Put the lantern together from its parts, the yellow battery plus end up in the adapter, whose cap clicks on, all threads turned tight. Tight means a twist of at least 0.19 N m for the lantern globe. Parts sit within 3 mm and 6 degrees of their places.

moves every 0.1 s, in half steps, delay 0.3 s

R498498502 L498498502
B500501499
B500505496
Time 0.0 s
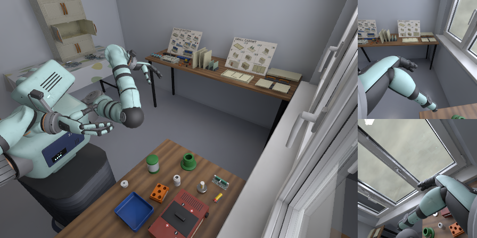C539 R443584361576505565563518425080t513490603i518589604m503590605e370580283 L473599452560571463458489410081t513510603i518411604m503411605e454610394

R498496502 B499511492
B498516488
B498521484
B498527480
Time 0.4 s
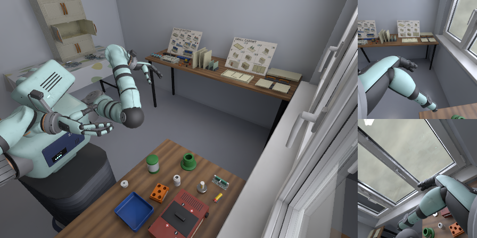C539 R443584361577505564562518424080t513490603i518589604m503590605e369580285 L475599452560571462457489411081t513510603i518411604m503411605e455610395

B498532476
B497536472
B497540469
B497545466
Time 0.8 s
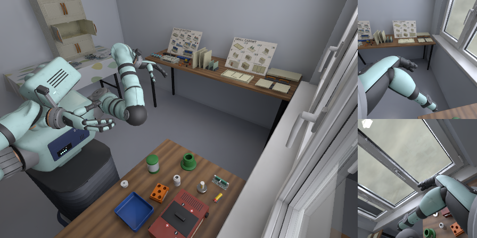C539 R444584366581505559558518420080t513490603i518589604m503590605e366580295 L481599455557571459451489413081t513510603i518411604m503411605e458610399

B497549463
B497553460
B497557457
R501498504 B497560454
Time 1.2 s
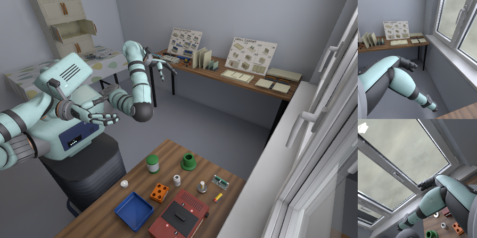C539 R447584374586505550549518415080t513490603i518589604m503590605e362580311 L493599459553571453443489419081t513510603i518411604m503411605e465610405

B496563452
B496565451
B497567449
B497569447
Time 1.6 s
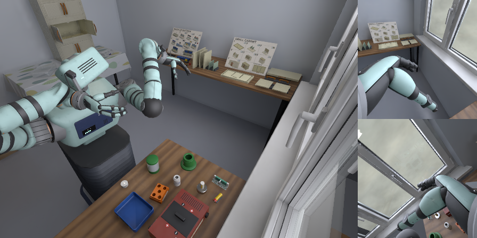C539 R453584384592505538536518409080t513490603i518589604m503590605e360580333 L511599461546571446432489428081t513510603i518411604m503411605e475610412

B496571446
B496572445
B497573445
B497573445
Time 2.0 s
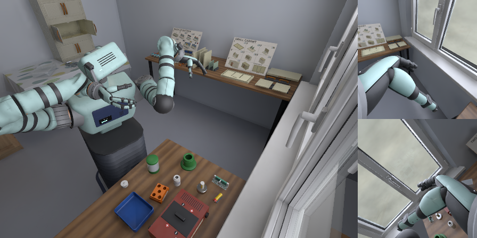C539 R461584394597505522521518404080t513490603i518589604m503590605e361580359 L530599462536571440421489440081t513510603i518411604m503411605e487611419

L500498500 B497573444
B496572445
B496572446
B497571446
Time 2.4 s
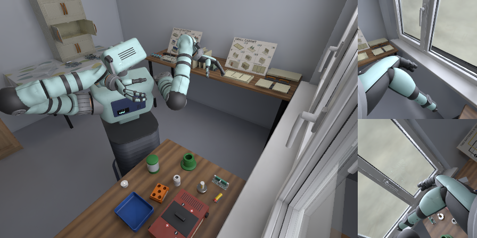C539 R472584404600505505504518402080t513490603i518589604m503590605e367580386 L551599458525571434412489454081t513510603i518411604m503411605e501611424

B497569448
B497567450
B497564451
B497561453
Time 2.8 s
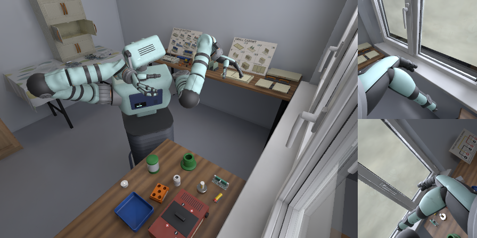C539 R483584412599505489488518402080t513490603i518589604m503590605e377580412 L571599452514571431405489469081t513510603i518411604m503411605e515610426

B496558455
B496555458
B497552461
B497548464
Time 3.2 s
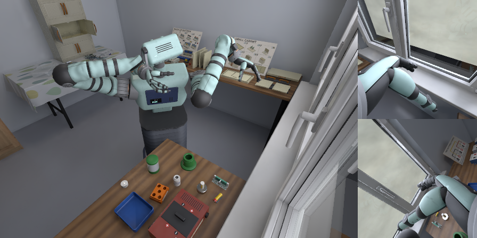C539 R494584416597505474474518405080t513490603i518589604m503590605e389580432 L587599443504571430402489483081t513510603i518411604m503411605e528610426

B497543467
B497539470
B498535473
B498530478
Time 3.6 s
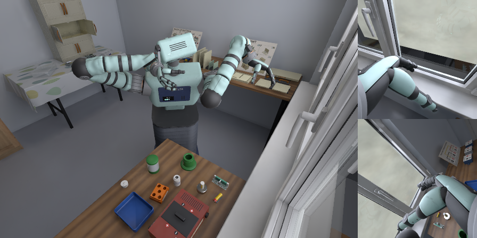C539 R504584419593505464463518409080t513490603i518589604m503590605e400580446 L598600435496571430401489495081t513510603i518411604m503411605e538610425

B498524482
B498519485
B499514489
B499509493
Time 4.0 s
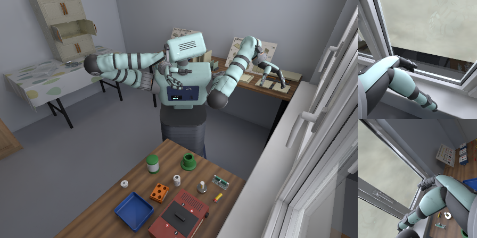C539 R509584420590505457457518412080t513490603i518589604m503590605e408580455 L605600430491571430401489502081t513510603i518411604m503411605e544610423

hold
hold
hold
hold
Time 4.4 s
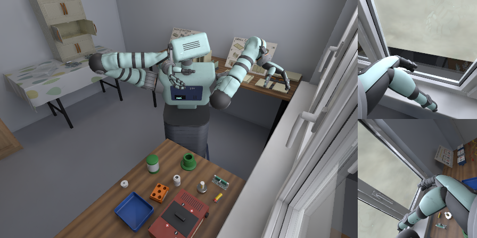C539 R511584420589505455455518413080t513490603i518589604m503590605e411580457 L607600428489571430401489504081t513510603i518411604m503411605e546610423

hold
hold
E494499
E478494
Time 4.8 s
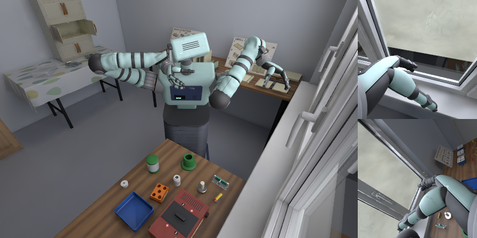C539 R510584420589505455455518413080t513490603i518589604m503590605e411580457 L606599428489571430401489504081t513510603i518411604m503411605e546610423

E461490
E457489
hold
hold
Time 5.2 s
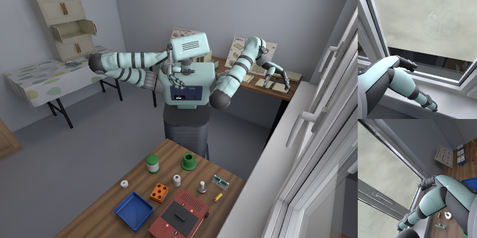C539 R510584420589505455455518413080t513490603i518589604m503590605e411580457 L606599428489571430401489504081t513510603i518411604m503411605e546610423

hold
hold
hold
hold
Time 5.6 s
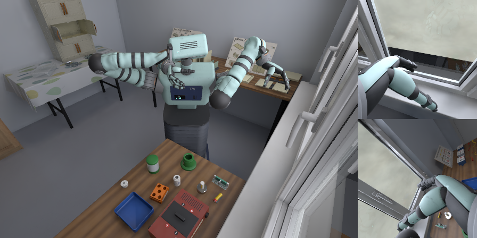C539 R510584420589505455455518413080t513490603i518589604m503590605e411580457 L606599428489571430401489504081t513510603i518411604m503411605e546610423

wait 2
R502500502502498500500
R506508501508496499500
R508516501514494498500
R512522502523490497500
R518528504531486494500e497516490
R521534507537484491500e495516489
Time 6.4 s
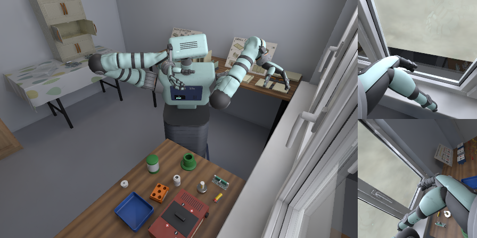C539 R511586420590506457457522413080t513490603i518589604m503590605e410581456 L606599428489571430401489504081t513510603i518411604m503411605e546610423

R525536511544482485500e494524483
R528534518551478480500e492530481
R527528522556476475500e490536481
R529514526563474468500e488538482
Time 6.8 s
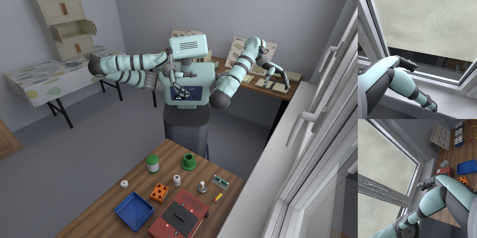C539 R515593421595510469468546417080t513490603i518589604m503590605e410585454 L606599428489571430401489504081t513510603i518411604m503411605e546610423

R529500528568474458500e490544481
R525482523573478451500e490546481
R517460512578482441500e488550482
R506440497581486434500e488556480
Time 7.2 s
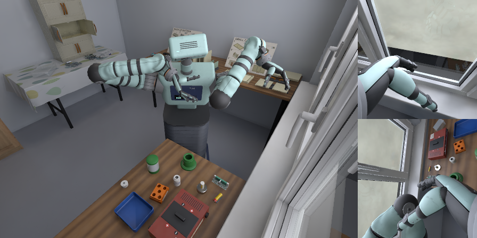C539 R522598427599498489496583444080t513490603i518589604m503590605e408593450 L606599428489571430401489504081t513510603i518411604m503411605e546610423

R491428473584492426500e488558484
R471422442587502420500e487560488
R449426409589510419500e487566488
R426440382591518417500
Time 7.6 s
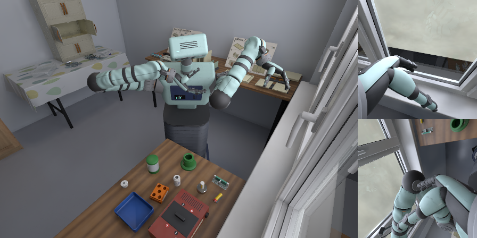C539 R524587427590458488542591501080t513490603i518589604m503590605e406603447 L606599428489571430401489504081t513510603i518411604m503411605e546610423

R405466359593528417500
R385500344595536419500e488568498
R369542340596540424500e490572501
R360586345598544430500e489568505
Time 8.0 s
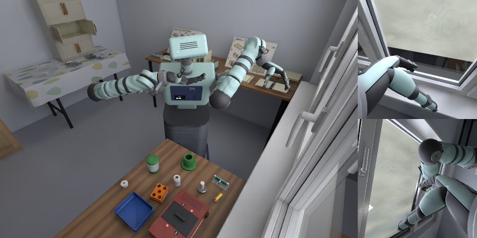C539 R510573403551438441586533540080t513490603i518589604m503590605e403615446 L606599428489571430401489504081t513510603i518411604m503411605e546610423

R358622365597546436500e489564509
R361654392596546444500e490562513
R370670425595544450500e492558515
R386678459592540455500e492554515
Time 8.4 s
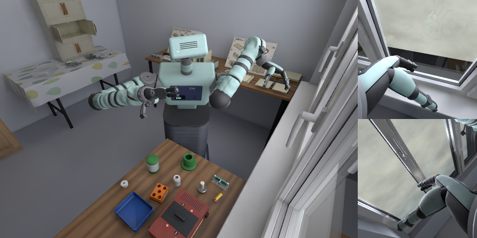C539 R479587367501484401591460508080t513490603i518589604m503590605e399629447 L606599428489571430401489504081t513510603i518411604m503411605e546610423

R403678488588534461500e494550515
R420668512583530466500e494546517
R437650532576526469500e496538518
R452632544568520474500e496534518
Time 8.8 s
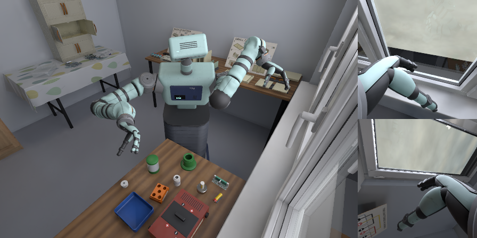C539 R451628353480555419566447447080t513490603i518589604m503590605e397641452 L606599428489571430401489504081t513510603i518411604m503411605e546610423

R463608550559514477500e498530516
R473588551551512478500e498528514
R482570548542508483500e501522510
R487552541536504486500e501518506
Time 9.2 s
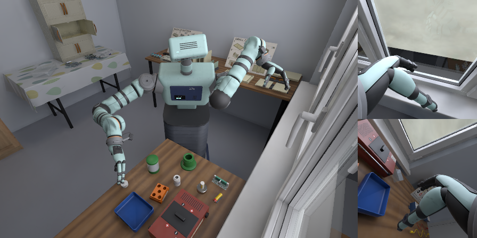C539 R438662361487592464545473415080t513490603i518589604m503590605e395648457 L606599428489571430401489504081t513510603i518411604m503411605e546610423

R492534533526504489500e501512504
R497520522517504494500e502510502
R498508512508500497500
hold
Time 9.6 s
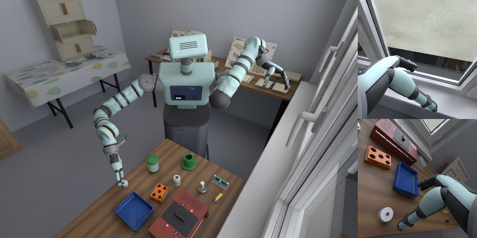C539 R434677372498600494538496408080t513490603i518589604m503590605e394652460 L606599428489571430401489504081t513510603i518411604m503411605e546610423

R502496502
hold
hold
hold
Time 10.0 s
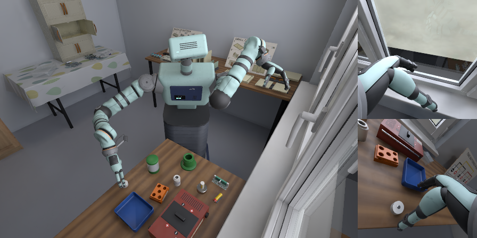C539 R434679374500600500537500407080t513490603i518589604m503590605e394653460 L606599428489571430401489504081t513510603i518411604m503411605e546610423

hold
R502494502
R503492504
hold
R502496502
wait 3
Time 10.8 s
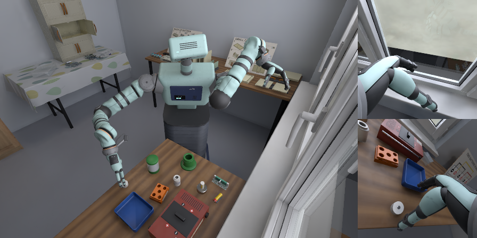C539 R434679374500600500537500407080t513490603i518589604m503590605e394652460 L606599428489571430401489504081t513510603i518411604m503411605e546610423

Le511512495
R502498502t500502501i500498501m500497500 L500500500
R502514502t500508501i500492501m500492500 L495508493502502498500
R501532504t500511501i500489501m500488500 L484518482506506499500e486540498
R503550504500502500500t500512500i500488500m500488500 L472534468510512497500e471560502
R504560502t500503500i500499500m500499500 L461546455515516494500e458578511
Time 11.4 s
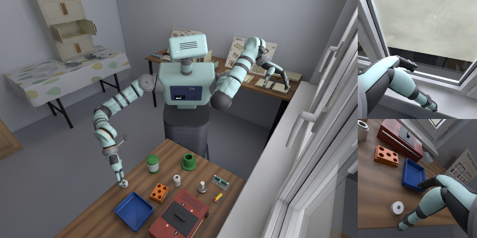C539 R434679374500600500537500407080t513491604i518588605m503588605e394653461 L606600427489571431401489504081t513510603i518411604m503411605e546613422

R502550502t500513500i500493500m500496500 L454554446517518494500e460592515
R500536502500500502500t500503500i500497500m500496500 L451562441519520494500e467602520
R502518502t500512500i500493500m500495500 L449564441519520494500e475602525
Rt500498500i500500499m500499500 L447564441517520494500e482598528
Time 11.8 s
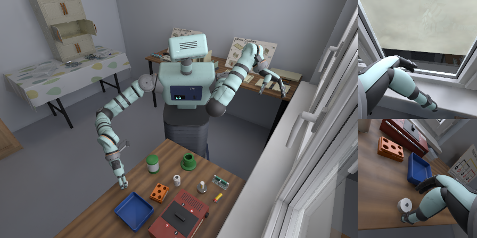C539 R434691375500600500536500407064t513502604i518578606m503578605e396659463 L598609419486578439401492513081t513510603i518411604m503411605e539628424

Rm500499500 L447564439517520494500e488590531
Ri500501500 L450562437519520494500e494580531
L449562439519520494500e500570530
L447564439517520494500e507566527
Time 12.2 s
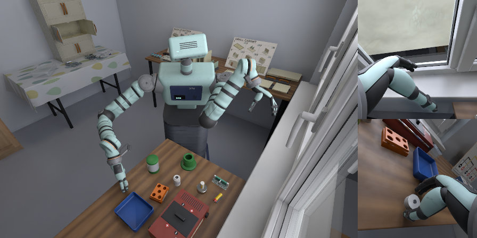C539 R434695375500600500537500407051t513509605i518572605m504574605e396661463 L586624406482586453404494526081t513510603i518411604m503411605e535649430

L447564439517520492500e515562524
L448562437515522490500e524554519
L447562439513522490500e532548514
L447564439513520490500e541544507
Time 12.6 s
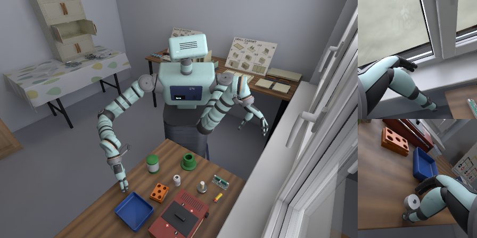C539 R434695375499600500537500407055t513506605i518573605m504573605e396661463 L574638392482593469408495539081t513510603i518411604m503411605e536663436

L446564437514520488500e550534500
L446564437514520488500e558524491
L447564439514520488500e558512485
L447564439514520488500e555500479
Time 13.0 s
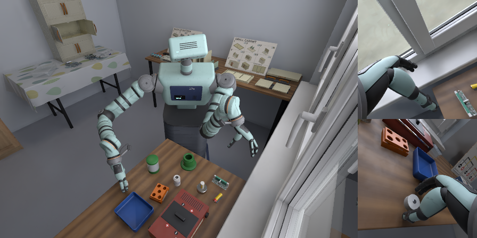C539 R434695375499600500537500407055t513506605i518573605m504573605e396660463 L562653379487598483415498552081t513510603i518411604m503411605e543672438

L447562439512520487500
L447562439512520487500
L453558444511520489500e535460464
L460550451509518491500e525452465
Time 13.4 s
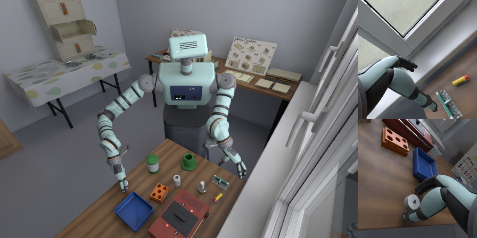C539 R434695375500600500537500407055t513506605i518573605m504573605e396660463 L550668365497600496423500564081t513510603i518411604m503411605e553672434

L473536462507512493500e510456471
L483522474505508495500
L494506487
L501496496
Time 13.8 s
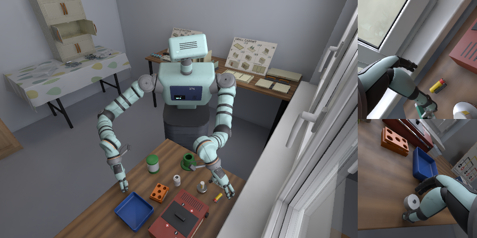C539 R434695375499600500537500407055t513506605i518573605m504573605e396660463 L539681353506600506433500574081t513510603i518411604m503411605e557664428

hold
hold
hold
hold
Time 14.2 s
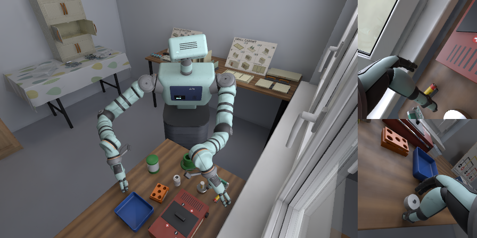C539 R434695375500600500537500407055t513506605i518573605m504573605e396660463 L537684351508599507435500576081t513510603i518411604m503411605e557662427

L503494504
L505492507
hold
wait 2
Lm500502500
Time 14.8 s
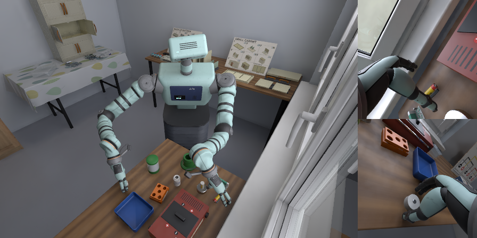C539 R434695375500600500537500407055t513506605i518573605m504573605e396660463 L538683351508599507435500576081t513510603i518411604m503411605e557662427

Li498500500m500517498
Li496500500m500540486
Li496500500m501548466
Li497500500m502535461
Lm502515471
Lm501503487
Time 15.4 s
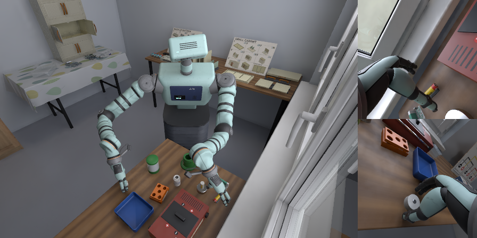C539 R434695375500600500537500407055t513506605i518573605m504573605e396660463 L538683351508599507435500576073t513510603i515411604m503439599e557662427

hold
Ri500499500m500499500 Lt500499500i500501500
Rt500504500i500495500m500495500 L501506504t500494501i500506501m500500499
L501518504t500488501i500511501
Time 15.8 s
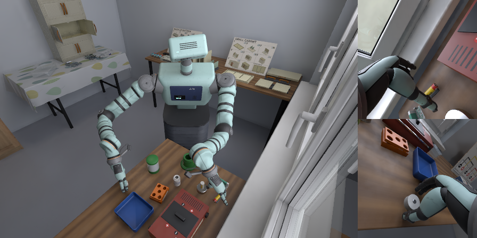C539 R434695375500600500537500407055t513506605i518573605m504573605e396660463 L538683351508599507435500576061t513511603i513411604m505463563e557662427

Rt500504500i500495500m500495500 L501530504t500485501i500515501
Rt500504500i500495500m500495500 L503540506t500487500i500514500
Rt500504500i500495500m500495500 L503538506t500488500i500513500
Rt500504500i500495500m500495500 L501528504t500497500i500502500
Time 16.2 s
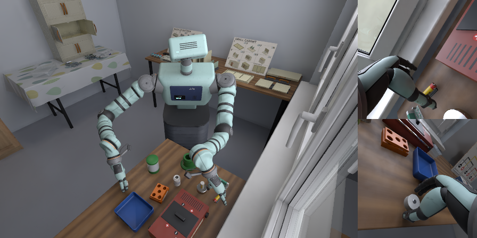C539 R434695375500600500537500407048t513508605i518569605m504569605e396660463 L538686351508599507435500576048t513502604i513420605m505463562e558664428

Rt500504500i500495500m500495500 L502516502t500493500i500505500m500500499
Rt500504500i500495500m500495500 Lt500497500m499500500
Rt500504500i500495500m500495500 Lt500496500i500505500m499500500
Rt500505500i500495500m500495500 Lt500501500i499500500m500500501
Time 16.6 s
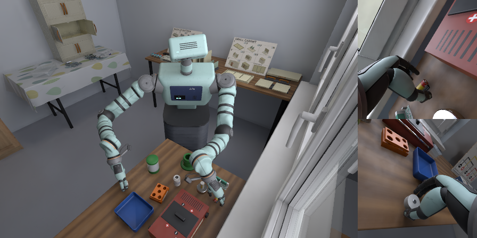C539 R434695375500600500537500407038t513513605i518563605m504564605e396660463 L538694351508599507435500576031t513491605i513432605m505463562e559666429

Rt500505500i500495500m500495500 Lt500496500i500504500m501500500
Rt500500499i500499500m500495500 Lt500497500i500501500
Rt500504499i500497499m500499499 Li500504500
Rt500509498i500495498m500499498 Lt500499500i500499500
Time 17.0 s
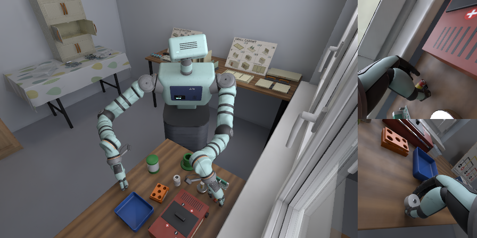C539 R434695375500600500537500407029t513516605i518558606m504558606e396660463 L538695351508599507435500576026t513488605i513435605m505463562e559666429

Rt500510499m500499499
Ri500496499
Rt501508499
Rt501507499m500497499
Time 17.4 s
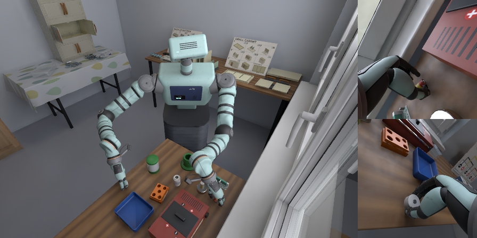C539 R434695375500600500537500407027t513517604i518557605m504557605e396660463 L538694351508599507435500576022t513485605i513438605m506463562e559666429

Ri499495499 Lt500499500i500501500
Lt500495500i500505500
Rt501508499
Ri500494499 Lt500495500i500505500
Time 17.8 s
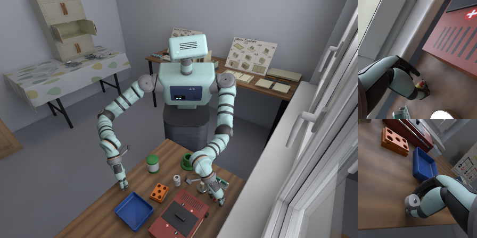C539 R434695375500600500537500407027t513517605i518557605m503557605e396660463 L538694351508599507435500576023t513485605i513436605m506463562e559666429

Lt500495500i500505500
Lt500496500i500505500
Lt500495500i500505500
Rt501509498 Lt500495500i500505500
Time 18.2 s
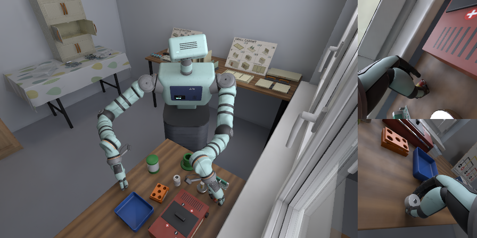C539 R434695375500600500537500407027t513517605i518557605m503557605e396660463 L538694351508599507435500576015t513480605i513442605m506463562e559666429

Li500505500
Lt499495500i500505500
Lt500495500i501506500
Ri500493498m500497499 Lt500496499i501504499
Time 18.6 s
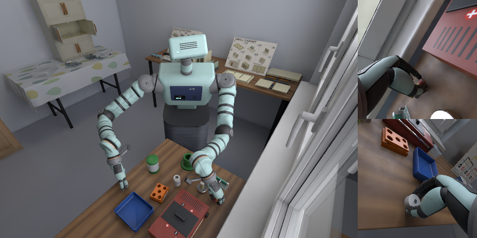C539 R434695375500600500537500407027t513518605i518557605m503557605e396660463 L538694351508599507435500576007t513475605i513447606m506463562e559666429

Rt500509498 Lt500493497i501507497m500500498
Lt501493497i501507497m500500497
Lt501489497i502511497
Lt501488497i502512497m500500497
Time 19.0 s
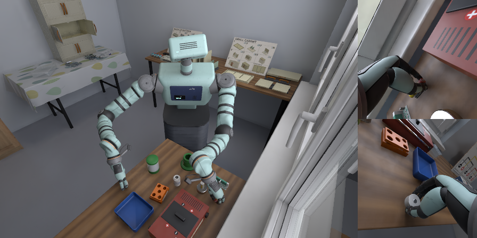C539 R434695375500600500537500407026t513518604i518557605m503557605e396660463 L538694351508599507435500576004t513473605i513450606m506463562e559666429

hold
Lm500500497
hold
R502486502 L501486504
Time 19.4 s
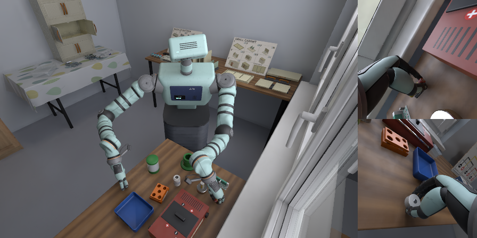C539 R434695375500600500537500407026t513517604i518556605m503557605e396660463 L538694351508599507435500576003t513472605i514450606m506463559e559666429

R502472502 L501468504m500500497
R516458502 L502442502
R536448501500498500500 L502418502
R563448500500496500500 L499404506498502504500e490466485
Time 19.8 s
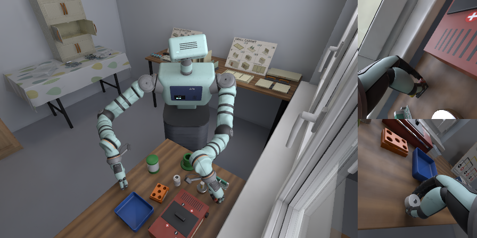C539 R434693375500600500537500407026t512517604i518556605m503557605e395659463 L538692351508599507435500576003t513472605i513451606m506463556e558666429

R583456500500494500500 L493400509495504509500m500499499e492470487
R593460500500494500500 L486422514490508519500e494492497
R593462500500494498500t502510498 L479458520485512526500
R589464499500494498500 L475484523482512528500
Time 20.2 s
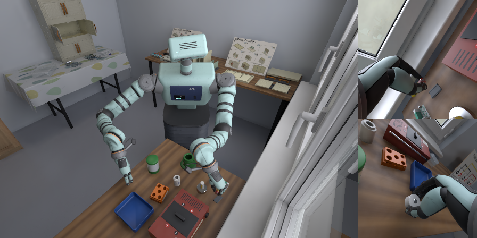C539 R447683374499600500539500408026t512517604i518556605m503557605e399656456 L537672352504600505436499577003t513472605i513451606m506463554e556660426

R579468500500494500500 L475494523482512530500
R563474500 L475496521482514530500e534536514
R544480502498496500500 L477498521482514530500e555528509
R524488503 L475500523484512530500e562524508
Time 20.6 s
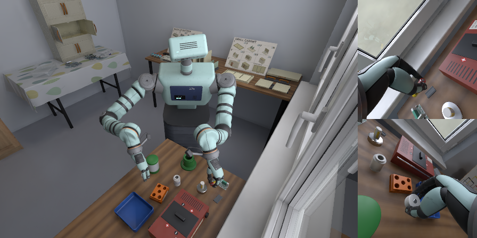C539 R465676374500600500543501410026t513518604i518556605m503557605e407653446 L531667356483598492444497583003t513472605i513451606m506462553e557668430

L473500523484514532500e553526515
R502496502 L475500521484514532500e540530521
L475500521484512532500
L475502521486512532500
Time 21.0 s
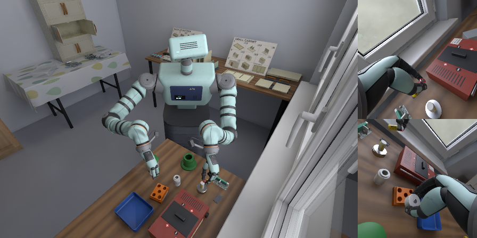C539 R472674374500600500545500411026t513518604i518556605m503557605e410653443 L524667360460590482453497588003t513472605i513451606m506462553e568674433

L473502521488514533500t502489497
L473500519488514533500
L475500519490512535500
L475502519491512535500
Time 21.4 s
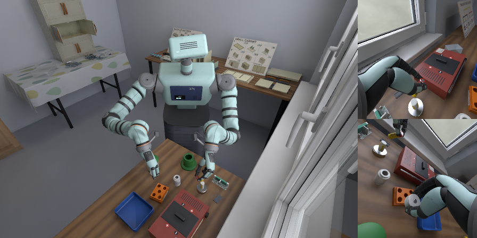C539 R472674374500600500545500411026t513518604i518556605m503557605e410653443 L517667364438575478463497593003t513472605i513451606m506462553e574682439

L473502519493514535500
L473500521493514535500
L473500521491514535500
L473502519491514535500
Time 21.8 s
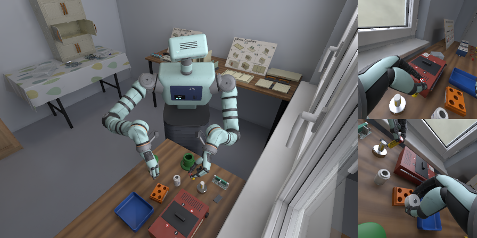C539 R471674374500600500545500411026t513518604i518556605m503557605e410653443 L511667368419555481474495596003t514472605i513451606m506462553e576688447

L474502517492512533500
L471502519492512533500
L474502517494512531500
Rt500509498i499493498m501497499 L480500514495510526500
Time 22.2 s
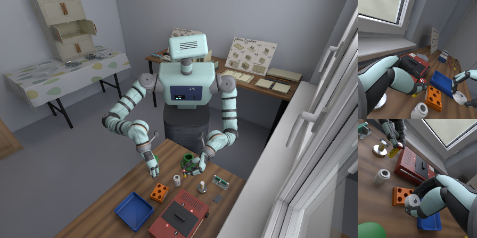C539 R471674374500600500545500411026t513518604i518556605m503557605e410653443 L504667372406531487485496599003t514472605i513451606m506462553e576694454

L487500510496506518500
L493498507499504510500
L498496504499502504500
hold
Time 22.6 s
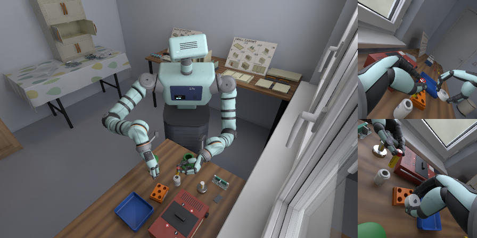C539 R471674374500600500545500411026t513517604i518556605m504557605e410653443 L499668375401512493492498600003t514472605i513451606m506462553e576696458

hold
L499498504499500496500
L499500504498500488500
L497502506494500481500
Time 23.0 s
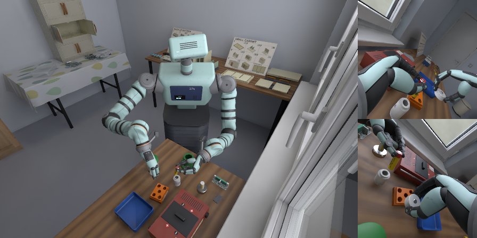C539 R471674374500600500545500411027t513517604i518556605m504557605e410653443 L499667375401510494493498600003t514472605i513451606m506462553e576696458

L495502505495500477500
L495502505496500481500
L497502506496500485500
hold
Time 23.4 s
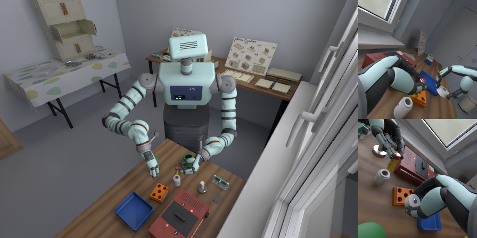C539 R471674374500600500545500411027t513517604i518556605m504557605e410653443 L498669376403523493493502600003t514472605i513451606m506462553e576695456

L500496502
hold
hold
hold
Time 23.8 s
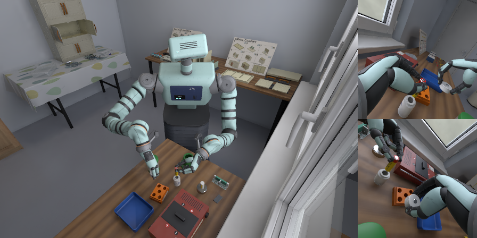C539 R471674374500600500545500411027t513517604i518556605m504557605e410653443 L497670376405529492493504600003t514472605i513451606m506462553e576695456

hold
L502504502
L502510502
L502512502
L502514502
L500518502
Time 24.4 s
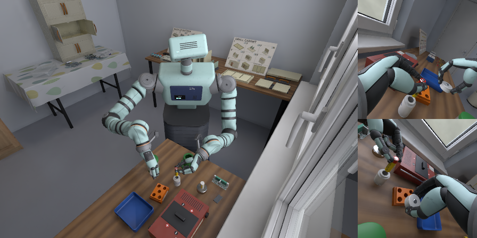C539 R471674374500600500545500411027t513517604i518556605m504557605e410653443 L497671376405529492493504600003t514472605i513451606m506462553e576695456

L500522502
L502526502
L502526502
Rt502510499i499494499 L502524502
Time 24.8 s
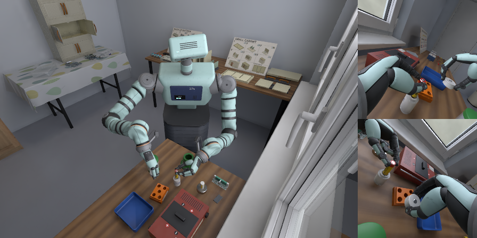C539 R471674374500600500545500411027t513517604i518556605m504557605e410653443 L497676376405529492493504600003t514472605i513451606m506462553e577696458

L502522502
L500518502
L500512502
hold
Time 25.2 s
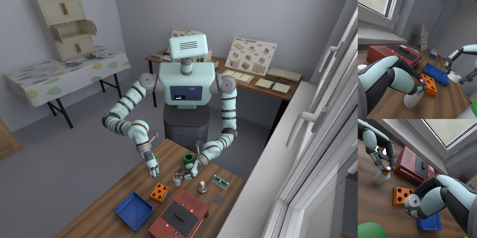C539 R471674374500600500545500411027t514517604i517557605m504557605e410653443 L498682376405529492493504600003t514472605i513451606m506462553e578697460

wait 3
Rt500509498i500493498
L500498502
hold
hold
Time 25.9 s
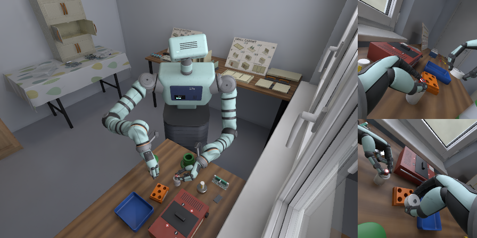C539 R471674374500600500545500411027t514518605i517557606m504557605e410653443 L498684376405529492493504600003t514472605i513451606m506462553e578697461

Lt500492498i501509497
Lt500497499i500503499
Lt500501500i500499500
Lt500501500i500499500
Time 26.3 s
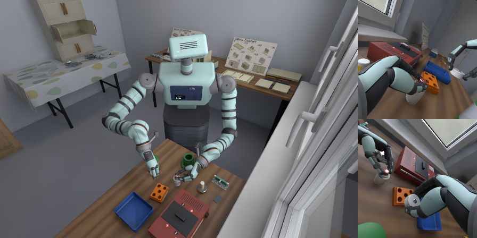C539 R471674374500600500545500411027t514517604i518556605m504557605e410653443 L497684376405529492493504600003t514472605i513451606m506462553e578697461

Lt500502500i500498500
Lt500503500i500498500
Lt499506500i499493500m500500501
Lt498512499i499487499m500499503
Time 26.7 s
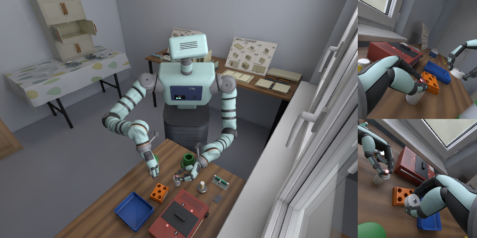C539 R471674374500600500545500411027t514517604i518556605m504557605e410653443 L497684376405529492493504600005t515473605i513449606m506462553e578697461

Lt498515499i500484498m500501506
L500496502t499509499i500491499m499500505
Lt499502500i500498500m499500505
Rt499510498 Lt500498500m500501504
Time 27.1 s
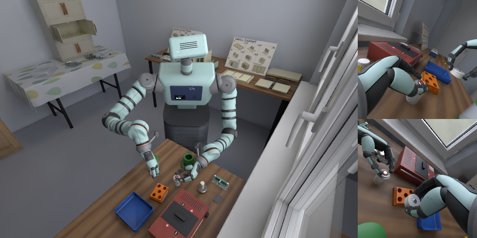C539 R471674374500600500545500411027t514517604i518556605m504557605e410653443 L497684376405529492493504600018t514481605i513440606m506462555e578697461

L500494502i500502500m500501503
L502480500
L504464501500502498500i500501500
L518458500495508489500
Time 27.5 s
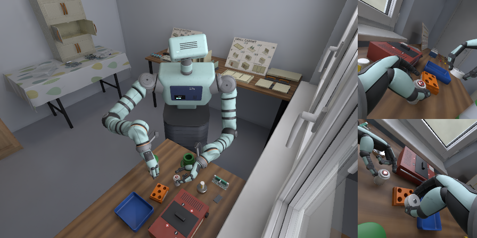C539 R471674374500600500545500411027t513517604i518556605m504557605e410653443 L497684376405529492493504600024t513486604i513435605m505463561e577697461

R504496502 L534460498488512480500
R516500502500498500500 L545466498487514476500
R532504504500494500500t502510498 L551472498485516472500
R554510505500490500500 L551472498486518470500
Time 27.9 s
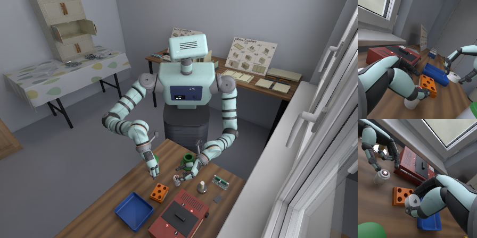C539 R471674374500600500545500410026t512517604i518556605m504557605e410653443 L500678376406534495497507600023t513486604i513436605m505463562e583694455

R574514507500486500500 L551474498485518472500
R582516508500484500500 L551474496485518472500
R577516510500486500500 L551474496484518470500
R560512508500488500500 L549474498484518470500
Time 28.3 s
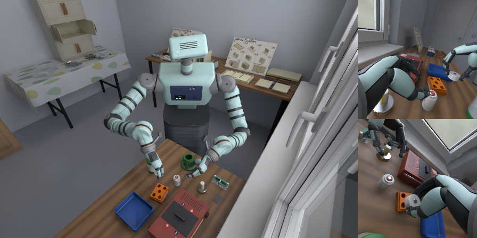C539 R480676374500600500550500413026t513517604i518556605m504557605e417654440 L511673375415553501512517598023t513486604i513436605m505463562e597684448

R540506505500492500500 L546474500485518472500
R520500504498496500500 L546474500485518472500
L546474500486518470500
L544476500487518472500
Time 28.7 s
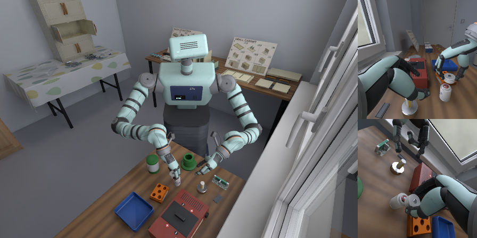C539 R495679375499600500558501419026t513517604i518556605m504557605e425656436 L522668374430571504529524593023t513486604i513436605m505463562e608672443

L540480499487516476500
L530484500490512481500
L520488501494508487500
L508492501497504494500
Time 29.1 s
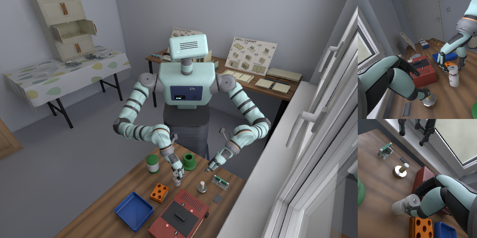C539 R497680376499600500559500419026t513517604i518556605m504557605e426657436 L533664374447585504546525585023t513486604i513436605m505463562e614663441

L502494502
hold
hold
hold
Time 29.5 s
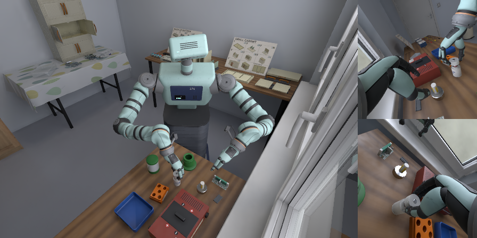C539 R497680376499600500559500419026t513517604i518556605m504557605e426657436 L537663373454589503553525581023t513486604i513436605m505463562e615660441

hold
L498498502
R498498502
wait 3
R498504504
R498510504498498498500
R498510504
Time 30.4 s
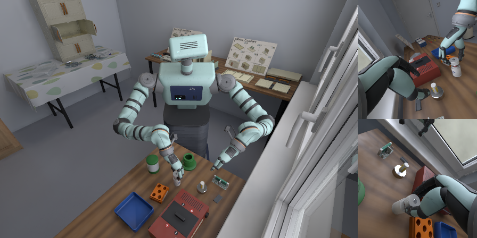C539 R497680376499600500559500419026t513517604i518556605m504557605e425657436 L537663373454589503553525581023t513486604i513436605m505463562e615660440

R499510504
R500510502
R500508502
hold
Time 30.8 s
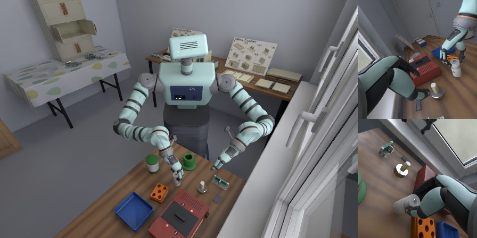C539 R497683376500600499560499420026t513517604i518556605m504557605e425659437 L537663373454589503553525581023t513486604i513436605m505463562e615660440

hold
Rt501507499i500495499m500498500
Rt500502500i500498500m500499500
Rt500499500i500501500m500501500
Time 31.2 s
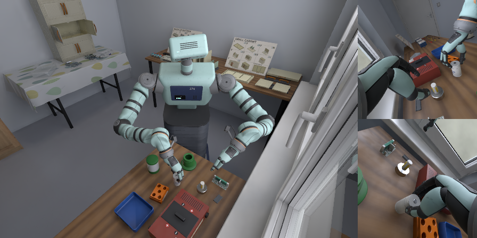C539 R497684376500600499560499420027t513517604i518557605m504557605e425659438 L537663373454589503553525581023t513486604i513436605m505463562e615660440

Rt500499500i500501500m500501500
Rt500498500i500502500m500502500
Rt500498500i500503500m500503500
Rt500495500i500507500m500507500
Ri500508500m500507500
Rt500498500m500506500
hold
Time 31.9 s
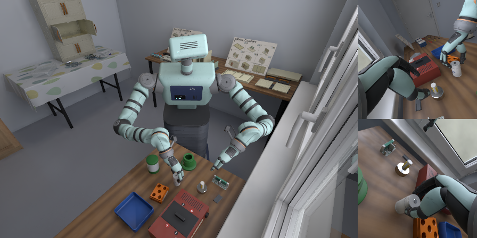C539 R497684376500600499560499420033t513514605i518560606m504560605e425660438 L537663373454589503553525581023t513486604i513436605m505463562e615660440

hold
hold
hold
R500488502
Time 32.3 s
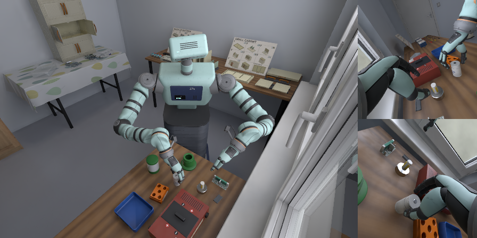C539 R497684376500600499560499420042t513512604i518567606m504567605e425659438 L537663373454589503553525581023t513486604i513436605m505463562e615660440

R500478502
R498474502
R498476504e504496497
R500484502
R500492502
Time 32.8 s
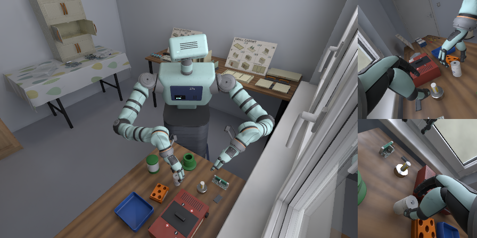C539 R497681376500600499560499420042t513512604i518567606m504567605e425658437 L537663373454589503553525581023t513486604i513436605m505463562e615660440

hold
hold
Rt500504500i500497500m500497500
Rt500506500i500495500m500495500
Rt500506500i500495500
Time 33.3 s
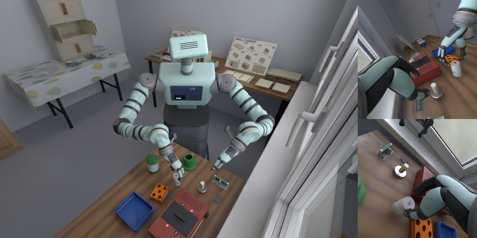C539 R497679376500600499560499420042t513512604i518567606m504567605e425657437 L537663373454589503553525581023t513486604i513436605m505463562e615660441

Rt500505500i500494500m500495500
Rt500504500i500494500m500495500
Rt500504500i500494500m500495500
Rt500504500i500494500m500495500
Rt500504500i500494500m500495500
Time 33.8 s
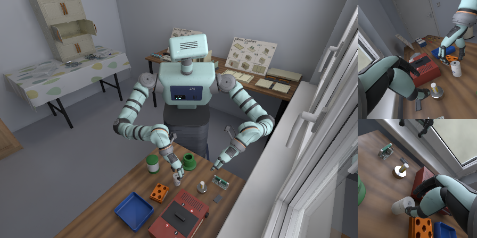C539 R497679376500600499560499420030t513518605i518560606m504561605e425657437 L537663373454589503553525581023t513486604i513436605m505463562e615660441

Rt500504500i500494500m500495500
Rt500504500i500494500m499495500
Rt500504500m499495500
Rt500505500m500495500
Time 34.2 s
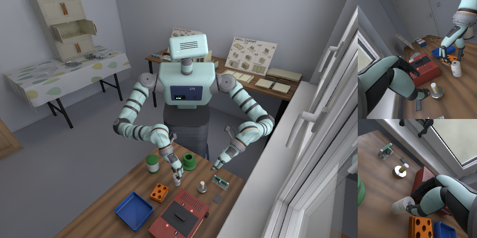C539 R497679376500600499560499420019t513522605i518553606m504555605e425657437 L537663373454589503553525581023t513486604i513436605m505463562e615660441

Rt499505500
Rt500502499i500498499m500499499
R500498502t500507498i499495498m500497499
R498504502502500500500t500502500i500499500m500499500
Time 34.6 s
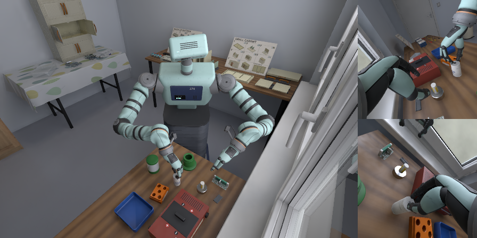C539 R497679376500600499560499420009t513527605i518548606m503549605e425657437 L537663373454589503553525581023t513486604i513436605m505463562e615660441

R498510502t500506499i500497499m500498500
R498510502t501509497i500495498m500498499
R500508502t500499500i500502500m500501500
R500508502t499496501
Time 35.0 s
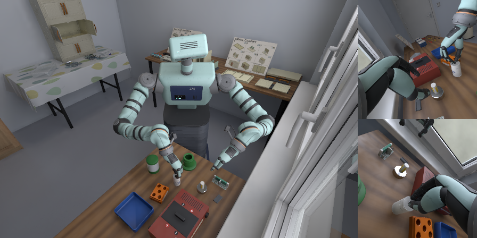C539 R496680376500600500560500420002t513532604i518546605m503547605e425658437 L537663373454589503553525581023t513486604i513436605m505463562e615660441

R498512502t499494502m500502501
R498516502t500495502m500502501
R498520502t500499500i500500501m500501500 L498498500
R498520500502500500500t501503499i500498499m500499500
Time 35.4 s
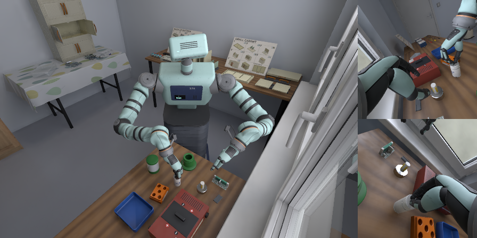C539 R497681376500600500560499420000t513535603i518545604m504546604e426659437 L537663374454589503553525581023t513486604i513436605m505463562e615660441

hold
R496510501
R498500502t501504499i500498499
R498490500t501505498i499497499
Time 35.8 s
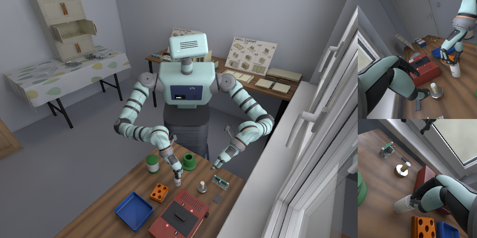C539 R497682376501600500560499420000t513535603i518545604m504546604e426659437 L537663374454589503553525581023t513486604i513436605m505463562e615660440

R498484502t501505499
R499484504t500503499
hold
R499494504t500494502i501503501m500503501
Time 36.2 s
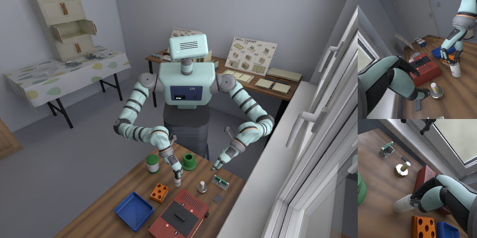C539 R496681376500600501560500420000t513537602i517545604m504545604e425658437 L537663373454589503553524581023t513486604i513436605m505463562e615660440

hold
Rt500492502i501506501m500506501
Rt500489501i500510501m500510501
Rt500485500i500514500m500512500
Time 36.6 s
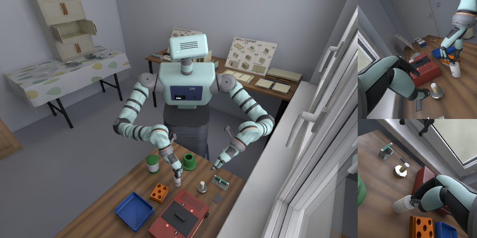C539 R496680376500600500560500420000t513534603i517546604m504546604e425657436 L537663373454589503553525581023t513486604i513436605m505463562e615660440

Rt500482500i500517500m500513500
Rt500484500i500515500m500514500
Rm500511500
Rm500507500
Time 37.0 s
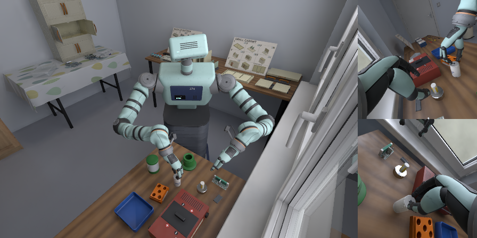C539 R496680376500600500560500420023t513521605i518558605m504557605e425657437 L537663373454589503553525581023t513486604i513436605m505463562e615660440

hold
hold
hold
R500498502
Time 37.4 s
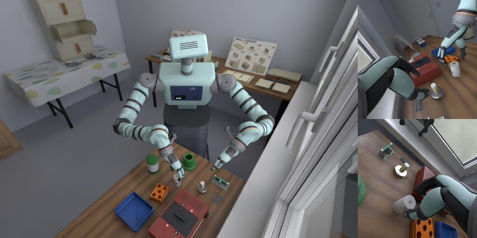C539 R496680376500600500560500420049t512508605i518570605m503570605e425657437 L537663373454589503553525581023t513486604i513436605m505463562e615660440

R502504498
R503510494
R502514496
R500516500
hold
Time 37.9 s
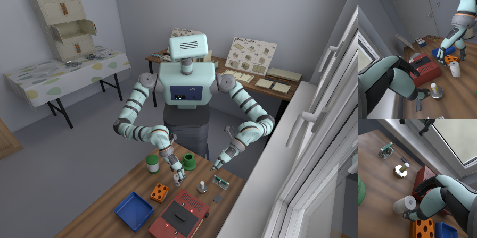C539 R497681375500600500560500420049t512508605i518570605m503570605e426658436 L537663373454589503553525581023t513486604i513436605m505463562e615660440

R499500504
R499498504
hold
Rt500504500i500497500m500497500
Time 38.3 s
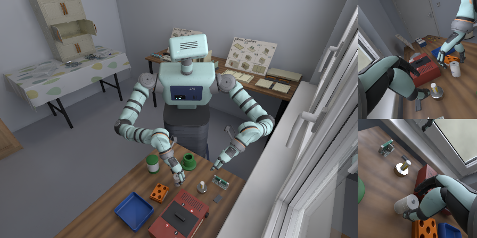C539 R497684375500600500560500420049t512508605i518570605m503570605e426659437 L537663373454589503553525581023t513486604i513436605m505463562e615660440

Rt500506500i500495500m500495500
Rt500506500i500495500m500495500
Rt500505500i500495500m500495500
Rt500504500i500495500m500495500
Rt500504500i500495500m500495500
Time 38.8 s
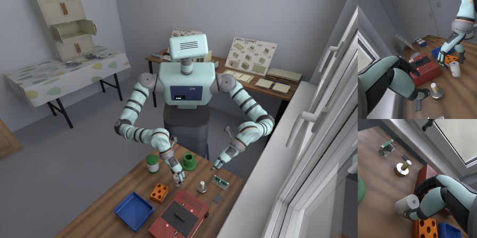C539 R497684375500600500560500420042t513512605i518567605m503567605e426659437 L537663373454589503553525581023t513486604i513436605m505463562e615660440

Rt500504500i500495500m500495500
Rt500505500i500495500m500495500
Rt500505500i500498500m500495500
Rt500501500m500499500
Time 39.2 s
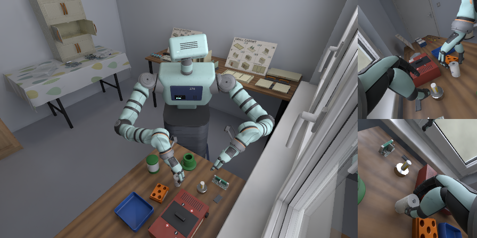C539 R497684375500600500560500420032t513517605i518561605m504561605e426659437 L537663373454589503553525581023t513486604i513436605m505463562e615660440

Rt500505498i500497499
Rt501509498i500494499m500498499
Rt501511498
Ri499493499m500496499
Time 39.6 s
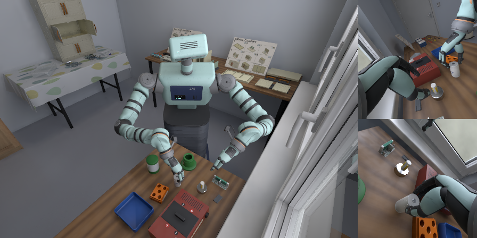C539 R497684375500600500560500420029t513518605i518559605m503559606e426659437 L537663373454589503553525581023t513486604i513436605m505463562e615660440

hold
hold
hold
R500482502
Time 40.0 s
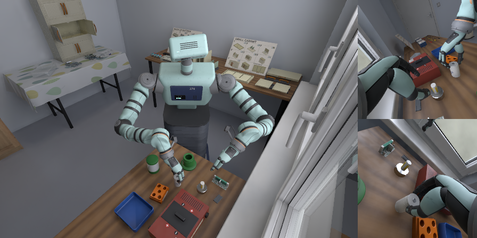C539 R497684375500600500560500420027t513519605i518559606m503558605e426659437 L537663373454589503553525581023t513486604i513436605m505463562e615660440

R500466502
R501448506
R504432515
R516432536
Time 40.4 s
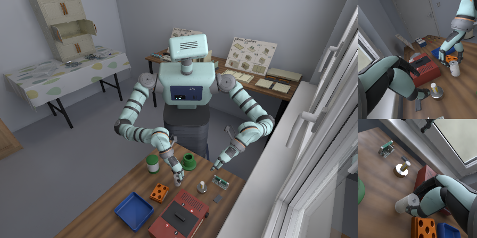C539 R497681375500600500560500420027t513519605i517559606m503558605e426658436 L537663373454589503553525581023t513486604i513436605m505463562e615660440

R531442560
R539464575
R540486584
R538496579e511504495
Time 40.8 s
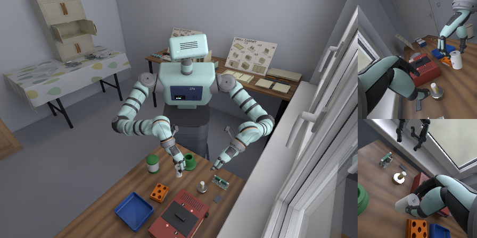C539 R501668382500600500560500420027t513519605i517559606m503558605e426650434 L537663373454589503553525581023t513486604i513436605m505463562e615660440

R534498569
R525496554
R516496536500500500500
R508498519
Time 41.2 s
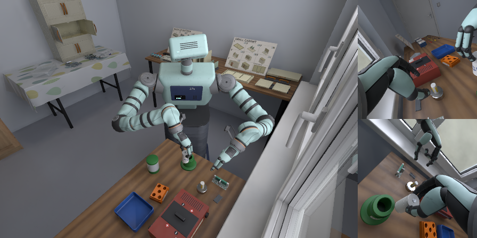C539 R509666399500600500560500420027t513519605i517559606m503558605e427649432 L537663373454589503553525581023t513486604i513436605m505463562e615660440

hold
hold
hold
hold
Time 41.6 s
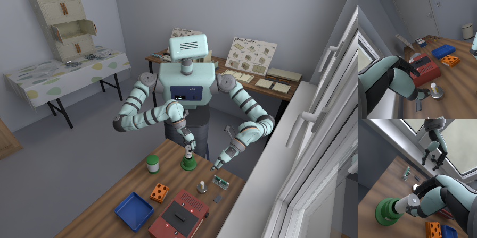C539 R512666403500600500560500420027t513519605i517559606m503558605e428648432 L537663373454589503553525581023t513486604i513436605m505463562e615660440

hold
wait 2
R499504504500500498500t500510498i500493498
R499512504501500496500
R498514504
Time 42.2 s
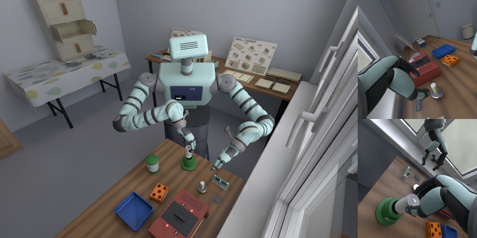C539 R511666403500600500560500420027t513519605i517559606m503558605e428648432 L537663373454589503553525581023t513486604i513436605m505463562e615660440

R498512502
R500516502
R499518504
R500522502
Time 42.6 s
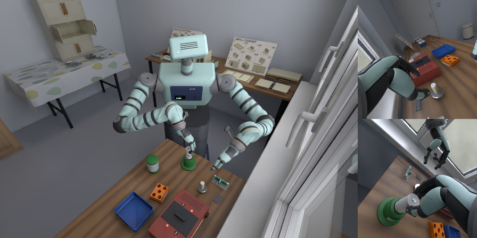C539 R511669403502600500560499420027t512519605i518559605m503558605e428651433 L537663373454589503553525581023t513486604i513436605m505463562e615660440

R498526502
R498526502
R500524502
R500520502
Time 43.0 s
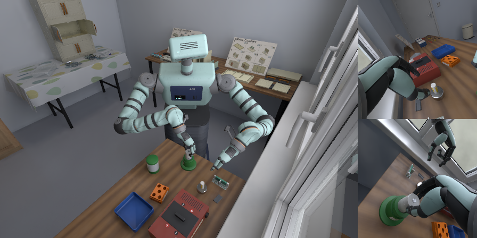C539 R512675404502600500560499420027t512519605i518559605m503558605e427655435 L537663373454589503553525581023t513486604i513436605m505463562e615660440

R499514504
hold
hold
hold
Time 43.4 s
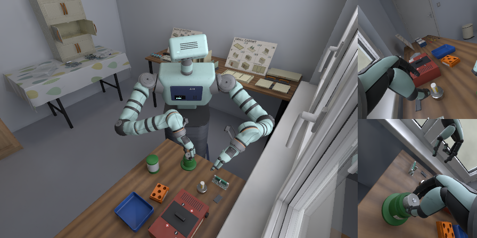C539 R512680404502600500560499420027t512519605i518559605m503558605e427659436 L537663373454589503553525581023t513486604i513436605m505463562e615660440

Rt500505499i500497499m500498499 L494502501500494498500
R498494502t501500500i500499500m500499500 L490508499498488498500
R498480502t500499500i500501500m500501500 L484512496498480498500
R494466501t500499500i500502500m500502500e501488496 L479518491498474498500
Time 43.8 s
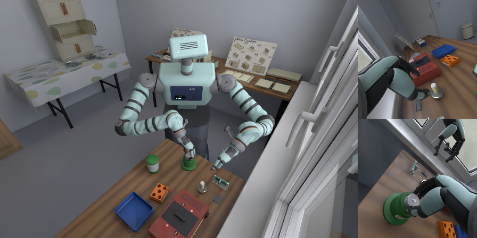C539 R512680404502600500560499420027t512519605i518559605m503558605e427659436 L537664373455589502551524582023t513486604i513436605m505463562e615660440

R470462498t500498500i500503500m500503500 L475522491496470498500
R440466492t500497500i500503500m500503500 L473526491497468496500
R415474489t500492500i500508500m500509500 L471524490497468496500
R399480487500500502500t500488500i500513500m500514500 L475520493497472496500
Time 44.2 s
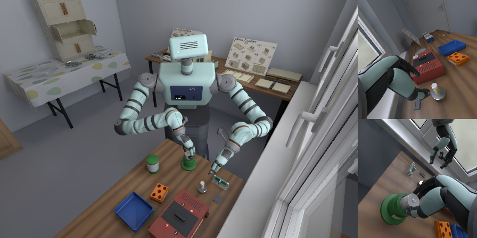C539 R509675403502600500560499420031t513517605i518562605m503560605e425656436 L533668371457590493536525590023t513486604i513436605m505463562e612663440

R395480487t500484500i500516500m500517500 L482514496496478498500
R399480487t500483500i500517500m500518500e433488548 L488508497498484498500
R405482488502500502500t500487499m500513499e444492545 L494502499
R415486487i500506499
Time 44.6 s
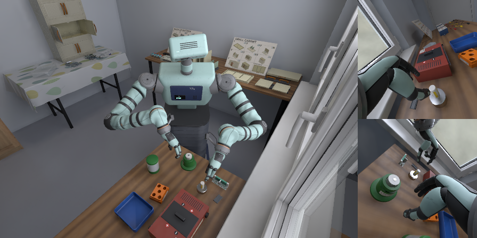C539 R488670400502600500560499420056t512505605i518574606m503573606e409652444 L528673368462591482517526595023t513486604i513436605m505463562e605668439

R435488490499502504500
R456490494m500501500
R480494499
R496496501 L502498502
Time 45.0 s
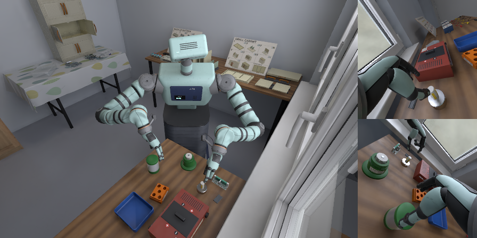C539 R469668397500600500559500420079t512493604i518584606m503586605e398649454 L527674368463591481514526596023t513486604i513436605m505463562e604669438

R502496502500500500500i500504499
hold
hold
hold
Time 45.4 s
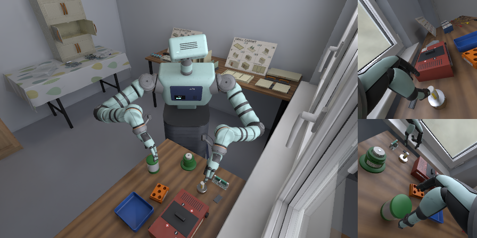C539 R467667397500600500559500419079t512493604i518583606m503586605e396648455 L527674368463591481514526596023t513486604i513436605m505463562e604669438

hold
R502498500 L502496502
hold
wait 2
Li500499500m500500501
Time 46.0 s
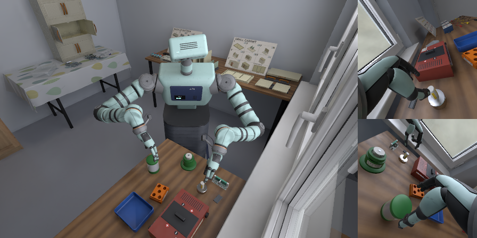C539 R467667397500600500559500419080t512493604i518587605m503586605e396649455 L527674368463591481514526596023t513486604i513436605m505463562e604669438

Lt500506501i501492501m500499510
Lt500515501i502485501m499490527
Lt500521500i504478500m498467540
Lt500519498i504484498m499450532
Lt500512498i503490498m500462517
Li502495499m500478502
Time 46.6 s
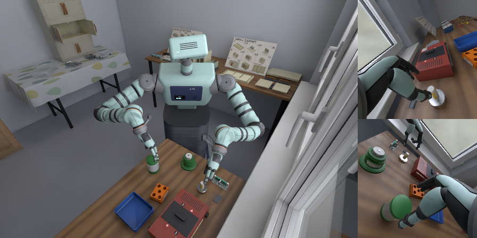C539 R467667397500600500559500419080t512493604i518587605m503586605e396649455 L527674368463591481514526596047t513498605i515422606m504455589e604669438

Lm500489499
hold
hold
L496510499t500495501i500509501m500508500
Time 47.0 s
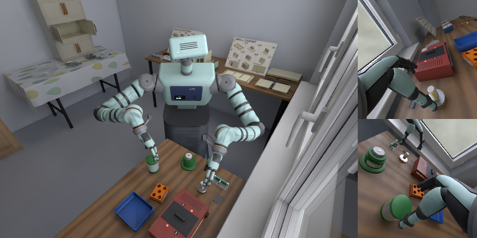C539 R467667397500600500559500419080t512493604i518587605m503586605e396649455 L527674368463591481514526596081t513510603i518411604m504415605e604669438

L490524499t500490501i500514501m500513500
L490534499t500487501i500514501m500513501
L494540499500500502500t500487500i500512500m500512500
L498536500t500489500i500511500m500512500
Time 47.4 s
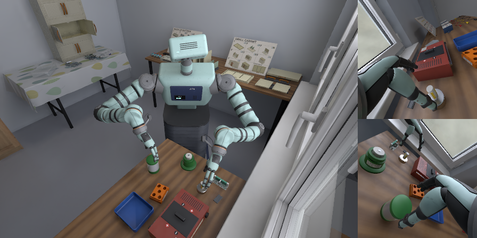C539 R467667397500600500559500419080t512493604i518587605m503586605e396649455 L526677367463591481514526596075t513506604i518419605m504418605e603671439

L500528502t500490500i500504500m500505500
L500514502t500495500i500504500m500505500
Lt500496500
Li500503500m500502500
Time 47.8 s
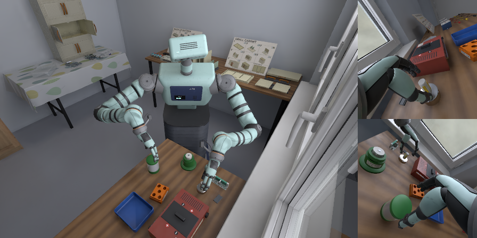C539 R467667397500600500559500419080t512493604i518587605m503586605e396649455 L525685367462591481514526596047t513492605i518432605m504431605e602675441

Lt500491499i500507499m500504499
Lt500497500i500503500m500504500
Lt500496500i500505500m500505500
Lt500497500i500504500m500504500
Lt500496500i500505500m500505500
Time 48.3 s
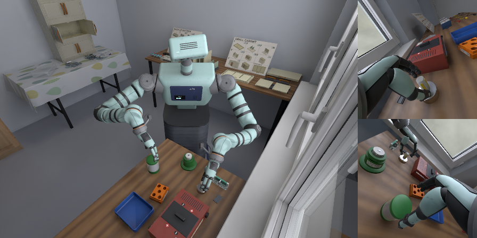C539 R467667397500600500559500419080t512493604i518587605m503586605e396649455 L525686367462591481514526596036t513485604i518437605m504435605e602675441

Lt500496500i500505500m500505500
Lt500496500i500505500m500505500
Lt500496500i500505500m500505500
Lt500496500i500505500m500505500
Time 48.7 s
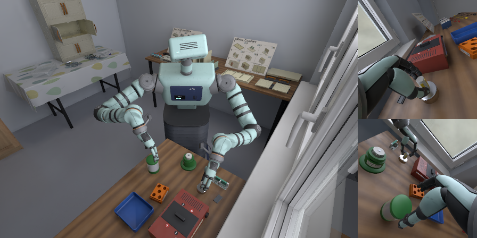C539 R467667397500600500559500419080t512493604i518587605m503586605e396649455 L525686367462591481514526596028t513481604i518442605m504440605e602675441

Lt500496500i500505500m500505500
Lt500496500i500505500m500505500
Lt500501500i500501500m500505500
L502498502m500505500
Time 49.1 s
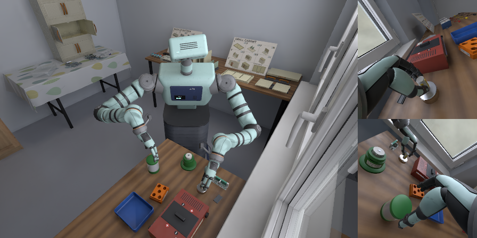C539 R467667397500600500559500419080t512493604i518587605m503586605e396649455 L525686367462591481514526596018t513477604i518448605m504447605e602675441

Lm500505500
Lm500505500
Lt500494499i500504499m500500499
Lt500490498i500506498m500500499
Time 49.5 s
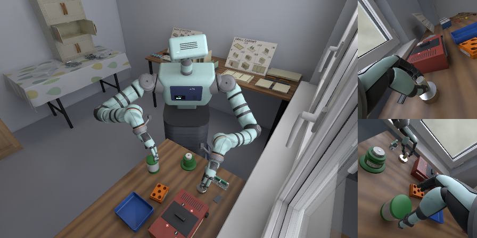C539 R467667397500600500559500419080t512493604i518587605m503586605e396649455 L525686367462591481514526596015t513478605i518449606m504452605e602675441

Lt500493499i500504499m500499499
Lm500501499
Lt500494499i499505499m500502499
hold
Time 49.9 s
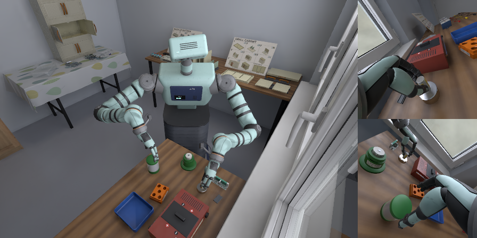C539 R467667397500600500559500419080t512493604i518587605m503586605e396649455 L525686367462591481514526596013t513476604i518450605m504453605e602675441

hold
L500482502t500493498
L500466502
L500444502
L499426506
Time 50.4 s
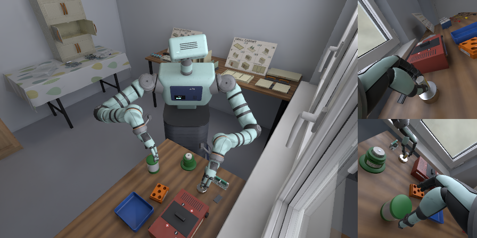C539 R467667397500600500559500419080t512493604i518587605m503586605e396649455 L525685367462591481514526596012t513476605i518450606m504453605e602675441

L493418521
L487422541
L478444566i500506498
L471470583t501491498m500502499
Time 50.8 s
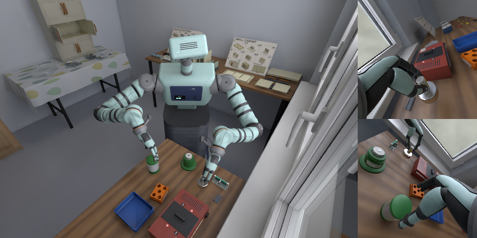C539 R467667397500600500559500419080t512493604i518587605m503586605e396649455 L524671369462591481514526596012t513476604i518450606m504453605e602669436

L468488593i499507497
L468496593
L469498585
L472498575t502490497i500506498
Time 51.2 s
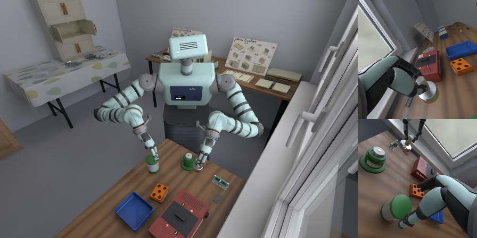C539 R467667397500600500559500419080t512493604i518587605m503586605e396649455 L519663386462591480514526595012t513476604i518450606m504453605e600668435

L481498558
R502496502 L487498539
L493498521t501492498i500506498
Lt501494499i500505499m500501500
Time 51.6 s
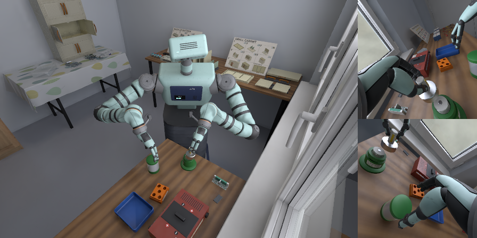C539 R467667397500600500559500419080t512493604i518587605m503586605e396649455 L513663401462590481514526596012t513476604i518450605m504453605e595671435

hold
hold
R500508502 L500502502504500499500i499505498
R499522504500498500500 L500508500508500497500
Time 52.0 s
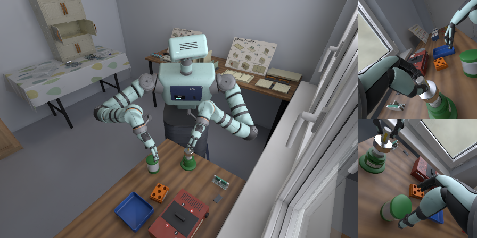C539 R467667397500600500559500419080t512493604i518587605m503586605e396649455 L512664404462591481514526596012t513476605i518450606m503453605e594672435

R501534504 L498510500508500497500
R502538502 L500510502506500497500
R500534502 L502510502
R502524502 L502512502
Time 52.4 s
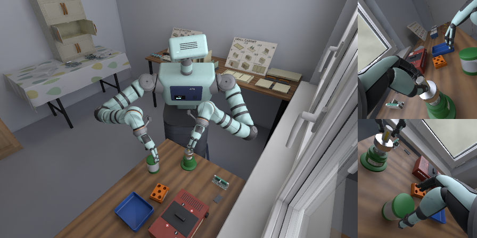C539 R467672397500600500560500420080t512493604i518587605m503586605e396652456 L512666403464592485514521597012t513476605i518450605m503453605e593672435

R502512502 L500512502
L500510502
L502510502
L502510502
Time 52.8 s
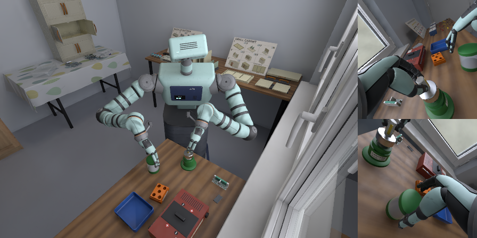C539 R467678397500600500560500420080t512493604i518587605m503586605e397655458 L512669404465593487515520597012t513476605i518450605m503453605e594673436

hold
hold
hold
Rt500507500i500495500m500494500 Lt500496499i500502499
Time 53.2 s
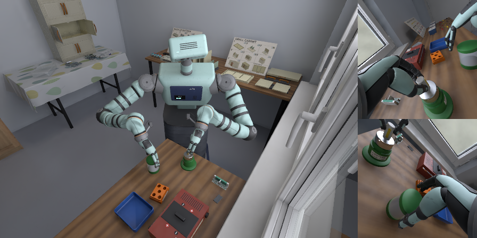C539 R467679397500600500560500420080t512493604i518587605m503586605e397656458 L512671403465593486514520597012t513476605i518450605m503453605e594674437

Rt500513500i500490500m500488500 Lt500501500i500501500m500501500
Rt500513500i500489500m500488500 Li500499500m500499500
Rt500511500i500489500m500488500 Lt500502500i500498500m500498500
Rt500506500i500496500m500495500 Lt500502500i500498500m500497500
Rt500501500i500501500m500499500 Lt500503500i500497500m500496500
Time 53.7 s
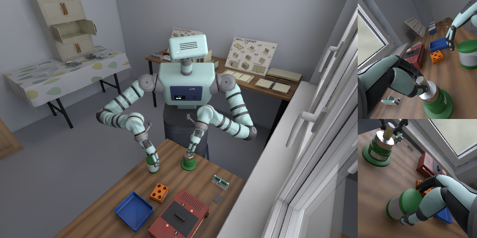C539 R467678397500600500560500420061t512503604i518577605m503577605e397655458 L512671403465593487514520597014t513478605i518449606m503453605e594674437

Rt500509500i500497500m500499500 Lt500507500i500491500m500488500
Rt501516499i500491500m500496500 Lt500512500i500486500m500485500
Rt501522497i500487499m501493499 Lt500515500i500483500m500482500
Rt501520498 Lt500517500i500482500m500482500
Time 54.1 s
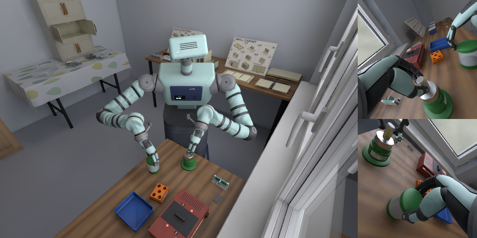C539 R467678397500600500560500420055t513506604i518574606m503573605e397655458 L512671403465593487514520597022t513481605i518445605m503447605e594674437

Rt501520497i499487499m501491499 Lt500517500i500482500m500482501
Lt500514499i500485500m500483500
Rm500492499 Lt500508499
Rt501519498i499488500
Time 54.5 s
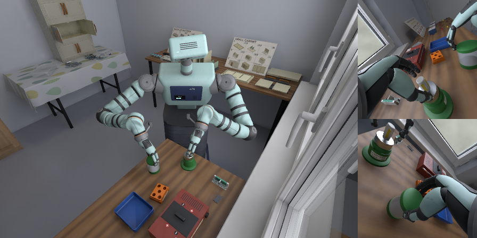C539 R467678397500600500560500420052t513508604i518573605m504573605e397655458 L512671403465593487514520597063t513500605i518423606m503425606e594674437

Rt501518498i499489499m500493499 L502490502
Rt501517498 L502474502
Rt501516498i500490499m500494499 L506466503501498504500
Ri500491500 L514470504502498512500
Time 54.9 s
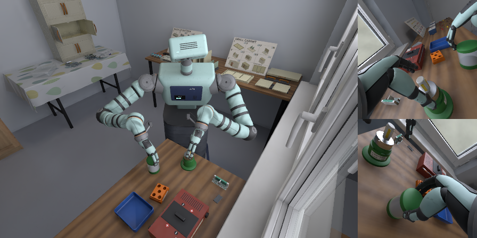C539 R467678397500600500560500420052t513508604i518573605m503573605e397655458 L512671404465593487515520597081t513508604i518414605m503414605e594674437

Rt501515499 L524488503505496523500
Rt501514499i499492500 L534510504508492529500
Ri499491500 L540526505508492531500
Rt501517499i499490500 L539532507508492533500
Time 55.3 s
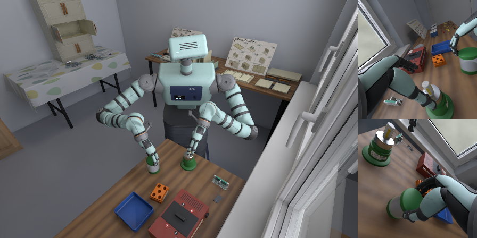C539 R467678397500600500560500420052t513508604i518573605m503573605e397655458 L514666404456589488511518598081t513508604i518414605m503414605e597674438

Rt501518498i500489500 L537532507508492533500
Rt500519498m501493500 L538532505508492533500
Rt500520497i500488499 L538532505510492534500
Ri499487499m501492499 L535532507510492534500
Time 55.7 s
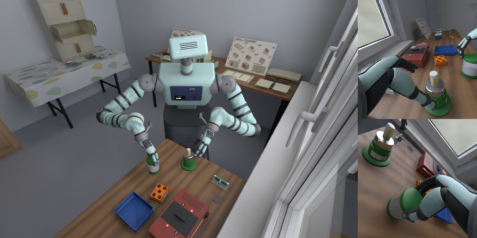C539 R467678397500600500560500420052t513508605i518573605m503573605e397656458 L522672405436576490501513599081t513508604i518414605m503414605e608684455

L533532506508492531500
Rt502520497i499488499 L531528506506492529500
L526522505507492525500
Rt502519498i499489499m500493499 L518516504506494519500
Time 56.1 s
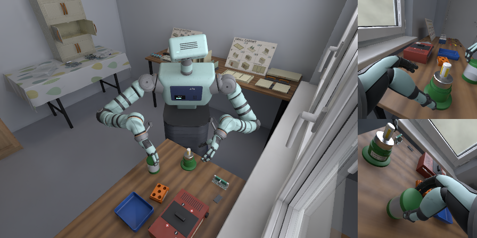C539 R467678397500600500560500420052t512508604i518573605m503573605e397656458 L529679406420559491493505600081t513508604i518414605m503414605e615690474

R500498502t501518498 L512508502503498510500
Rt501517499i499490500m500494500
Rt500516499i499491500
Rt500515499i500492500
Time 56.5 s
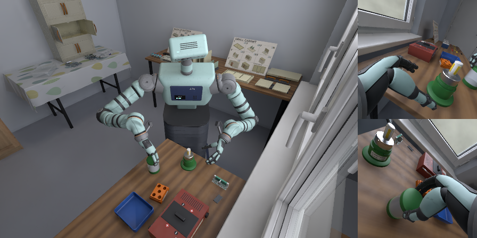C539 R467678397500600500560500420052t513508604i518573605m503572605e397656458 L534683406412547490489500599081t513508604i518414605m503414605e617691484

Rt501518498i500489500m501493499
R500490502t501521497i500488499 L492500501
R500474502 L478506501
R500450500i499488499m500492499e502478486 L462512499
R500426502e503462480 L444516497
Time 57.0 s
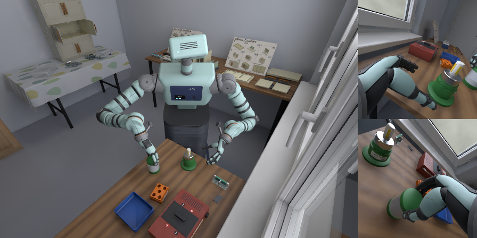C539 R467678397500600500560500420052t513508605i518573606m503572605e397655458 L534683406412547490489500599081t513508604i518414605m503414605e616692484

R502406502 L434520494500498502500
R502396502t501519498m501493499 L436520494
R506394503500496500500 L446516497
R512396503500488500500 L460512499
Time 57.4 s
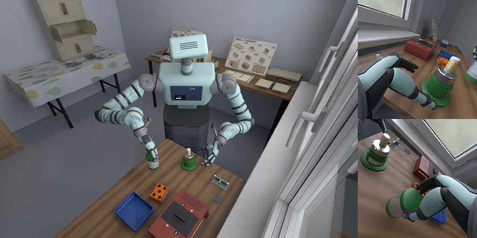C539 R467666397500600500560500420052t513508605i518573605m503572605e396646454 L524687405412547490488500599081t513508604i518414605m503414605e605698482

R520420505500478500500t501518498i499489500 L476506499
R528456506500468500500m500493499e526496471
R534484504500464498500 L500498502
R534494504500464498500t501520497i499488499
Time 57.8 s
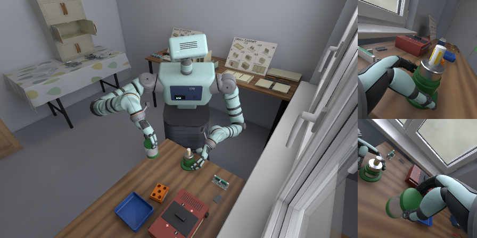C539 R469644397500600500565500424052t513508605i518573605m504573605e398632449 L513691404412546489488500599081t513508604i518414605m503414605e596701481

R533496506498464500500
R533496508498464500500t501521497i499487499m501492499 L500496502
R533498508500464500500t501520497
R531498506500464500500
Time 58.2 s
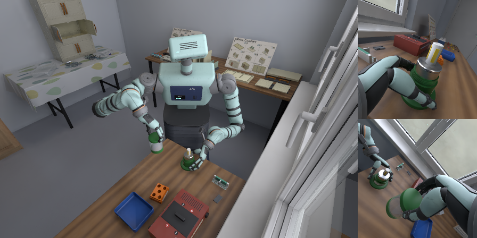C539 R475641398500600500583500444052t513508605i518573606m503573605e404635443 L512691404412546489488500599081t513508604i518414605m503414605e595701481

R531498506500464500500t501519498i500488500m500493499
R533496506500464500500
R533496508500464500500
R533498508500464500500
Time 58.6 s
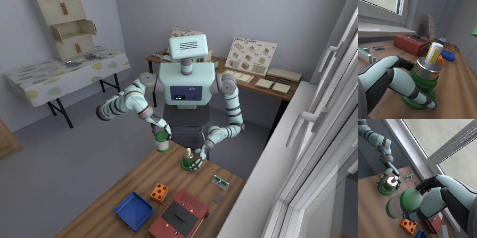C539 R482641399500600500595500469052t513508605i518573605m503573605e411636438 L512691404412546489488500599081t513508604i518414605m503414605e595701481

R533496506500464500500e543506477
R531496506500464500500t501520497i499487499m501492499e545504478
R531496506500464500500
R533498508500464500500
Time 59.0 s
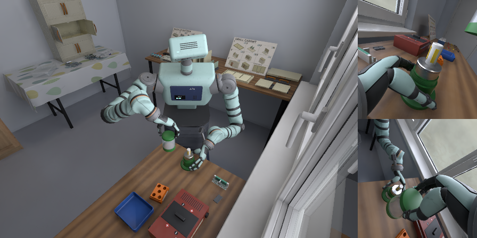C539 R490641400500600500600500497052t513508605i518573606m503572605e419637433 L512691404412546489488500599081t513508604i518414605m503414605e595701481

R533498508500464500500
R531498506500464500500
R531496506498464500500
R531496508498464500500
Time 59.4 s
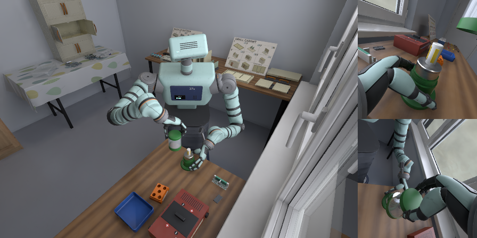C539 R497641401500600500597500525052t513508605i518573606m503572605e428635429 L512691404412546489488500599081t513508604i518414605m503414605e595701481

R531498508500464500500
R531500506500464500500
R530508506500466500500
R525516507500468500500
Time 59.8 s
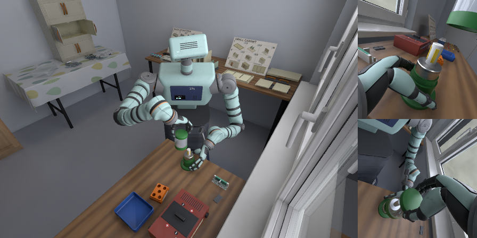C539 R504641402500600500586500551052t513508605i518573606m503572605e438632426 L512691404412546489488500599081t513508604i518414605m503414605e595701481

R519518506500474500500
R512516503500482500500
R506510503498488500500
hold
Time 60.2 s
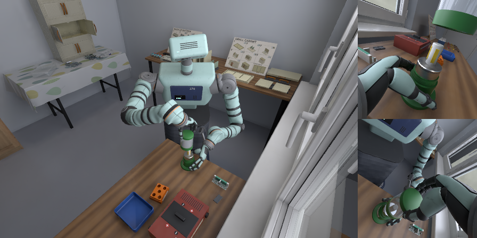C539 R510644403499600500570500571052t513508605i518573606m503572605e446631425 L512691404412546489488500599081t513508604i518414605m503414605e595701481

hold
hold
hold
hold
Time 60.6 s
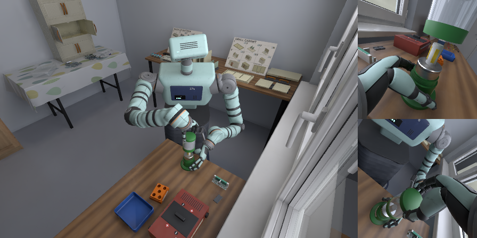C539 R512646403500600500565501576052t513508605i518573606m503572605e448632425 L512691404412546489488500599081t513508604i518414605m503414605e595701481

L500498500
R498498504
hold
R498496502
hold
R500498502 Lt500496500i500501500m500503500
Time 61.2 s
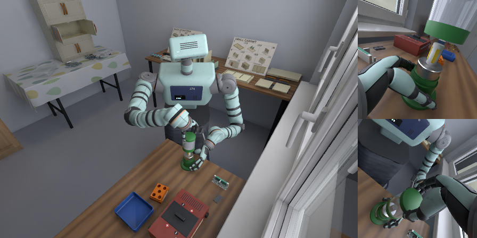C539 R511647403500600500565501576052t513508605i518573606m503572605e447632425 L512691403412546489488500599081t513508604i518414605m503414605e595701481

R502506502 Lt500491500i500507500m500508500
R502516502 Lt500487500i500511500m500512500
R501528504e506532503 Lt500488500i500511500m500512500
R499534504 Lt500495500i500510500m500506500
R500530502 Lt500499500i500504500m500505500
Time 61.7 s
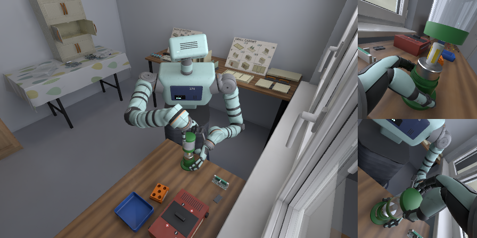C539 R512648403499600500565501576052t513508605i518573606m503572605e448634425 L512691403412546489488500599070t513502605i518419606m503419605e595701481

R500522502 Li500499500m500500499
R500510502 Lt500490500i500501500m500502500
Lt501482499i499507500m500504500
Lt501477497i499512499m500507499
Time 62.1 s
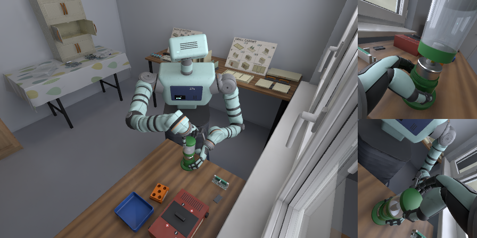C539 R512655403500600500565501576052t513508605i518573606m503572605e448640425 L512691403412546489488500599056t513496604i518428606m503427605e595701481

Lt501480498
Lt501480498i500512499m500509499
Li500512499
hold
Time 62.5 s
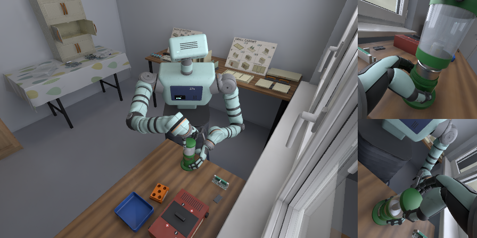C539 R512656403499600500565501576052t513508605i518573606m503572605e448640426 L512691403412546489488500599053t513493604i518428606m503427605e595701481

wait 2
R498504502
R498512502
R500514502
R500512502
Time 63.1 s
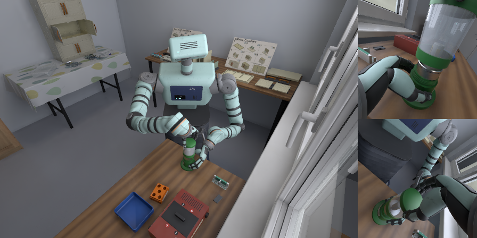C539 R512657403499600500565501576052t513508605i518573606m503572605e448641426 L512691403412546489488500599052t513493605i518429606m503427605e595701481

R500512502
R500516502
R500516502
R499516504
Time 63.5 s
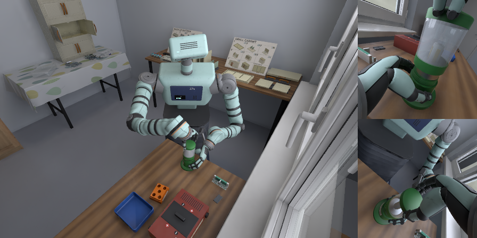C539 R512661403499600500565501576052t513508605i518573606m503572605e448643426 L512691403412546489488500599052t513493605i518429606m503427605e595701481

R499514504
R500510502
hold
R498502502
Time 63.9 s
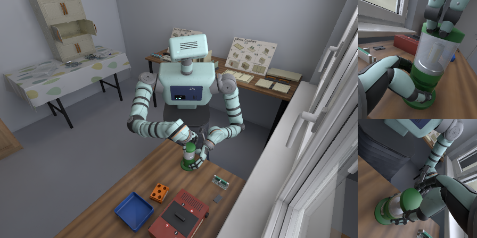C539 R512665403499600500565501576052t513508605i518573606m503572605e448646427 L512691403412546489488500599052t513493605i518429606m503427605e595701481

Rt501520497i498489499m500493499 L498498502
hold
R500500500500504500500
R500500500500526500500t500518498m500494499
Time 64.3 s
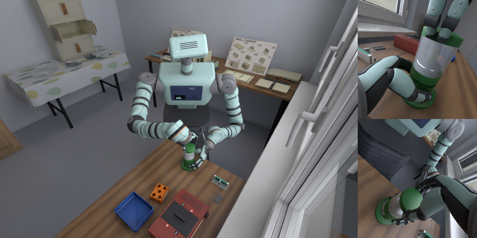C539 R512665403500600500565500576052t513507604i518572606m504572605e448647427 L512691403412546489488500599052t513493605i518428606m503427605e595701481

R500500502500550500500t499517498i499490499e478536513
R500500502500572500500t499516499i499491500m501495500
R500502500500588500500t499515499
R500502500500594500500e459540525
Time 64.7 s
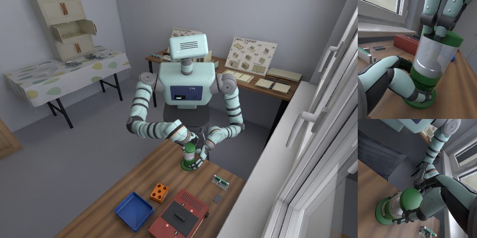C539 R512665403500600500578500562052t514507604i517573605m503572605e445650428 L512691403412546489488500599052t513493605i518428606m503427605e595701481

R500500500500594500500t499519498i500490500m500495499
R500502500500594500500t499521497i500489499m500494499e467522518
R500502500498594500500t500522497
R500500498498594500500i499489499e483496504
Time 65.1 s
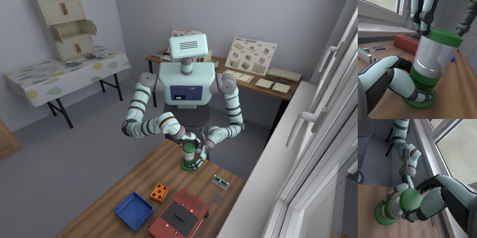C539 R512665403499600500600501499053t513507605i518572606m504572605e436658433 L512691403412546489488500599052t513493605i518428606m503427605e595701481

R500502498500594500500t501521497
R498502500500594500500i499490500e504472486
R498502500500594500500t501520498i499491500
R500500500498594500500t501519498m500495500
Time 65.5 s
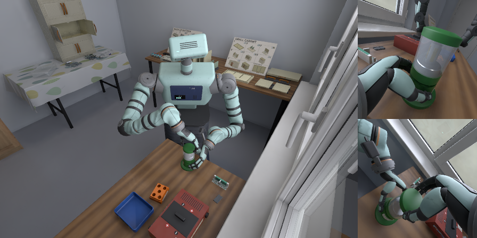C539 R512666403499600500575501434052t512507604i518572605m504572605e431656434 L512691403412546489488500599052t513492605i518428605m503427605e595701481

R500500500498592500500
R498500500498582500500t502518499i499492500
R498500498500566500500e535432482
R498500498500538500500
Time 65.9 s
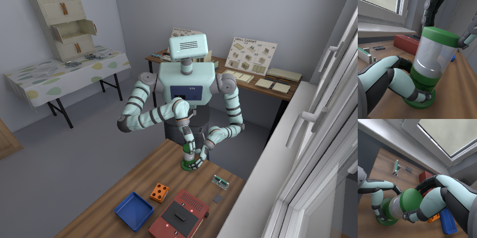C539 R512666403500600500516500401052t511506604i518572606m504572605e436643428 L512691403412546489488500599052t513492605i518428605m503427605e595701481

Rt503521497i499491499
Rt504523497i499490499
Rm500494499
R498500502t503517499i499493500m500496500
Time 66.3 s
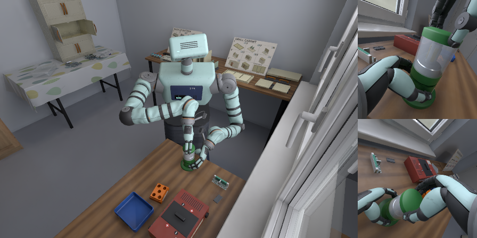C539 R512666403500600500485500401053t511506604i518571606m503571605e441632425 L512691403412546489488500599052t513492605i518428605m503427605e595701481

Rt500505500i500497500m500498500
Rt499499500i500501500m500501500
Rt499499500i500501500m500501500
Rt499499500i500502500m500503500
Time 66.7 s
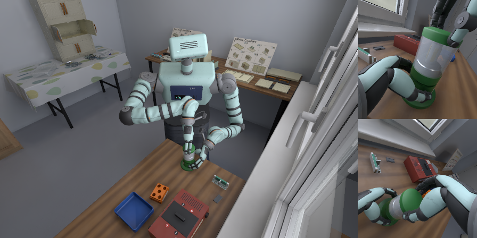C539 R512666403500600500485500401053t512506604i518572605m503572605e441632425 L512691403412546489488500599052t513492605i518428605m503427605e595701481

Rt500499500i500503500m500503500
Rt500496500i500506500m500506500
Rt501491500i500510500m500509500
Ri500508500
Rt501496500
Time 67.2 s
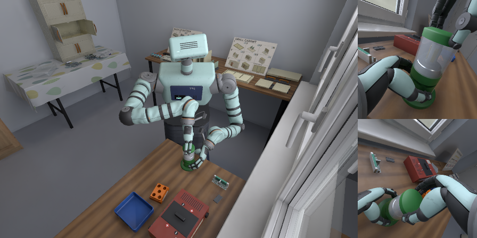C539 R512666402500600500485500401059t512502604i518574605m503574605e441632425 L512691403412546489488500599052t513492605i518428605m503427605e595701481

R500496502500496500500
R500496502500474500500t500502500
R499498504500450500500
R498498504500428500500e468594526
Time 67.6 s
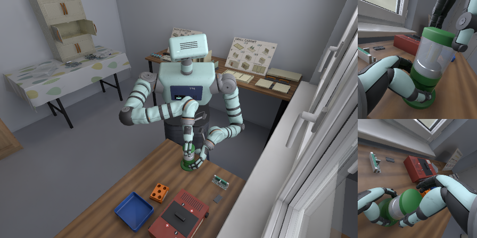C539 R512666402500600500485500401076t512494604i518583605m503582605e441633426 L512691403412546489488500599052t513492605i518428605m503427605e595701481

R498496502500414500500
R500496502500408500500
R500498502498408500500e482560528
R500498502498408500500
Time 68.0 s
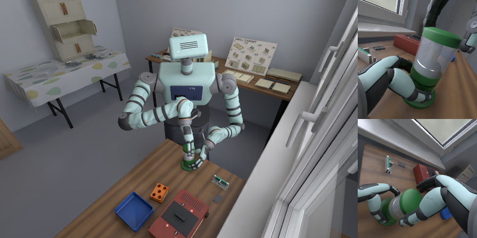C539 R512666403500600501528501404074t513496604i518583605m503583605e434650430 L512691403412546489488500599052t513492605i518428605m503427605e595701481

R500498502500406500500e505530511
R500498502500406500500
R500498500500406500500
R502496502500406500500e534492486
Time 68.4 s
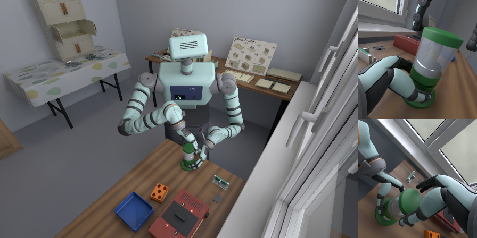C539 R512666403499600500583501445074t513496604i518583605m503583605e432659434 L512691403412546489488500599052t513492605i518428605m503427605e595701481

R500496502498408500500
R500498502498408500500
R499496504500410500500
R499496504500420500500
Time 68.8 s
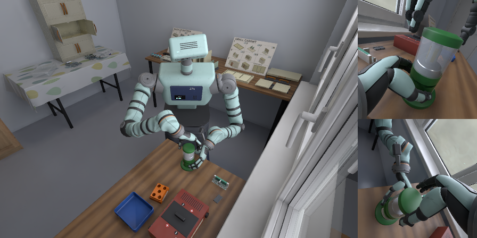C539 R512666403500600501599500513074t513496604i518583605m503583605e439657432 L512691403412546489488500599052t513492605i518428605m503427605e595701481

R501496504500438500500e542468485
R500496502500466500500
Lt500480497m501508499
hold
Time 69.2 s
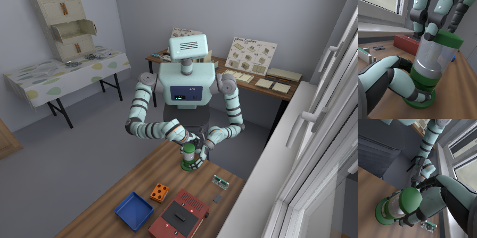C539 R512666403500600500572500569074t513496604i518583605m503583605e447648427 L512691403412546489488500599052t513492605i518428605m503427605e595701481

hold
Rt500506500i500495500m500494500
Rt500512500i500489500m500489500
Rt500513500i500489500m500488500
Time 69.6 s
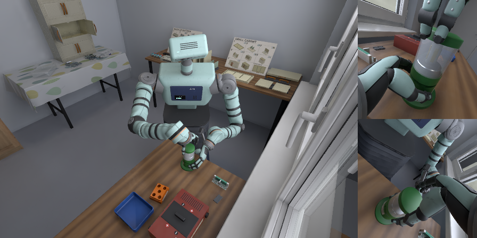C539 R512666403500600500565500576074t513496604i518583605m503583605e448648427 L512691403412546489488500599052t513492605i518428605m504427605e595701481

Rt500501500i500501500m500499500 Lt500482498
Rt500508500i500496500m500499500
Rt501519499i499488500m500496500
Rt502531495i499480498m500490498
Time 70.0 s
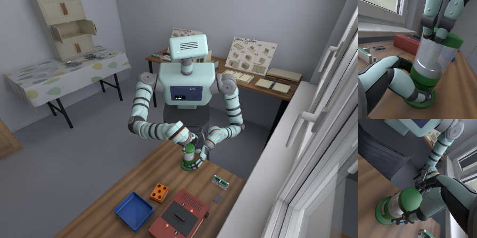C539 R512666403500600500565500576057t513505604i518576606m503574605e448648427 L512691403412546489488500599052t512492605i518428605m504427605e595701481

hold
R499498504500512500500t503529494i499480498m501490498
R499498504500538500500t503527495i499481498m501491499
R500498502500562500500t503526495i499483498m501492499
R500500502500580500500t503524496i499484498m500493499e463546523
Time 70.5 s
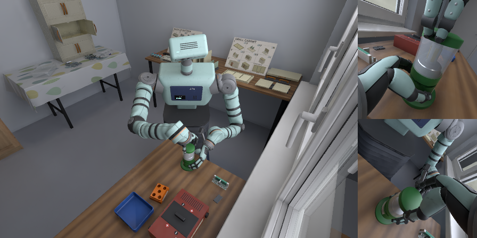C539 R512666403500600500566500575051t512508605i518573606m503571605e448648427 L512691403412546489488500599053t512493605i518428605m504427605e595701481

R500500502498590500500t503521497i499487499m500495499
R500498502498594500500t502518498i499489500m500496500
R500500502500594498500t502516499i500491500m501497500e463526520
R500500502500592498500t502515499
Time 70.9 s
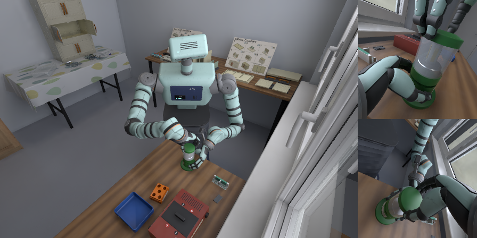C539 R512666402499600500594501534051t512507605i518573605m503571605e439656432 L512691403412546489488500599053t512493605i518428605m504427605e595701481

R500500502500592500500t502517499e479504507
R502500502498594500500t503520497i499489499m500496499
R502500502498594500500t503522497i499488499m500495499e499478492
R502500502500592500500t504523497i499488499
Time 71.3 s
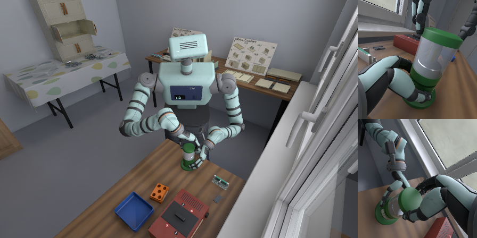C539 R511666403499600500593501464052t512507605i518573606m504571605e432658434 L512691403412546489488500599053t512493605i518428605m504427605e595701481

R502500500500592500500t504522497 Lt502481498
R502500500498594500500t504520498i499489500e534440470
R500500502498586500500
R500500500500574500500t505519499i499490500m500497500
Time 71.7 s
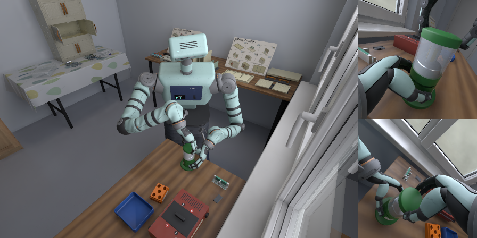C539 R511666403499600501548501412052t511507604i518572605m503570605e433649431 L512691403412546489488500599053t512493605i518428605m504427605e595701481

R500500500500552502500
Rt505519498
Rt505522497i499489499m500496499
Rt505524497i499487499m500495499
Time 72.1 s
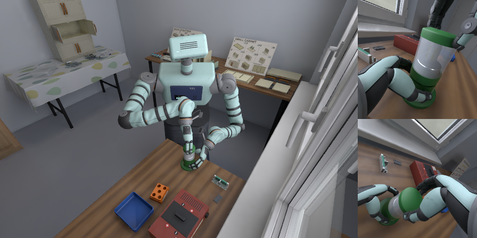C539 R511666403501600500490500401052t511506604i518572606m503571605e440633426 L512691403412546489488500599053t513492605i518428605m504427605e595701481

R500500500
Rt502512499i500493500m501497500
Rt499500500i501500500m501500500
Rt500499500i500501500m500501500
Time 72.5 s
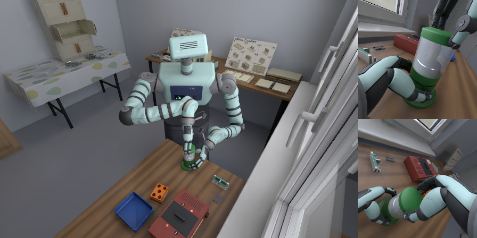C539 R511666403500600500485500401052t512507604i517573605m502571605e441632425 L512691403412546489488500599053t513492605i518428605m504427605e595701481

Rt500499500i500502500m500502500
Rt501499500i500503500m500503500
Rt501499500i500504500m500504500
R500498502498502500500t502493500i500509500m500510500
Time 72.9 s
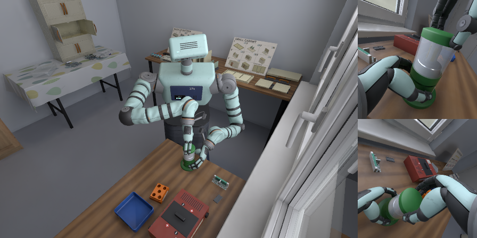C539 R511666403500600500485500401056t510503604i518573605m503572605e441633425 L512691403412546489488500599053t513492605i518428605m504427605e595701481

Rt503491500m500510500
R500496502500500500500i500505500m501507500
Rt501498500
R499496504500486500500
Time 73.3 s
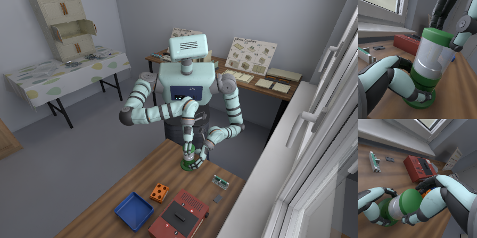C539 R511667402500600500484500401071t512497604i518582606m503580605e441632425 L512691403412546489488500599053t513493605i518428605m504427605e595701481

R501496504500462500500e480564512
R500496502500438500500
R500498502500420500500
R500498502500410500500
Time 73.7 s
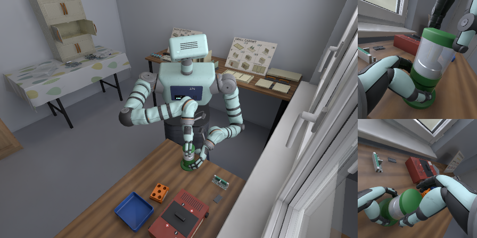C539 R512666403500600500498500400075t513495604i518583606m504583605e439638426 L512691403412546489488500599053t513493605i518428605m504427605e595701481

R500498502500406500500
R500498502500406500500e487552527
R500498502498408500500
R499498504498406500500e509524507
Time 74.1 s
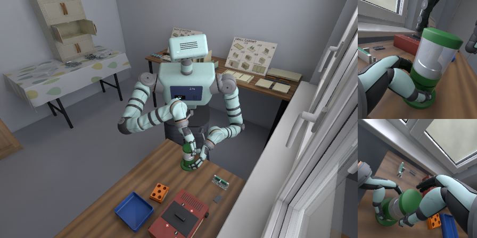C539 R512666403499600501559501419075t513495604i518583606m504583605e433654432 L512691403412546489488500599053t513493605i518428605m504427605e595701481

R498498502500406500500
R500498502500406500500
R500496502500408500500e536484484
R500496502500408500500
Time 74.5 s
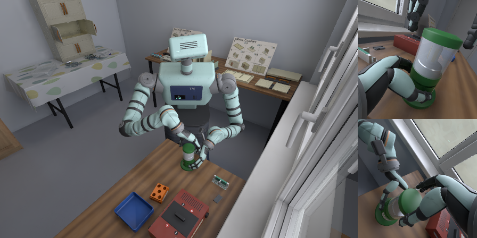C539 R512666403499600501597501477075t513495604i518583606m504583605e434660434 L512691403412546489488500599053t513493605i518428605m504427605e595701481

R499496504500406500500
R499496504498414500500
R500496502498428500500
R500496502500452500500
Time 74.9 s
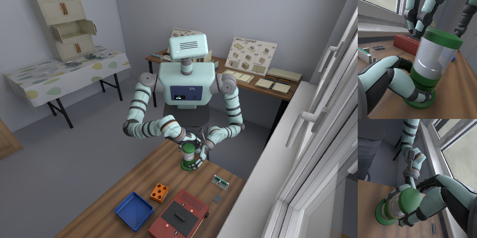C539 R512666403500600501588500547075t513495604i518583606m504583605e442653430 L512691403412546489488500599053t513493605i518428605m504427605e595701481

R499496504500480500500
hold
hold
hold
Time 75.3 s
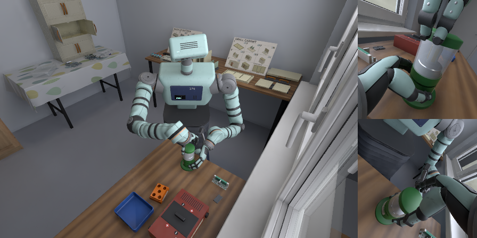C539 R512666403500600500565500576075t513495604i518583606m504583605e447647427 L512691403412546489488500599053t513493605i518428605m504427605e595701481

R500498502500500500500t500507500i500495499m500494500
Rt500512500i500490499m500488500e508506501
Rt500513500i500489499m500488500
Rt500504500i500498500m500498500
Rt500512500i500493501m500497500
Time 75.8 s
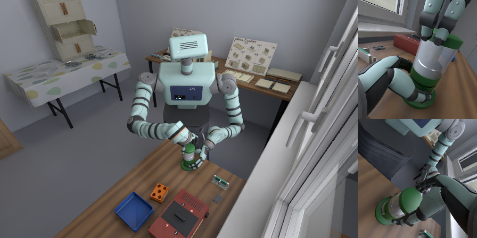C539 R512666403500600500565500576064t513501604i518578605m504578605e448648427 L512691403412546489488500599053t513493605i518428605m504427605e595701481

Rt501521498i500487500m500495499
Rt502528496i499482499m500491499
Rt502528495
R500498502500514500500i499481498m500490499
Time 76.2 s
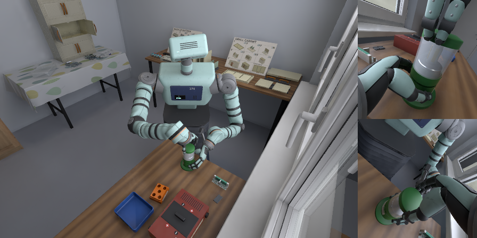C539 R512666403500600500565500576053t512507605i518573605m504572605e448648427 L512691403412546489488500599053t513493605i518428605m504427605e595701481

R500498502500538500500t502526496i500483498m500491499
R500500502500562500500t502523497i500485499m500492499
R500500502500582500500t502520497i499487499m500494499e461546521
R500500502500590500500t502518498i499489499m500495499
R500500502500594500500t502515499i499491500m500496500e461538523
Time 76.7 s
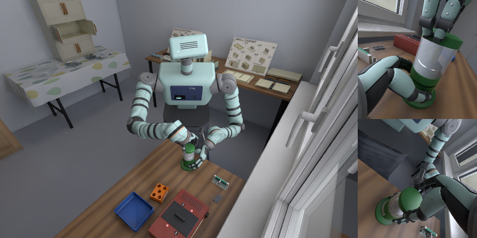C539 R512666403500600500578500562051t512507605i518572605m503571605e444652429 L512691403412546489488500599053t513493605i518428605m504427605e595701481

R500500502498594500500
R502500500498594500500
R502500500500594498500t503519498i499490499e481502510
R502500502500594498500t503521498i499489499m501495499
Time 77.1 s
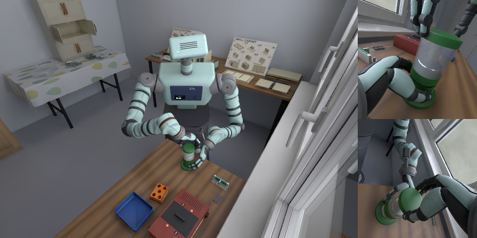C539 R511666403499600500600501499052t512506605i518572605m503571605e435659434 L512691403412546489488500599053t513493605i518428605m504427605e595701481

R500500502498594500500t503522497i499488499e499480492
R502500500498594500500t503521498i499489499
R502502500500594500500
R502502500500594500500
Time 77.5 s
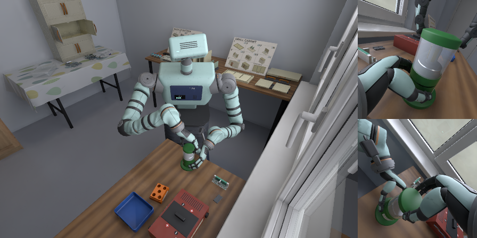C539 R511666403499600501575501434052t512506604i518571605m503570605e431656434 L512691403412546489488500599053t513493605i518428605m504427605e595701481

R500500500498586500500t504520498i499490499
R500500500498574500500e539430477
R500500500498552500500
R500500500498524502500
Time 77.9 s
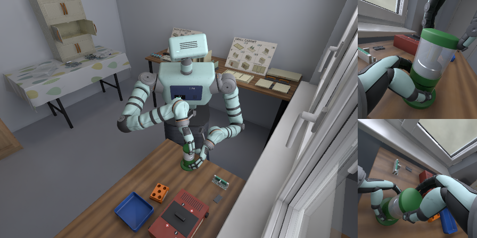C539 R511666403500600501515501401052t511506604i517571605m503570605e437641427 L512691403412546489488500599053t513493605i518428605m504427605e595701481

Rt505519499i500491500m500496500
hold
R500500500500500500500
hold
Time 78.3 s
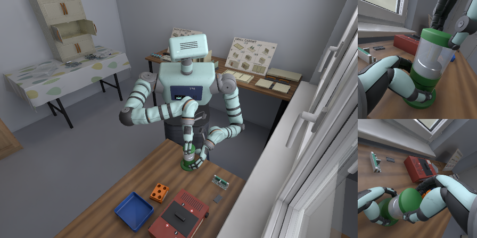C539 R511666403500600500484500401052t511506604i517571605m503570605e441633425 L512691403412546489488500599053t513492605i518428605m504427605e595701481

Rt504521498i500490499m500496499
Rt502511500i500495500m500498500
Rt499500500i499500500m501500500
Rt500499500i500501500m500501500
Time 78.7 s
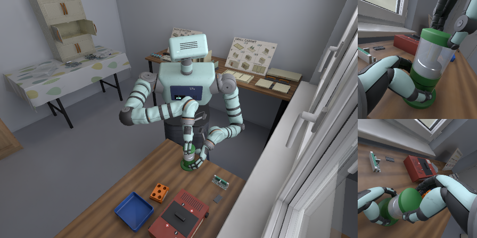C539 R511666402500600500485500401053t512505604i518571605m503570605e441633425 L512691403412546489488500599053t513492605i518428605m504427605e595701481

Rt500499500i500502500m500502500
Rt501499500i500503500m500503500
Rt501499500i500504500m500504500
Rt502493500i500508500m500510500
Rt503491500i500509500m500510500
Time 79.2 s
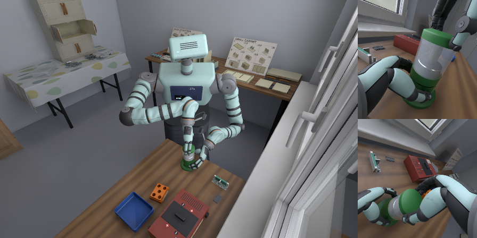C539 R511667402500600500484500401058t511501604i517573605m503572605e441633425 L512691403412546489488500599053t513493605i518428605m504427605e595701481

Rt502493500
Rt501499500
R499496504500486500500t500502500
R501496504500462500500
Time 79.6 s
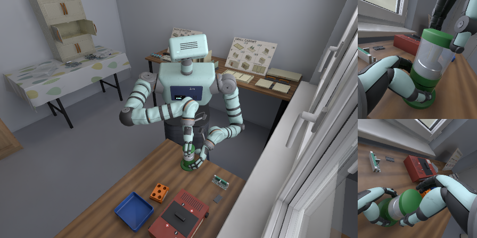C539 R511667402500600500484500401077t513493604i517583605m503582605e441633425 L512691403412546489488500599053t513493605i518428605m504427605e595701481

R501496504500438500500i501500500
R499498504500420498500e468598532
R498498504500410498500
R498498504500406500500e476568531
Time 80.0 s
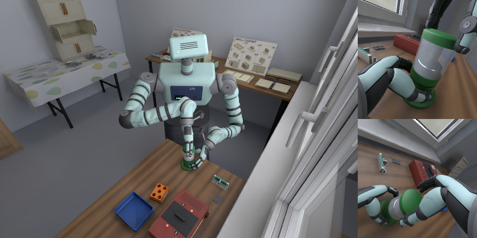C539 R512666403499600500512501401075t513495604i517583605m503583605e438643428 L512691403412546489488500599053t513493605i518428605m504427605e595701481

R499498504498406500500
R500498502498408500500
R498498502500408500500e509520507
R498498502500406500500
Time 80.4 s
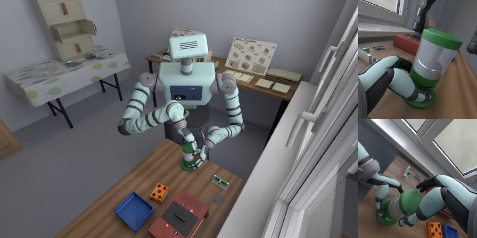C539 R512667403500600501573501431075t513495604i518583605m503583605e432658434 L512691403412546489488500599053t513493605i518428605m504427605e595701481

R500496502498406500500e528498489
R500496502498406500500
R500498502500408500500
R498496502500408500500e547464478
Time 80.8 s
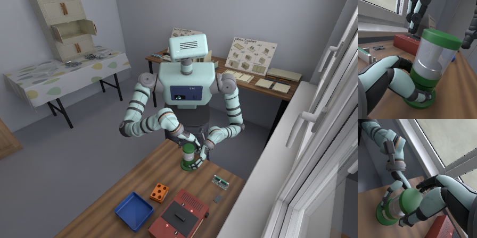C539 R511666403500600500600500495075t513495604i518583605m503583605e435659434 L512691403412546489488500599053t513493605i518428605m504427605e595701481

R499496504500414500500
R499496504500428500500
R500496502498452500500
R500496502498480500500
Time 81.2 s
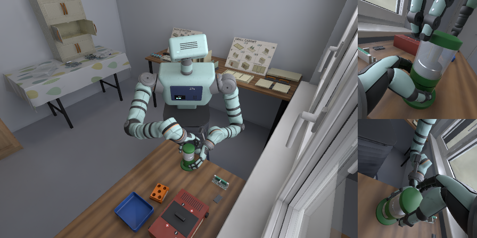C539 R511666403500600501580500560075t513495604i518583605m503583605e444652429 L512691403412546489488500599053t513493605i518428605m504427605e595701481

R498498502500496502500
R498498502
hold
Rt500507500i500495500m500495500
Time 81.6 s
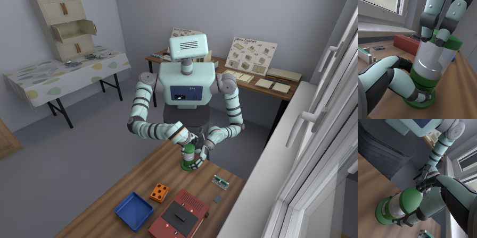C539 R511667403500600500565500576075t513495604i518583605m503583605e447648427 L512691403412546489488500599053t513493605i518428605m504427605e595701481

Rt500512500i500489500m500489500
Rt500513500i500489500m500488500
Rt500502500i499500500m500499500
Rt500507500i499497500m500499500
Rt501517499i499489500m500496499 Lm499508499
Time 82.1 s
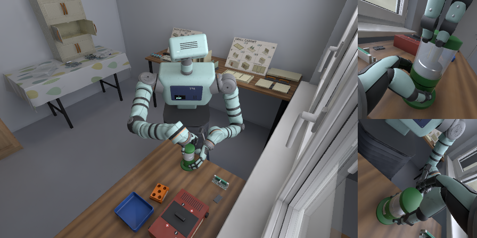C539 R511667403500600500565500576060t513503604i518576606m503576605e447648427 L512691403412546489488500599053t513493605i518428605m504427605e595701481

Rt501530495i500480498m500489498
Rt502529495i500480498
R499496504500514500500t502529494i500480498m500490499
R499498504500538500500t502527495i499481498
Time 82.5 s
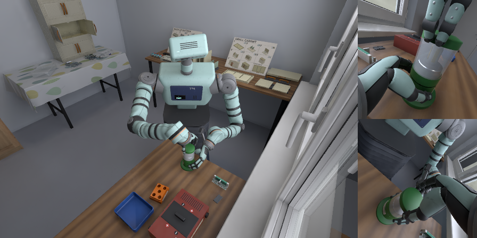C539 R511667403500600500565500576053t513508605i517574606m503573605e447648427 L512691403412546489488500599053t513493605i518428605m503427605e595701481

R500498502500562500500t502525495i499483498m501492499e472542517
R500498502500580500500t502522497i499485499m501493499
R500498502500590500500t502519497i499487499m500494499
R502498502498592498500t502517498i499489499m500495499e461536525
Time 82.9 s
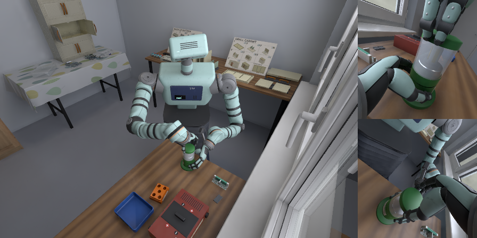C539 R511666403499600500579501562052t512508605i518573605m503572605e443652429 L512691403412546489488500599053t513493605i518428605m503427605e595701481

R502498502498592498500t502515499i499490500
R502500502500592500500t502515499i500491500m500496500e472514515
R502500502500592500500t502514499i500492500m500497500
R502498500500592500500t503519498i500490500m500496500e490490499
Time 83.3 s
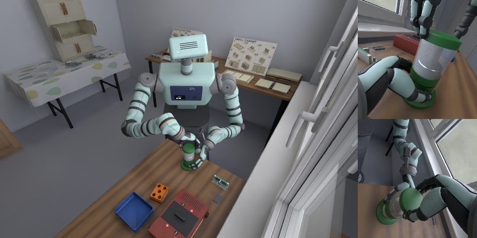C539 R511667403499600500600501498052t512507604i518573605m503572605e434659434 L512691403412546489488500599053t513493605i518428605m503427605e595701481

R502500500500594500500t503522497i499489499m500495499
R502500500500594500500t503523497i499488499e512466481
R502500500498592500500
R502500498498594500500t503521497
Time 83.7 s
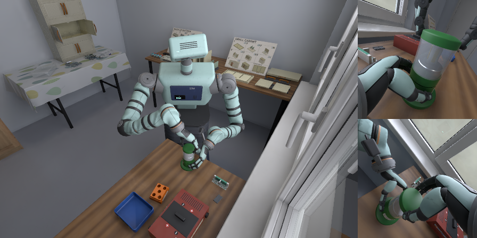C539 R511667403499600501575501434053t512507604i518572606m503572605e431656434 L512691403412546489488500599052t513493605i518428605m503427605e595701481

R502500498500586502500t504521498
R502498498500572502500
R500498498498550502500t504520498i500490499m500496500
R498500500500524502500
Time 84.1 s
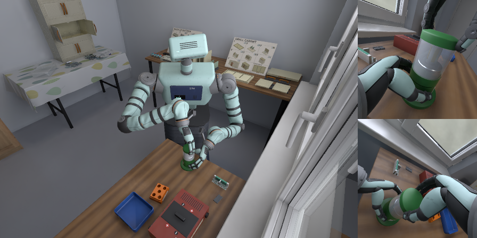C539 R512667403500600500515500401052t512507604i517572605m503572605e438642427 L512691403412546489488500599052t513493605i518428605m503427605e595701481

Rt505519498 Lt500481498
hold
Ri499491500
Rt502509500i500495500m500498500
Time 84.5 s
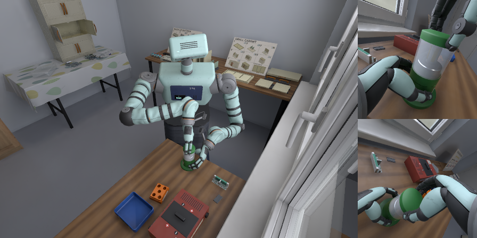C539 R512667403500600500484500401053t512507604i517572605m503572605e441633425 L512691403412546489488500599052t513493605i518428605m503427605e595701481

Rt499500500i501500500m500501500
Rt499499500i500501500
R500498500t500499500i500502500m500502500
Rt501499500i500503500m500503500e502514500
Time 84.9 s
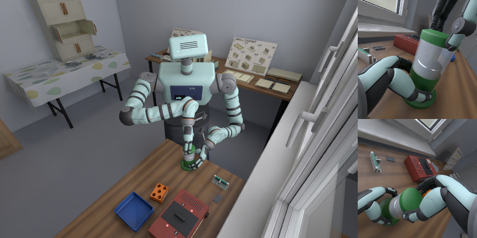C539 R512667403500600500484500401053t513506604i517572605m503572605e441633425 L512691403412546489488500599052t513493605i518428605m503427605e595701481

Rt501499500i500503500m500504500
Rt501493500i500508500m500508500
Rt502491500i500508500m501508500
hold
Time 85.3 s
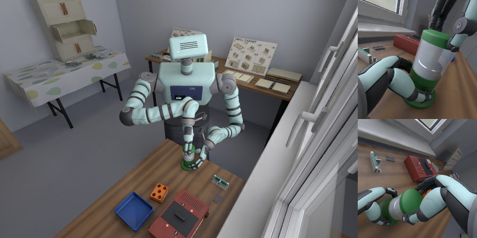C539 R512667403500600500484500401059t511502604i517575605m503574605e442634425 L512691403412546489488500599052t513493605i518428605m503427605e595701481

Rt501498500 Lt500480497m501508499
hold
Rm500501500
R500498502500486500500
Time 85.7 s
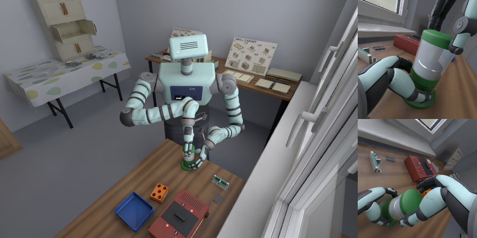C539 R512667402500600500485500401076t513494604i518583605m503582605e442634425 L512691403412546489488500599052t512493605i518428605m503427605e595701481

R500496502500462500500
R499496504500438498500 Lt500482498
R499498504500420498500 Li500511500
R498498502500410500500 Lt500483498m500507499
R498496502498408500500 Li500510500
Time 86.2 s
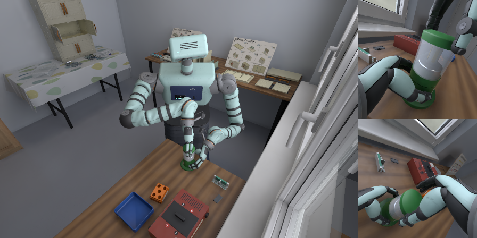C539 R512667402499600501504501400075t513495604i518583605m504583605e438644428 L512691403412546489488500599052t512493604i518428605m503427605e595701481

R500496502498406500500e487550527 Li500511499
R499498504500406500500 Lt501481498i499512499m500508499
R499498504500406500500e509522507
R500498502498408500500
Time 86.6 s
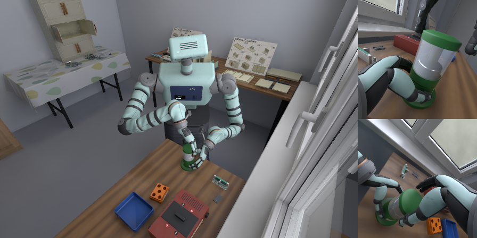C539 R512667403500600500566501425075t513495604i518583605m504583605e432658434 L512691403412546489488500599053t512493604i518428606m503427605e595701481

R500498502500408500500 Li500512499
R500498502500406500500e536484484
R499498504500406500500
R499496504498408500500
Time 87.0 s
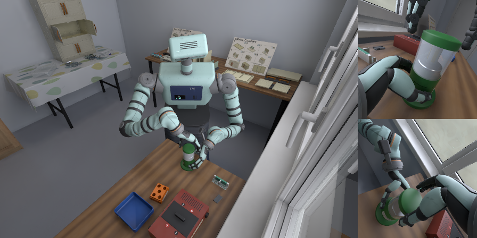C539 R512667403500600500599500486075t513495604i518583605m504583605e435659434 L512691403412546489488500599053t512493604i518428606m503427605e595701481

R498496502498416500500
R498496502500428500500e543464481
R500496502500450500500
R500496502500478500500
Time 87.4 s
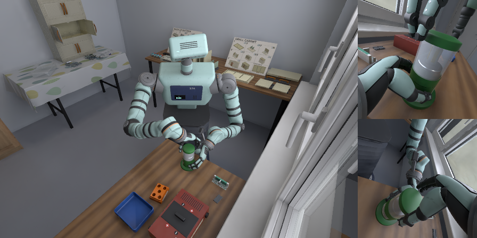C539 R512667403500600500585500553075t513495604i518583605m503583605e444652429 L512691403412546489488500599053t512493604i518429606m503427605e595701481

hold
hold
hold
Rt500507500i500494500m500494500
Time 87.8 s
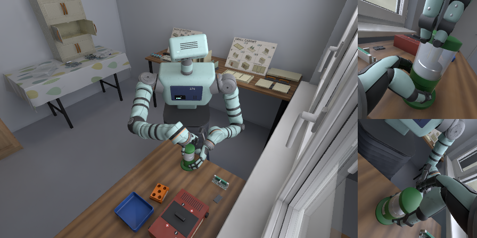C539 R512667403500600500564500576075t513495604i518583605m503583605e448648427 L512691403412546489488500599053t512493604i518429606m503427605e595701481

Rt500512500i500488500m500489500
Rt500513500i500488500m500488500
Rt500504500i500498500m500499500
Rt500511500i500494500m500498500
Rt501520498i500487499m500495499
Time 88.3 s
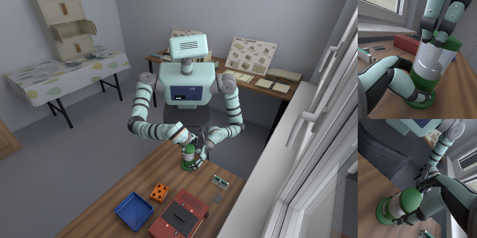C539 R512667403500600500565500576060t513503604i517575605m504576605e448648427 L512691403412546489488500599053t512493604i518429606m503427605e595701481

Rt501527496i500481499m500491499
hold
R499498504500514500500t502527495i499479498m500490499
R499498504500540500500t502524496i499481498m500491499
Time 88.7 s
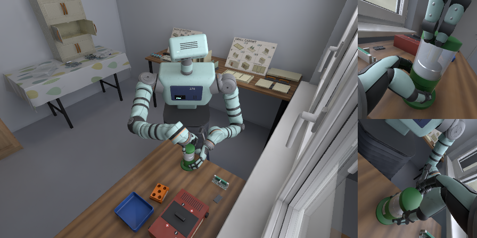C539 R511667403500600500565500576053t513508605i518574605m503573605e448648427 L512691403412546489488500599053t512493604i518429606m503427605e595701481

R500500502500566500500t502523496i499483498m500492499
R500500502500584500500t502522497i500485499m500494499e461548523
R500500502500594500500t502520497i500486499
R500500500500598500500t503518498i499488499m500495499e461536525 Lt502481498i499511499
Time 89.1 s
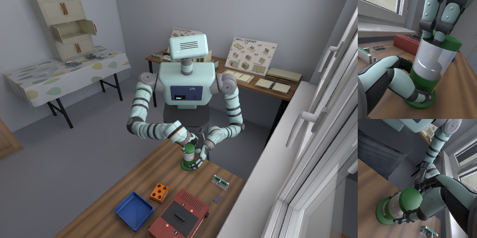C539 R512667403500600500579500561052t512507605i518572605m503571605e443652429 L512691403412546489488500599053t512493604i518429606m503427605e595701481

R502500500498598500500t503517498i499489499m500496499
R502500502498598500500t503517499m500497500e472510513
R500500502500598500500t502517499
R502500500500598498500t502517499i499490500e493486495
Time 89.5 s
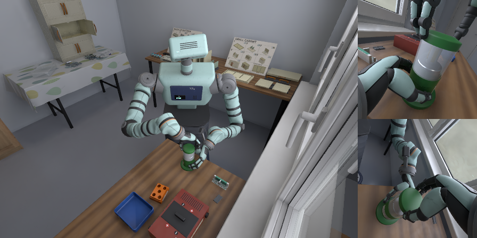C539 R512667403499600500600501495052t513507604i518572605m503571605e434659434 L512691403412546489488500599053t512493604i518428606m503427605e595701481

R502500500500598500500
R502500502500598500500t502519498i500490499e521460478
R500500500498592500500t503522498i500489499m500496500
R500500500498578500500t505523497i500488499
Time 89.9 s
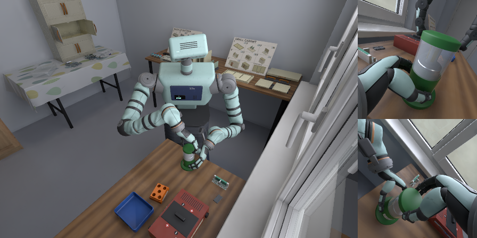C539 R512667403499600501570501429053t512505604i517571605m503570605e432655433 L512691403412546489488500599053t512493604i518428606m503427605e595701481

R500500500498560500500t507521498i499489499
R500500498498546502500t510520498
R498500498500536502500i498490499m500496499
R498500500500534500500t513519498i497491499
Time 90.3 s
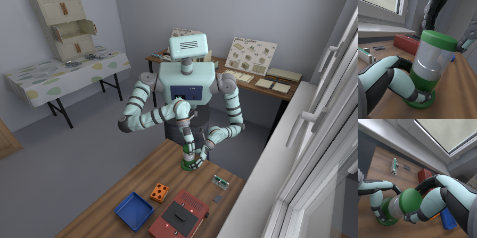C539 R512667403500600500515500401052t508506604i519570605m504571605e437643428 L512691403412546490488500599053t512493604i518428605m503427605e596701481

R498500500500528500500t513518499i497492500e517476494
Rm499497500
Rt513516499i497492500m499498500 Lt504482498i499512499
hold
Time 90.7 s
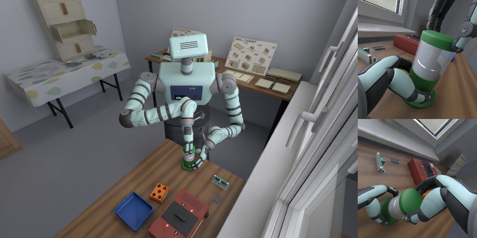C539 R512667403500600500488500401052t507506604i519570605m504570605e441635426 L512691403412546490489500599053t511492604i518428605m503427605e596701480

hold
Rt507508501i499496500m500499500 Lt502491500i500506500m500504500
Rt500499500i501500500m501500500 Lt499500500i501500500m500501500
Ri500501500m500501500 Lt500501500i500499500m500499500
Rt501499500i500502500m500502500 Lt500502500i500499500m500499500
Rt501499500i500503500m500503500 Lt500502500i500498500m500498500
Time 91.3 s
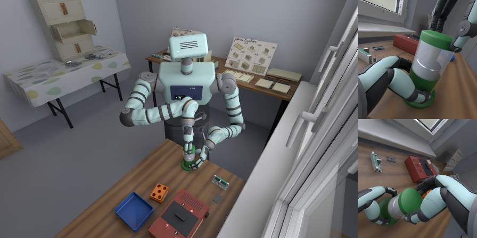C539 R512667403500600500486500401053t507505604i518571606m503570605e441635426 L512691403412546490489500599053t511492604i518427606m503426606e596701480

Rt502498500i500503500m500504500 Lt500502500i500497500m500497500
Rt504493500i500508500m500509500 Lt501509500i500492500m500491500
Rt507490500i500511500m500514500 Lt501512500i500488500m500488500
Rt505491500 Li500491500m500492500
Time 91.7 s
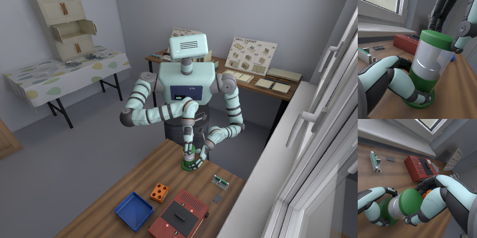C539 R512667402500600500485500401058t506503603i518573606m503572605e441635426 L512691403412546489488500599058t511495604i518425605m503424606e595701481

Ri499506499 Lt501506500
hold
hold
Ri500501500
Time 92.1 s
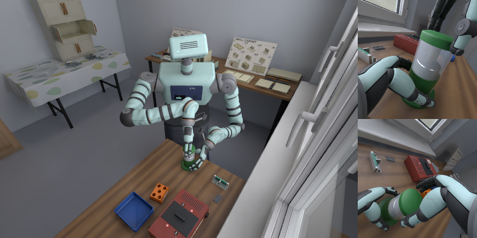C539 R512667402500600500485500401080t512493604i518585606m503586605e441635426 L512691403412546489488500599081t512507604i518413605m503413606e595701481

hold
R500488502 L506494503
R500470502 L518490504
R497452510498496498500e490452499 L535484507
R491436521497488496500e475446503 L553476509
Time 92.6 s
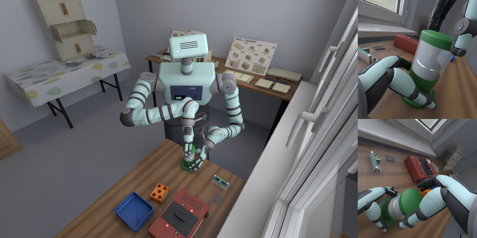C539 R512667402500600500485500401080t512492604i518587605m503587605e442634426 L512691403412546489488500599081t512508604i518415606m503413606e596701481

R482434534495480493500e463470507 L563466510
R474446545493472491500e450502512 L569452509
R472456549493468489500e446520515 L567446509
R472460549493468489500e447522519 L560448508
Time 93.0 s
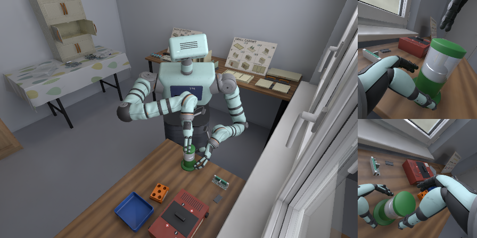C539 R510656405502600498491498400080t512492604i518587605m503587605e436624426 L522687405412546489488500599081t512508604i518415606m503413606e606697482

R477468541495474491500e458524517 L545456508
R484476530497480496500 L531468506
R490486519498488498500 L520482505
L508490501
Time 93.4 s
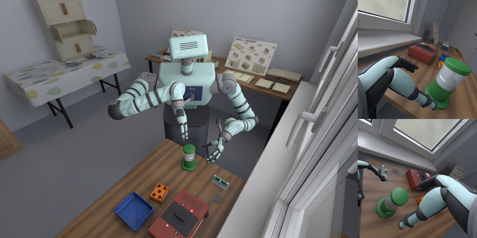C539 R505647415511599494514492401080t512492604i518587605m503587605e426627430 L536677406412546489488500599081t512508604i518415606m503413606e620688483

hold
R500496502
hold
hold
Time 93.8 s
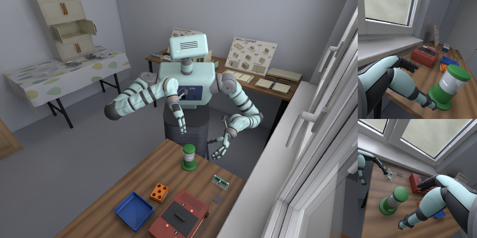C539 R503645418513599493521491403080t512492604i518587605m503587605e423628431 L540673407412546489488500599081t512508604i518415606m503413606e622686483

hold
hold
hold
hold
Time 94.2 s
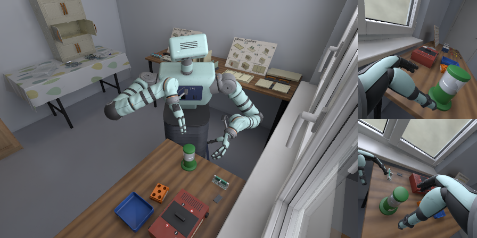C539 R503645418513599494521491403080t512492604i518587605m503587605e423628431 L540673407412546489488500599081t512508604i518415606m503413606e622686483

hold
hold
hold
hold
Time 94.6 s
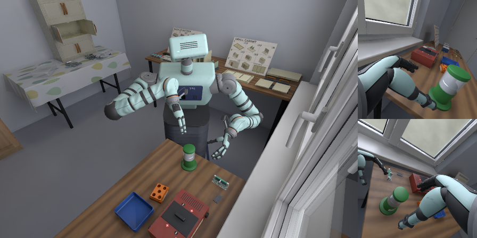C539 R503645418513599494521491403080t512492604i518587605m503587605e423628431 L539673407412546489488500599081t512508604i518415606m503413606e622686483

hold
hold
hold
hold
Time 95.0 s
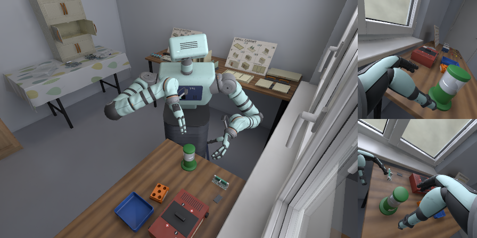C539 R503645418513599494521491403080t512492604i518587605m503587605e423628431 L539673407412546489488500599081t512508604i518415606m503413606e622686483

done
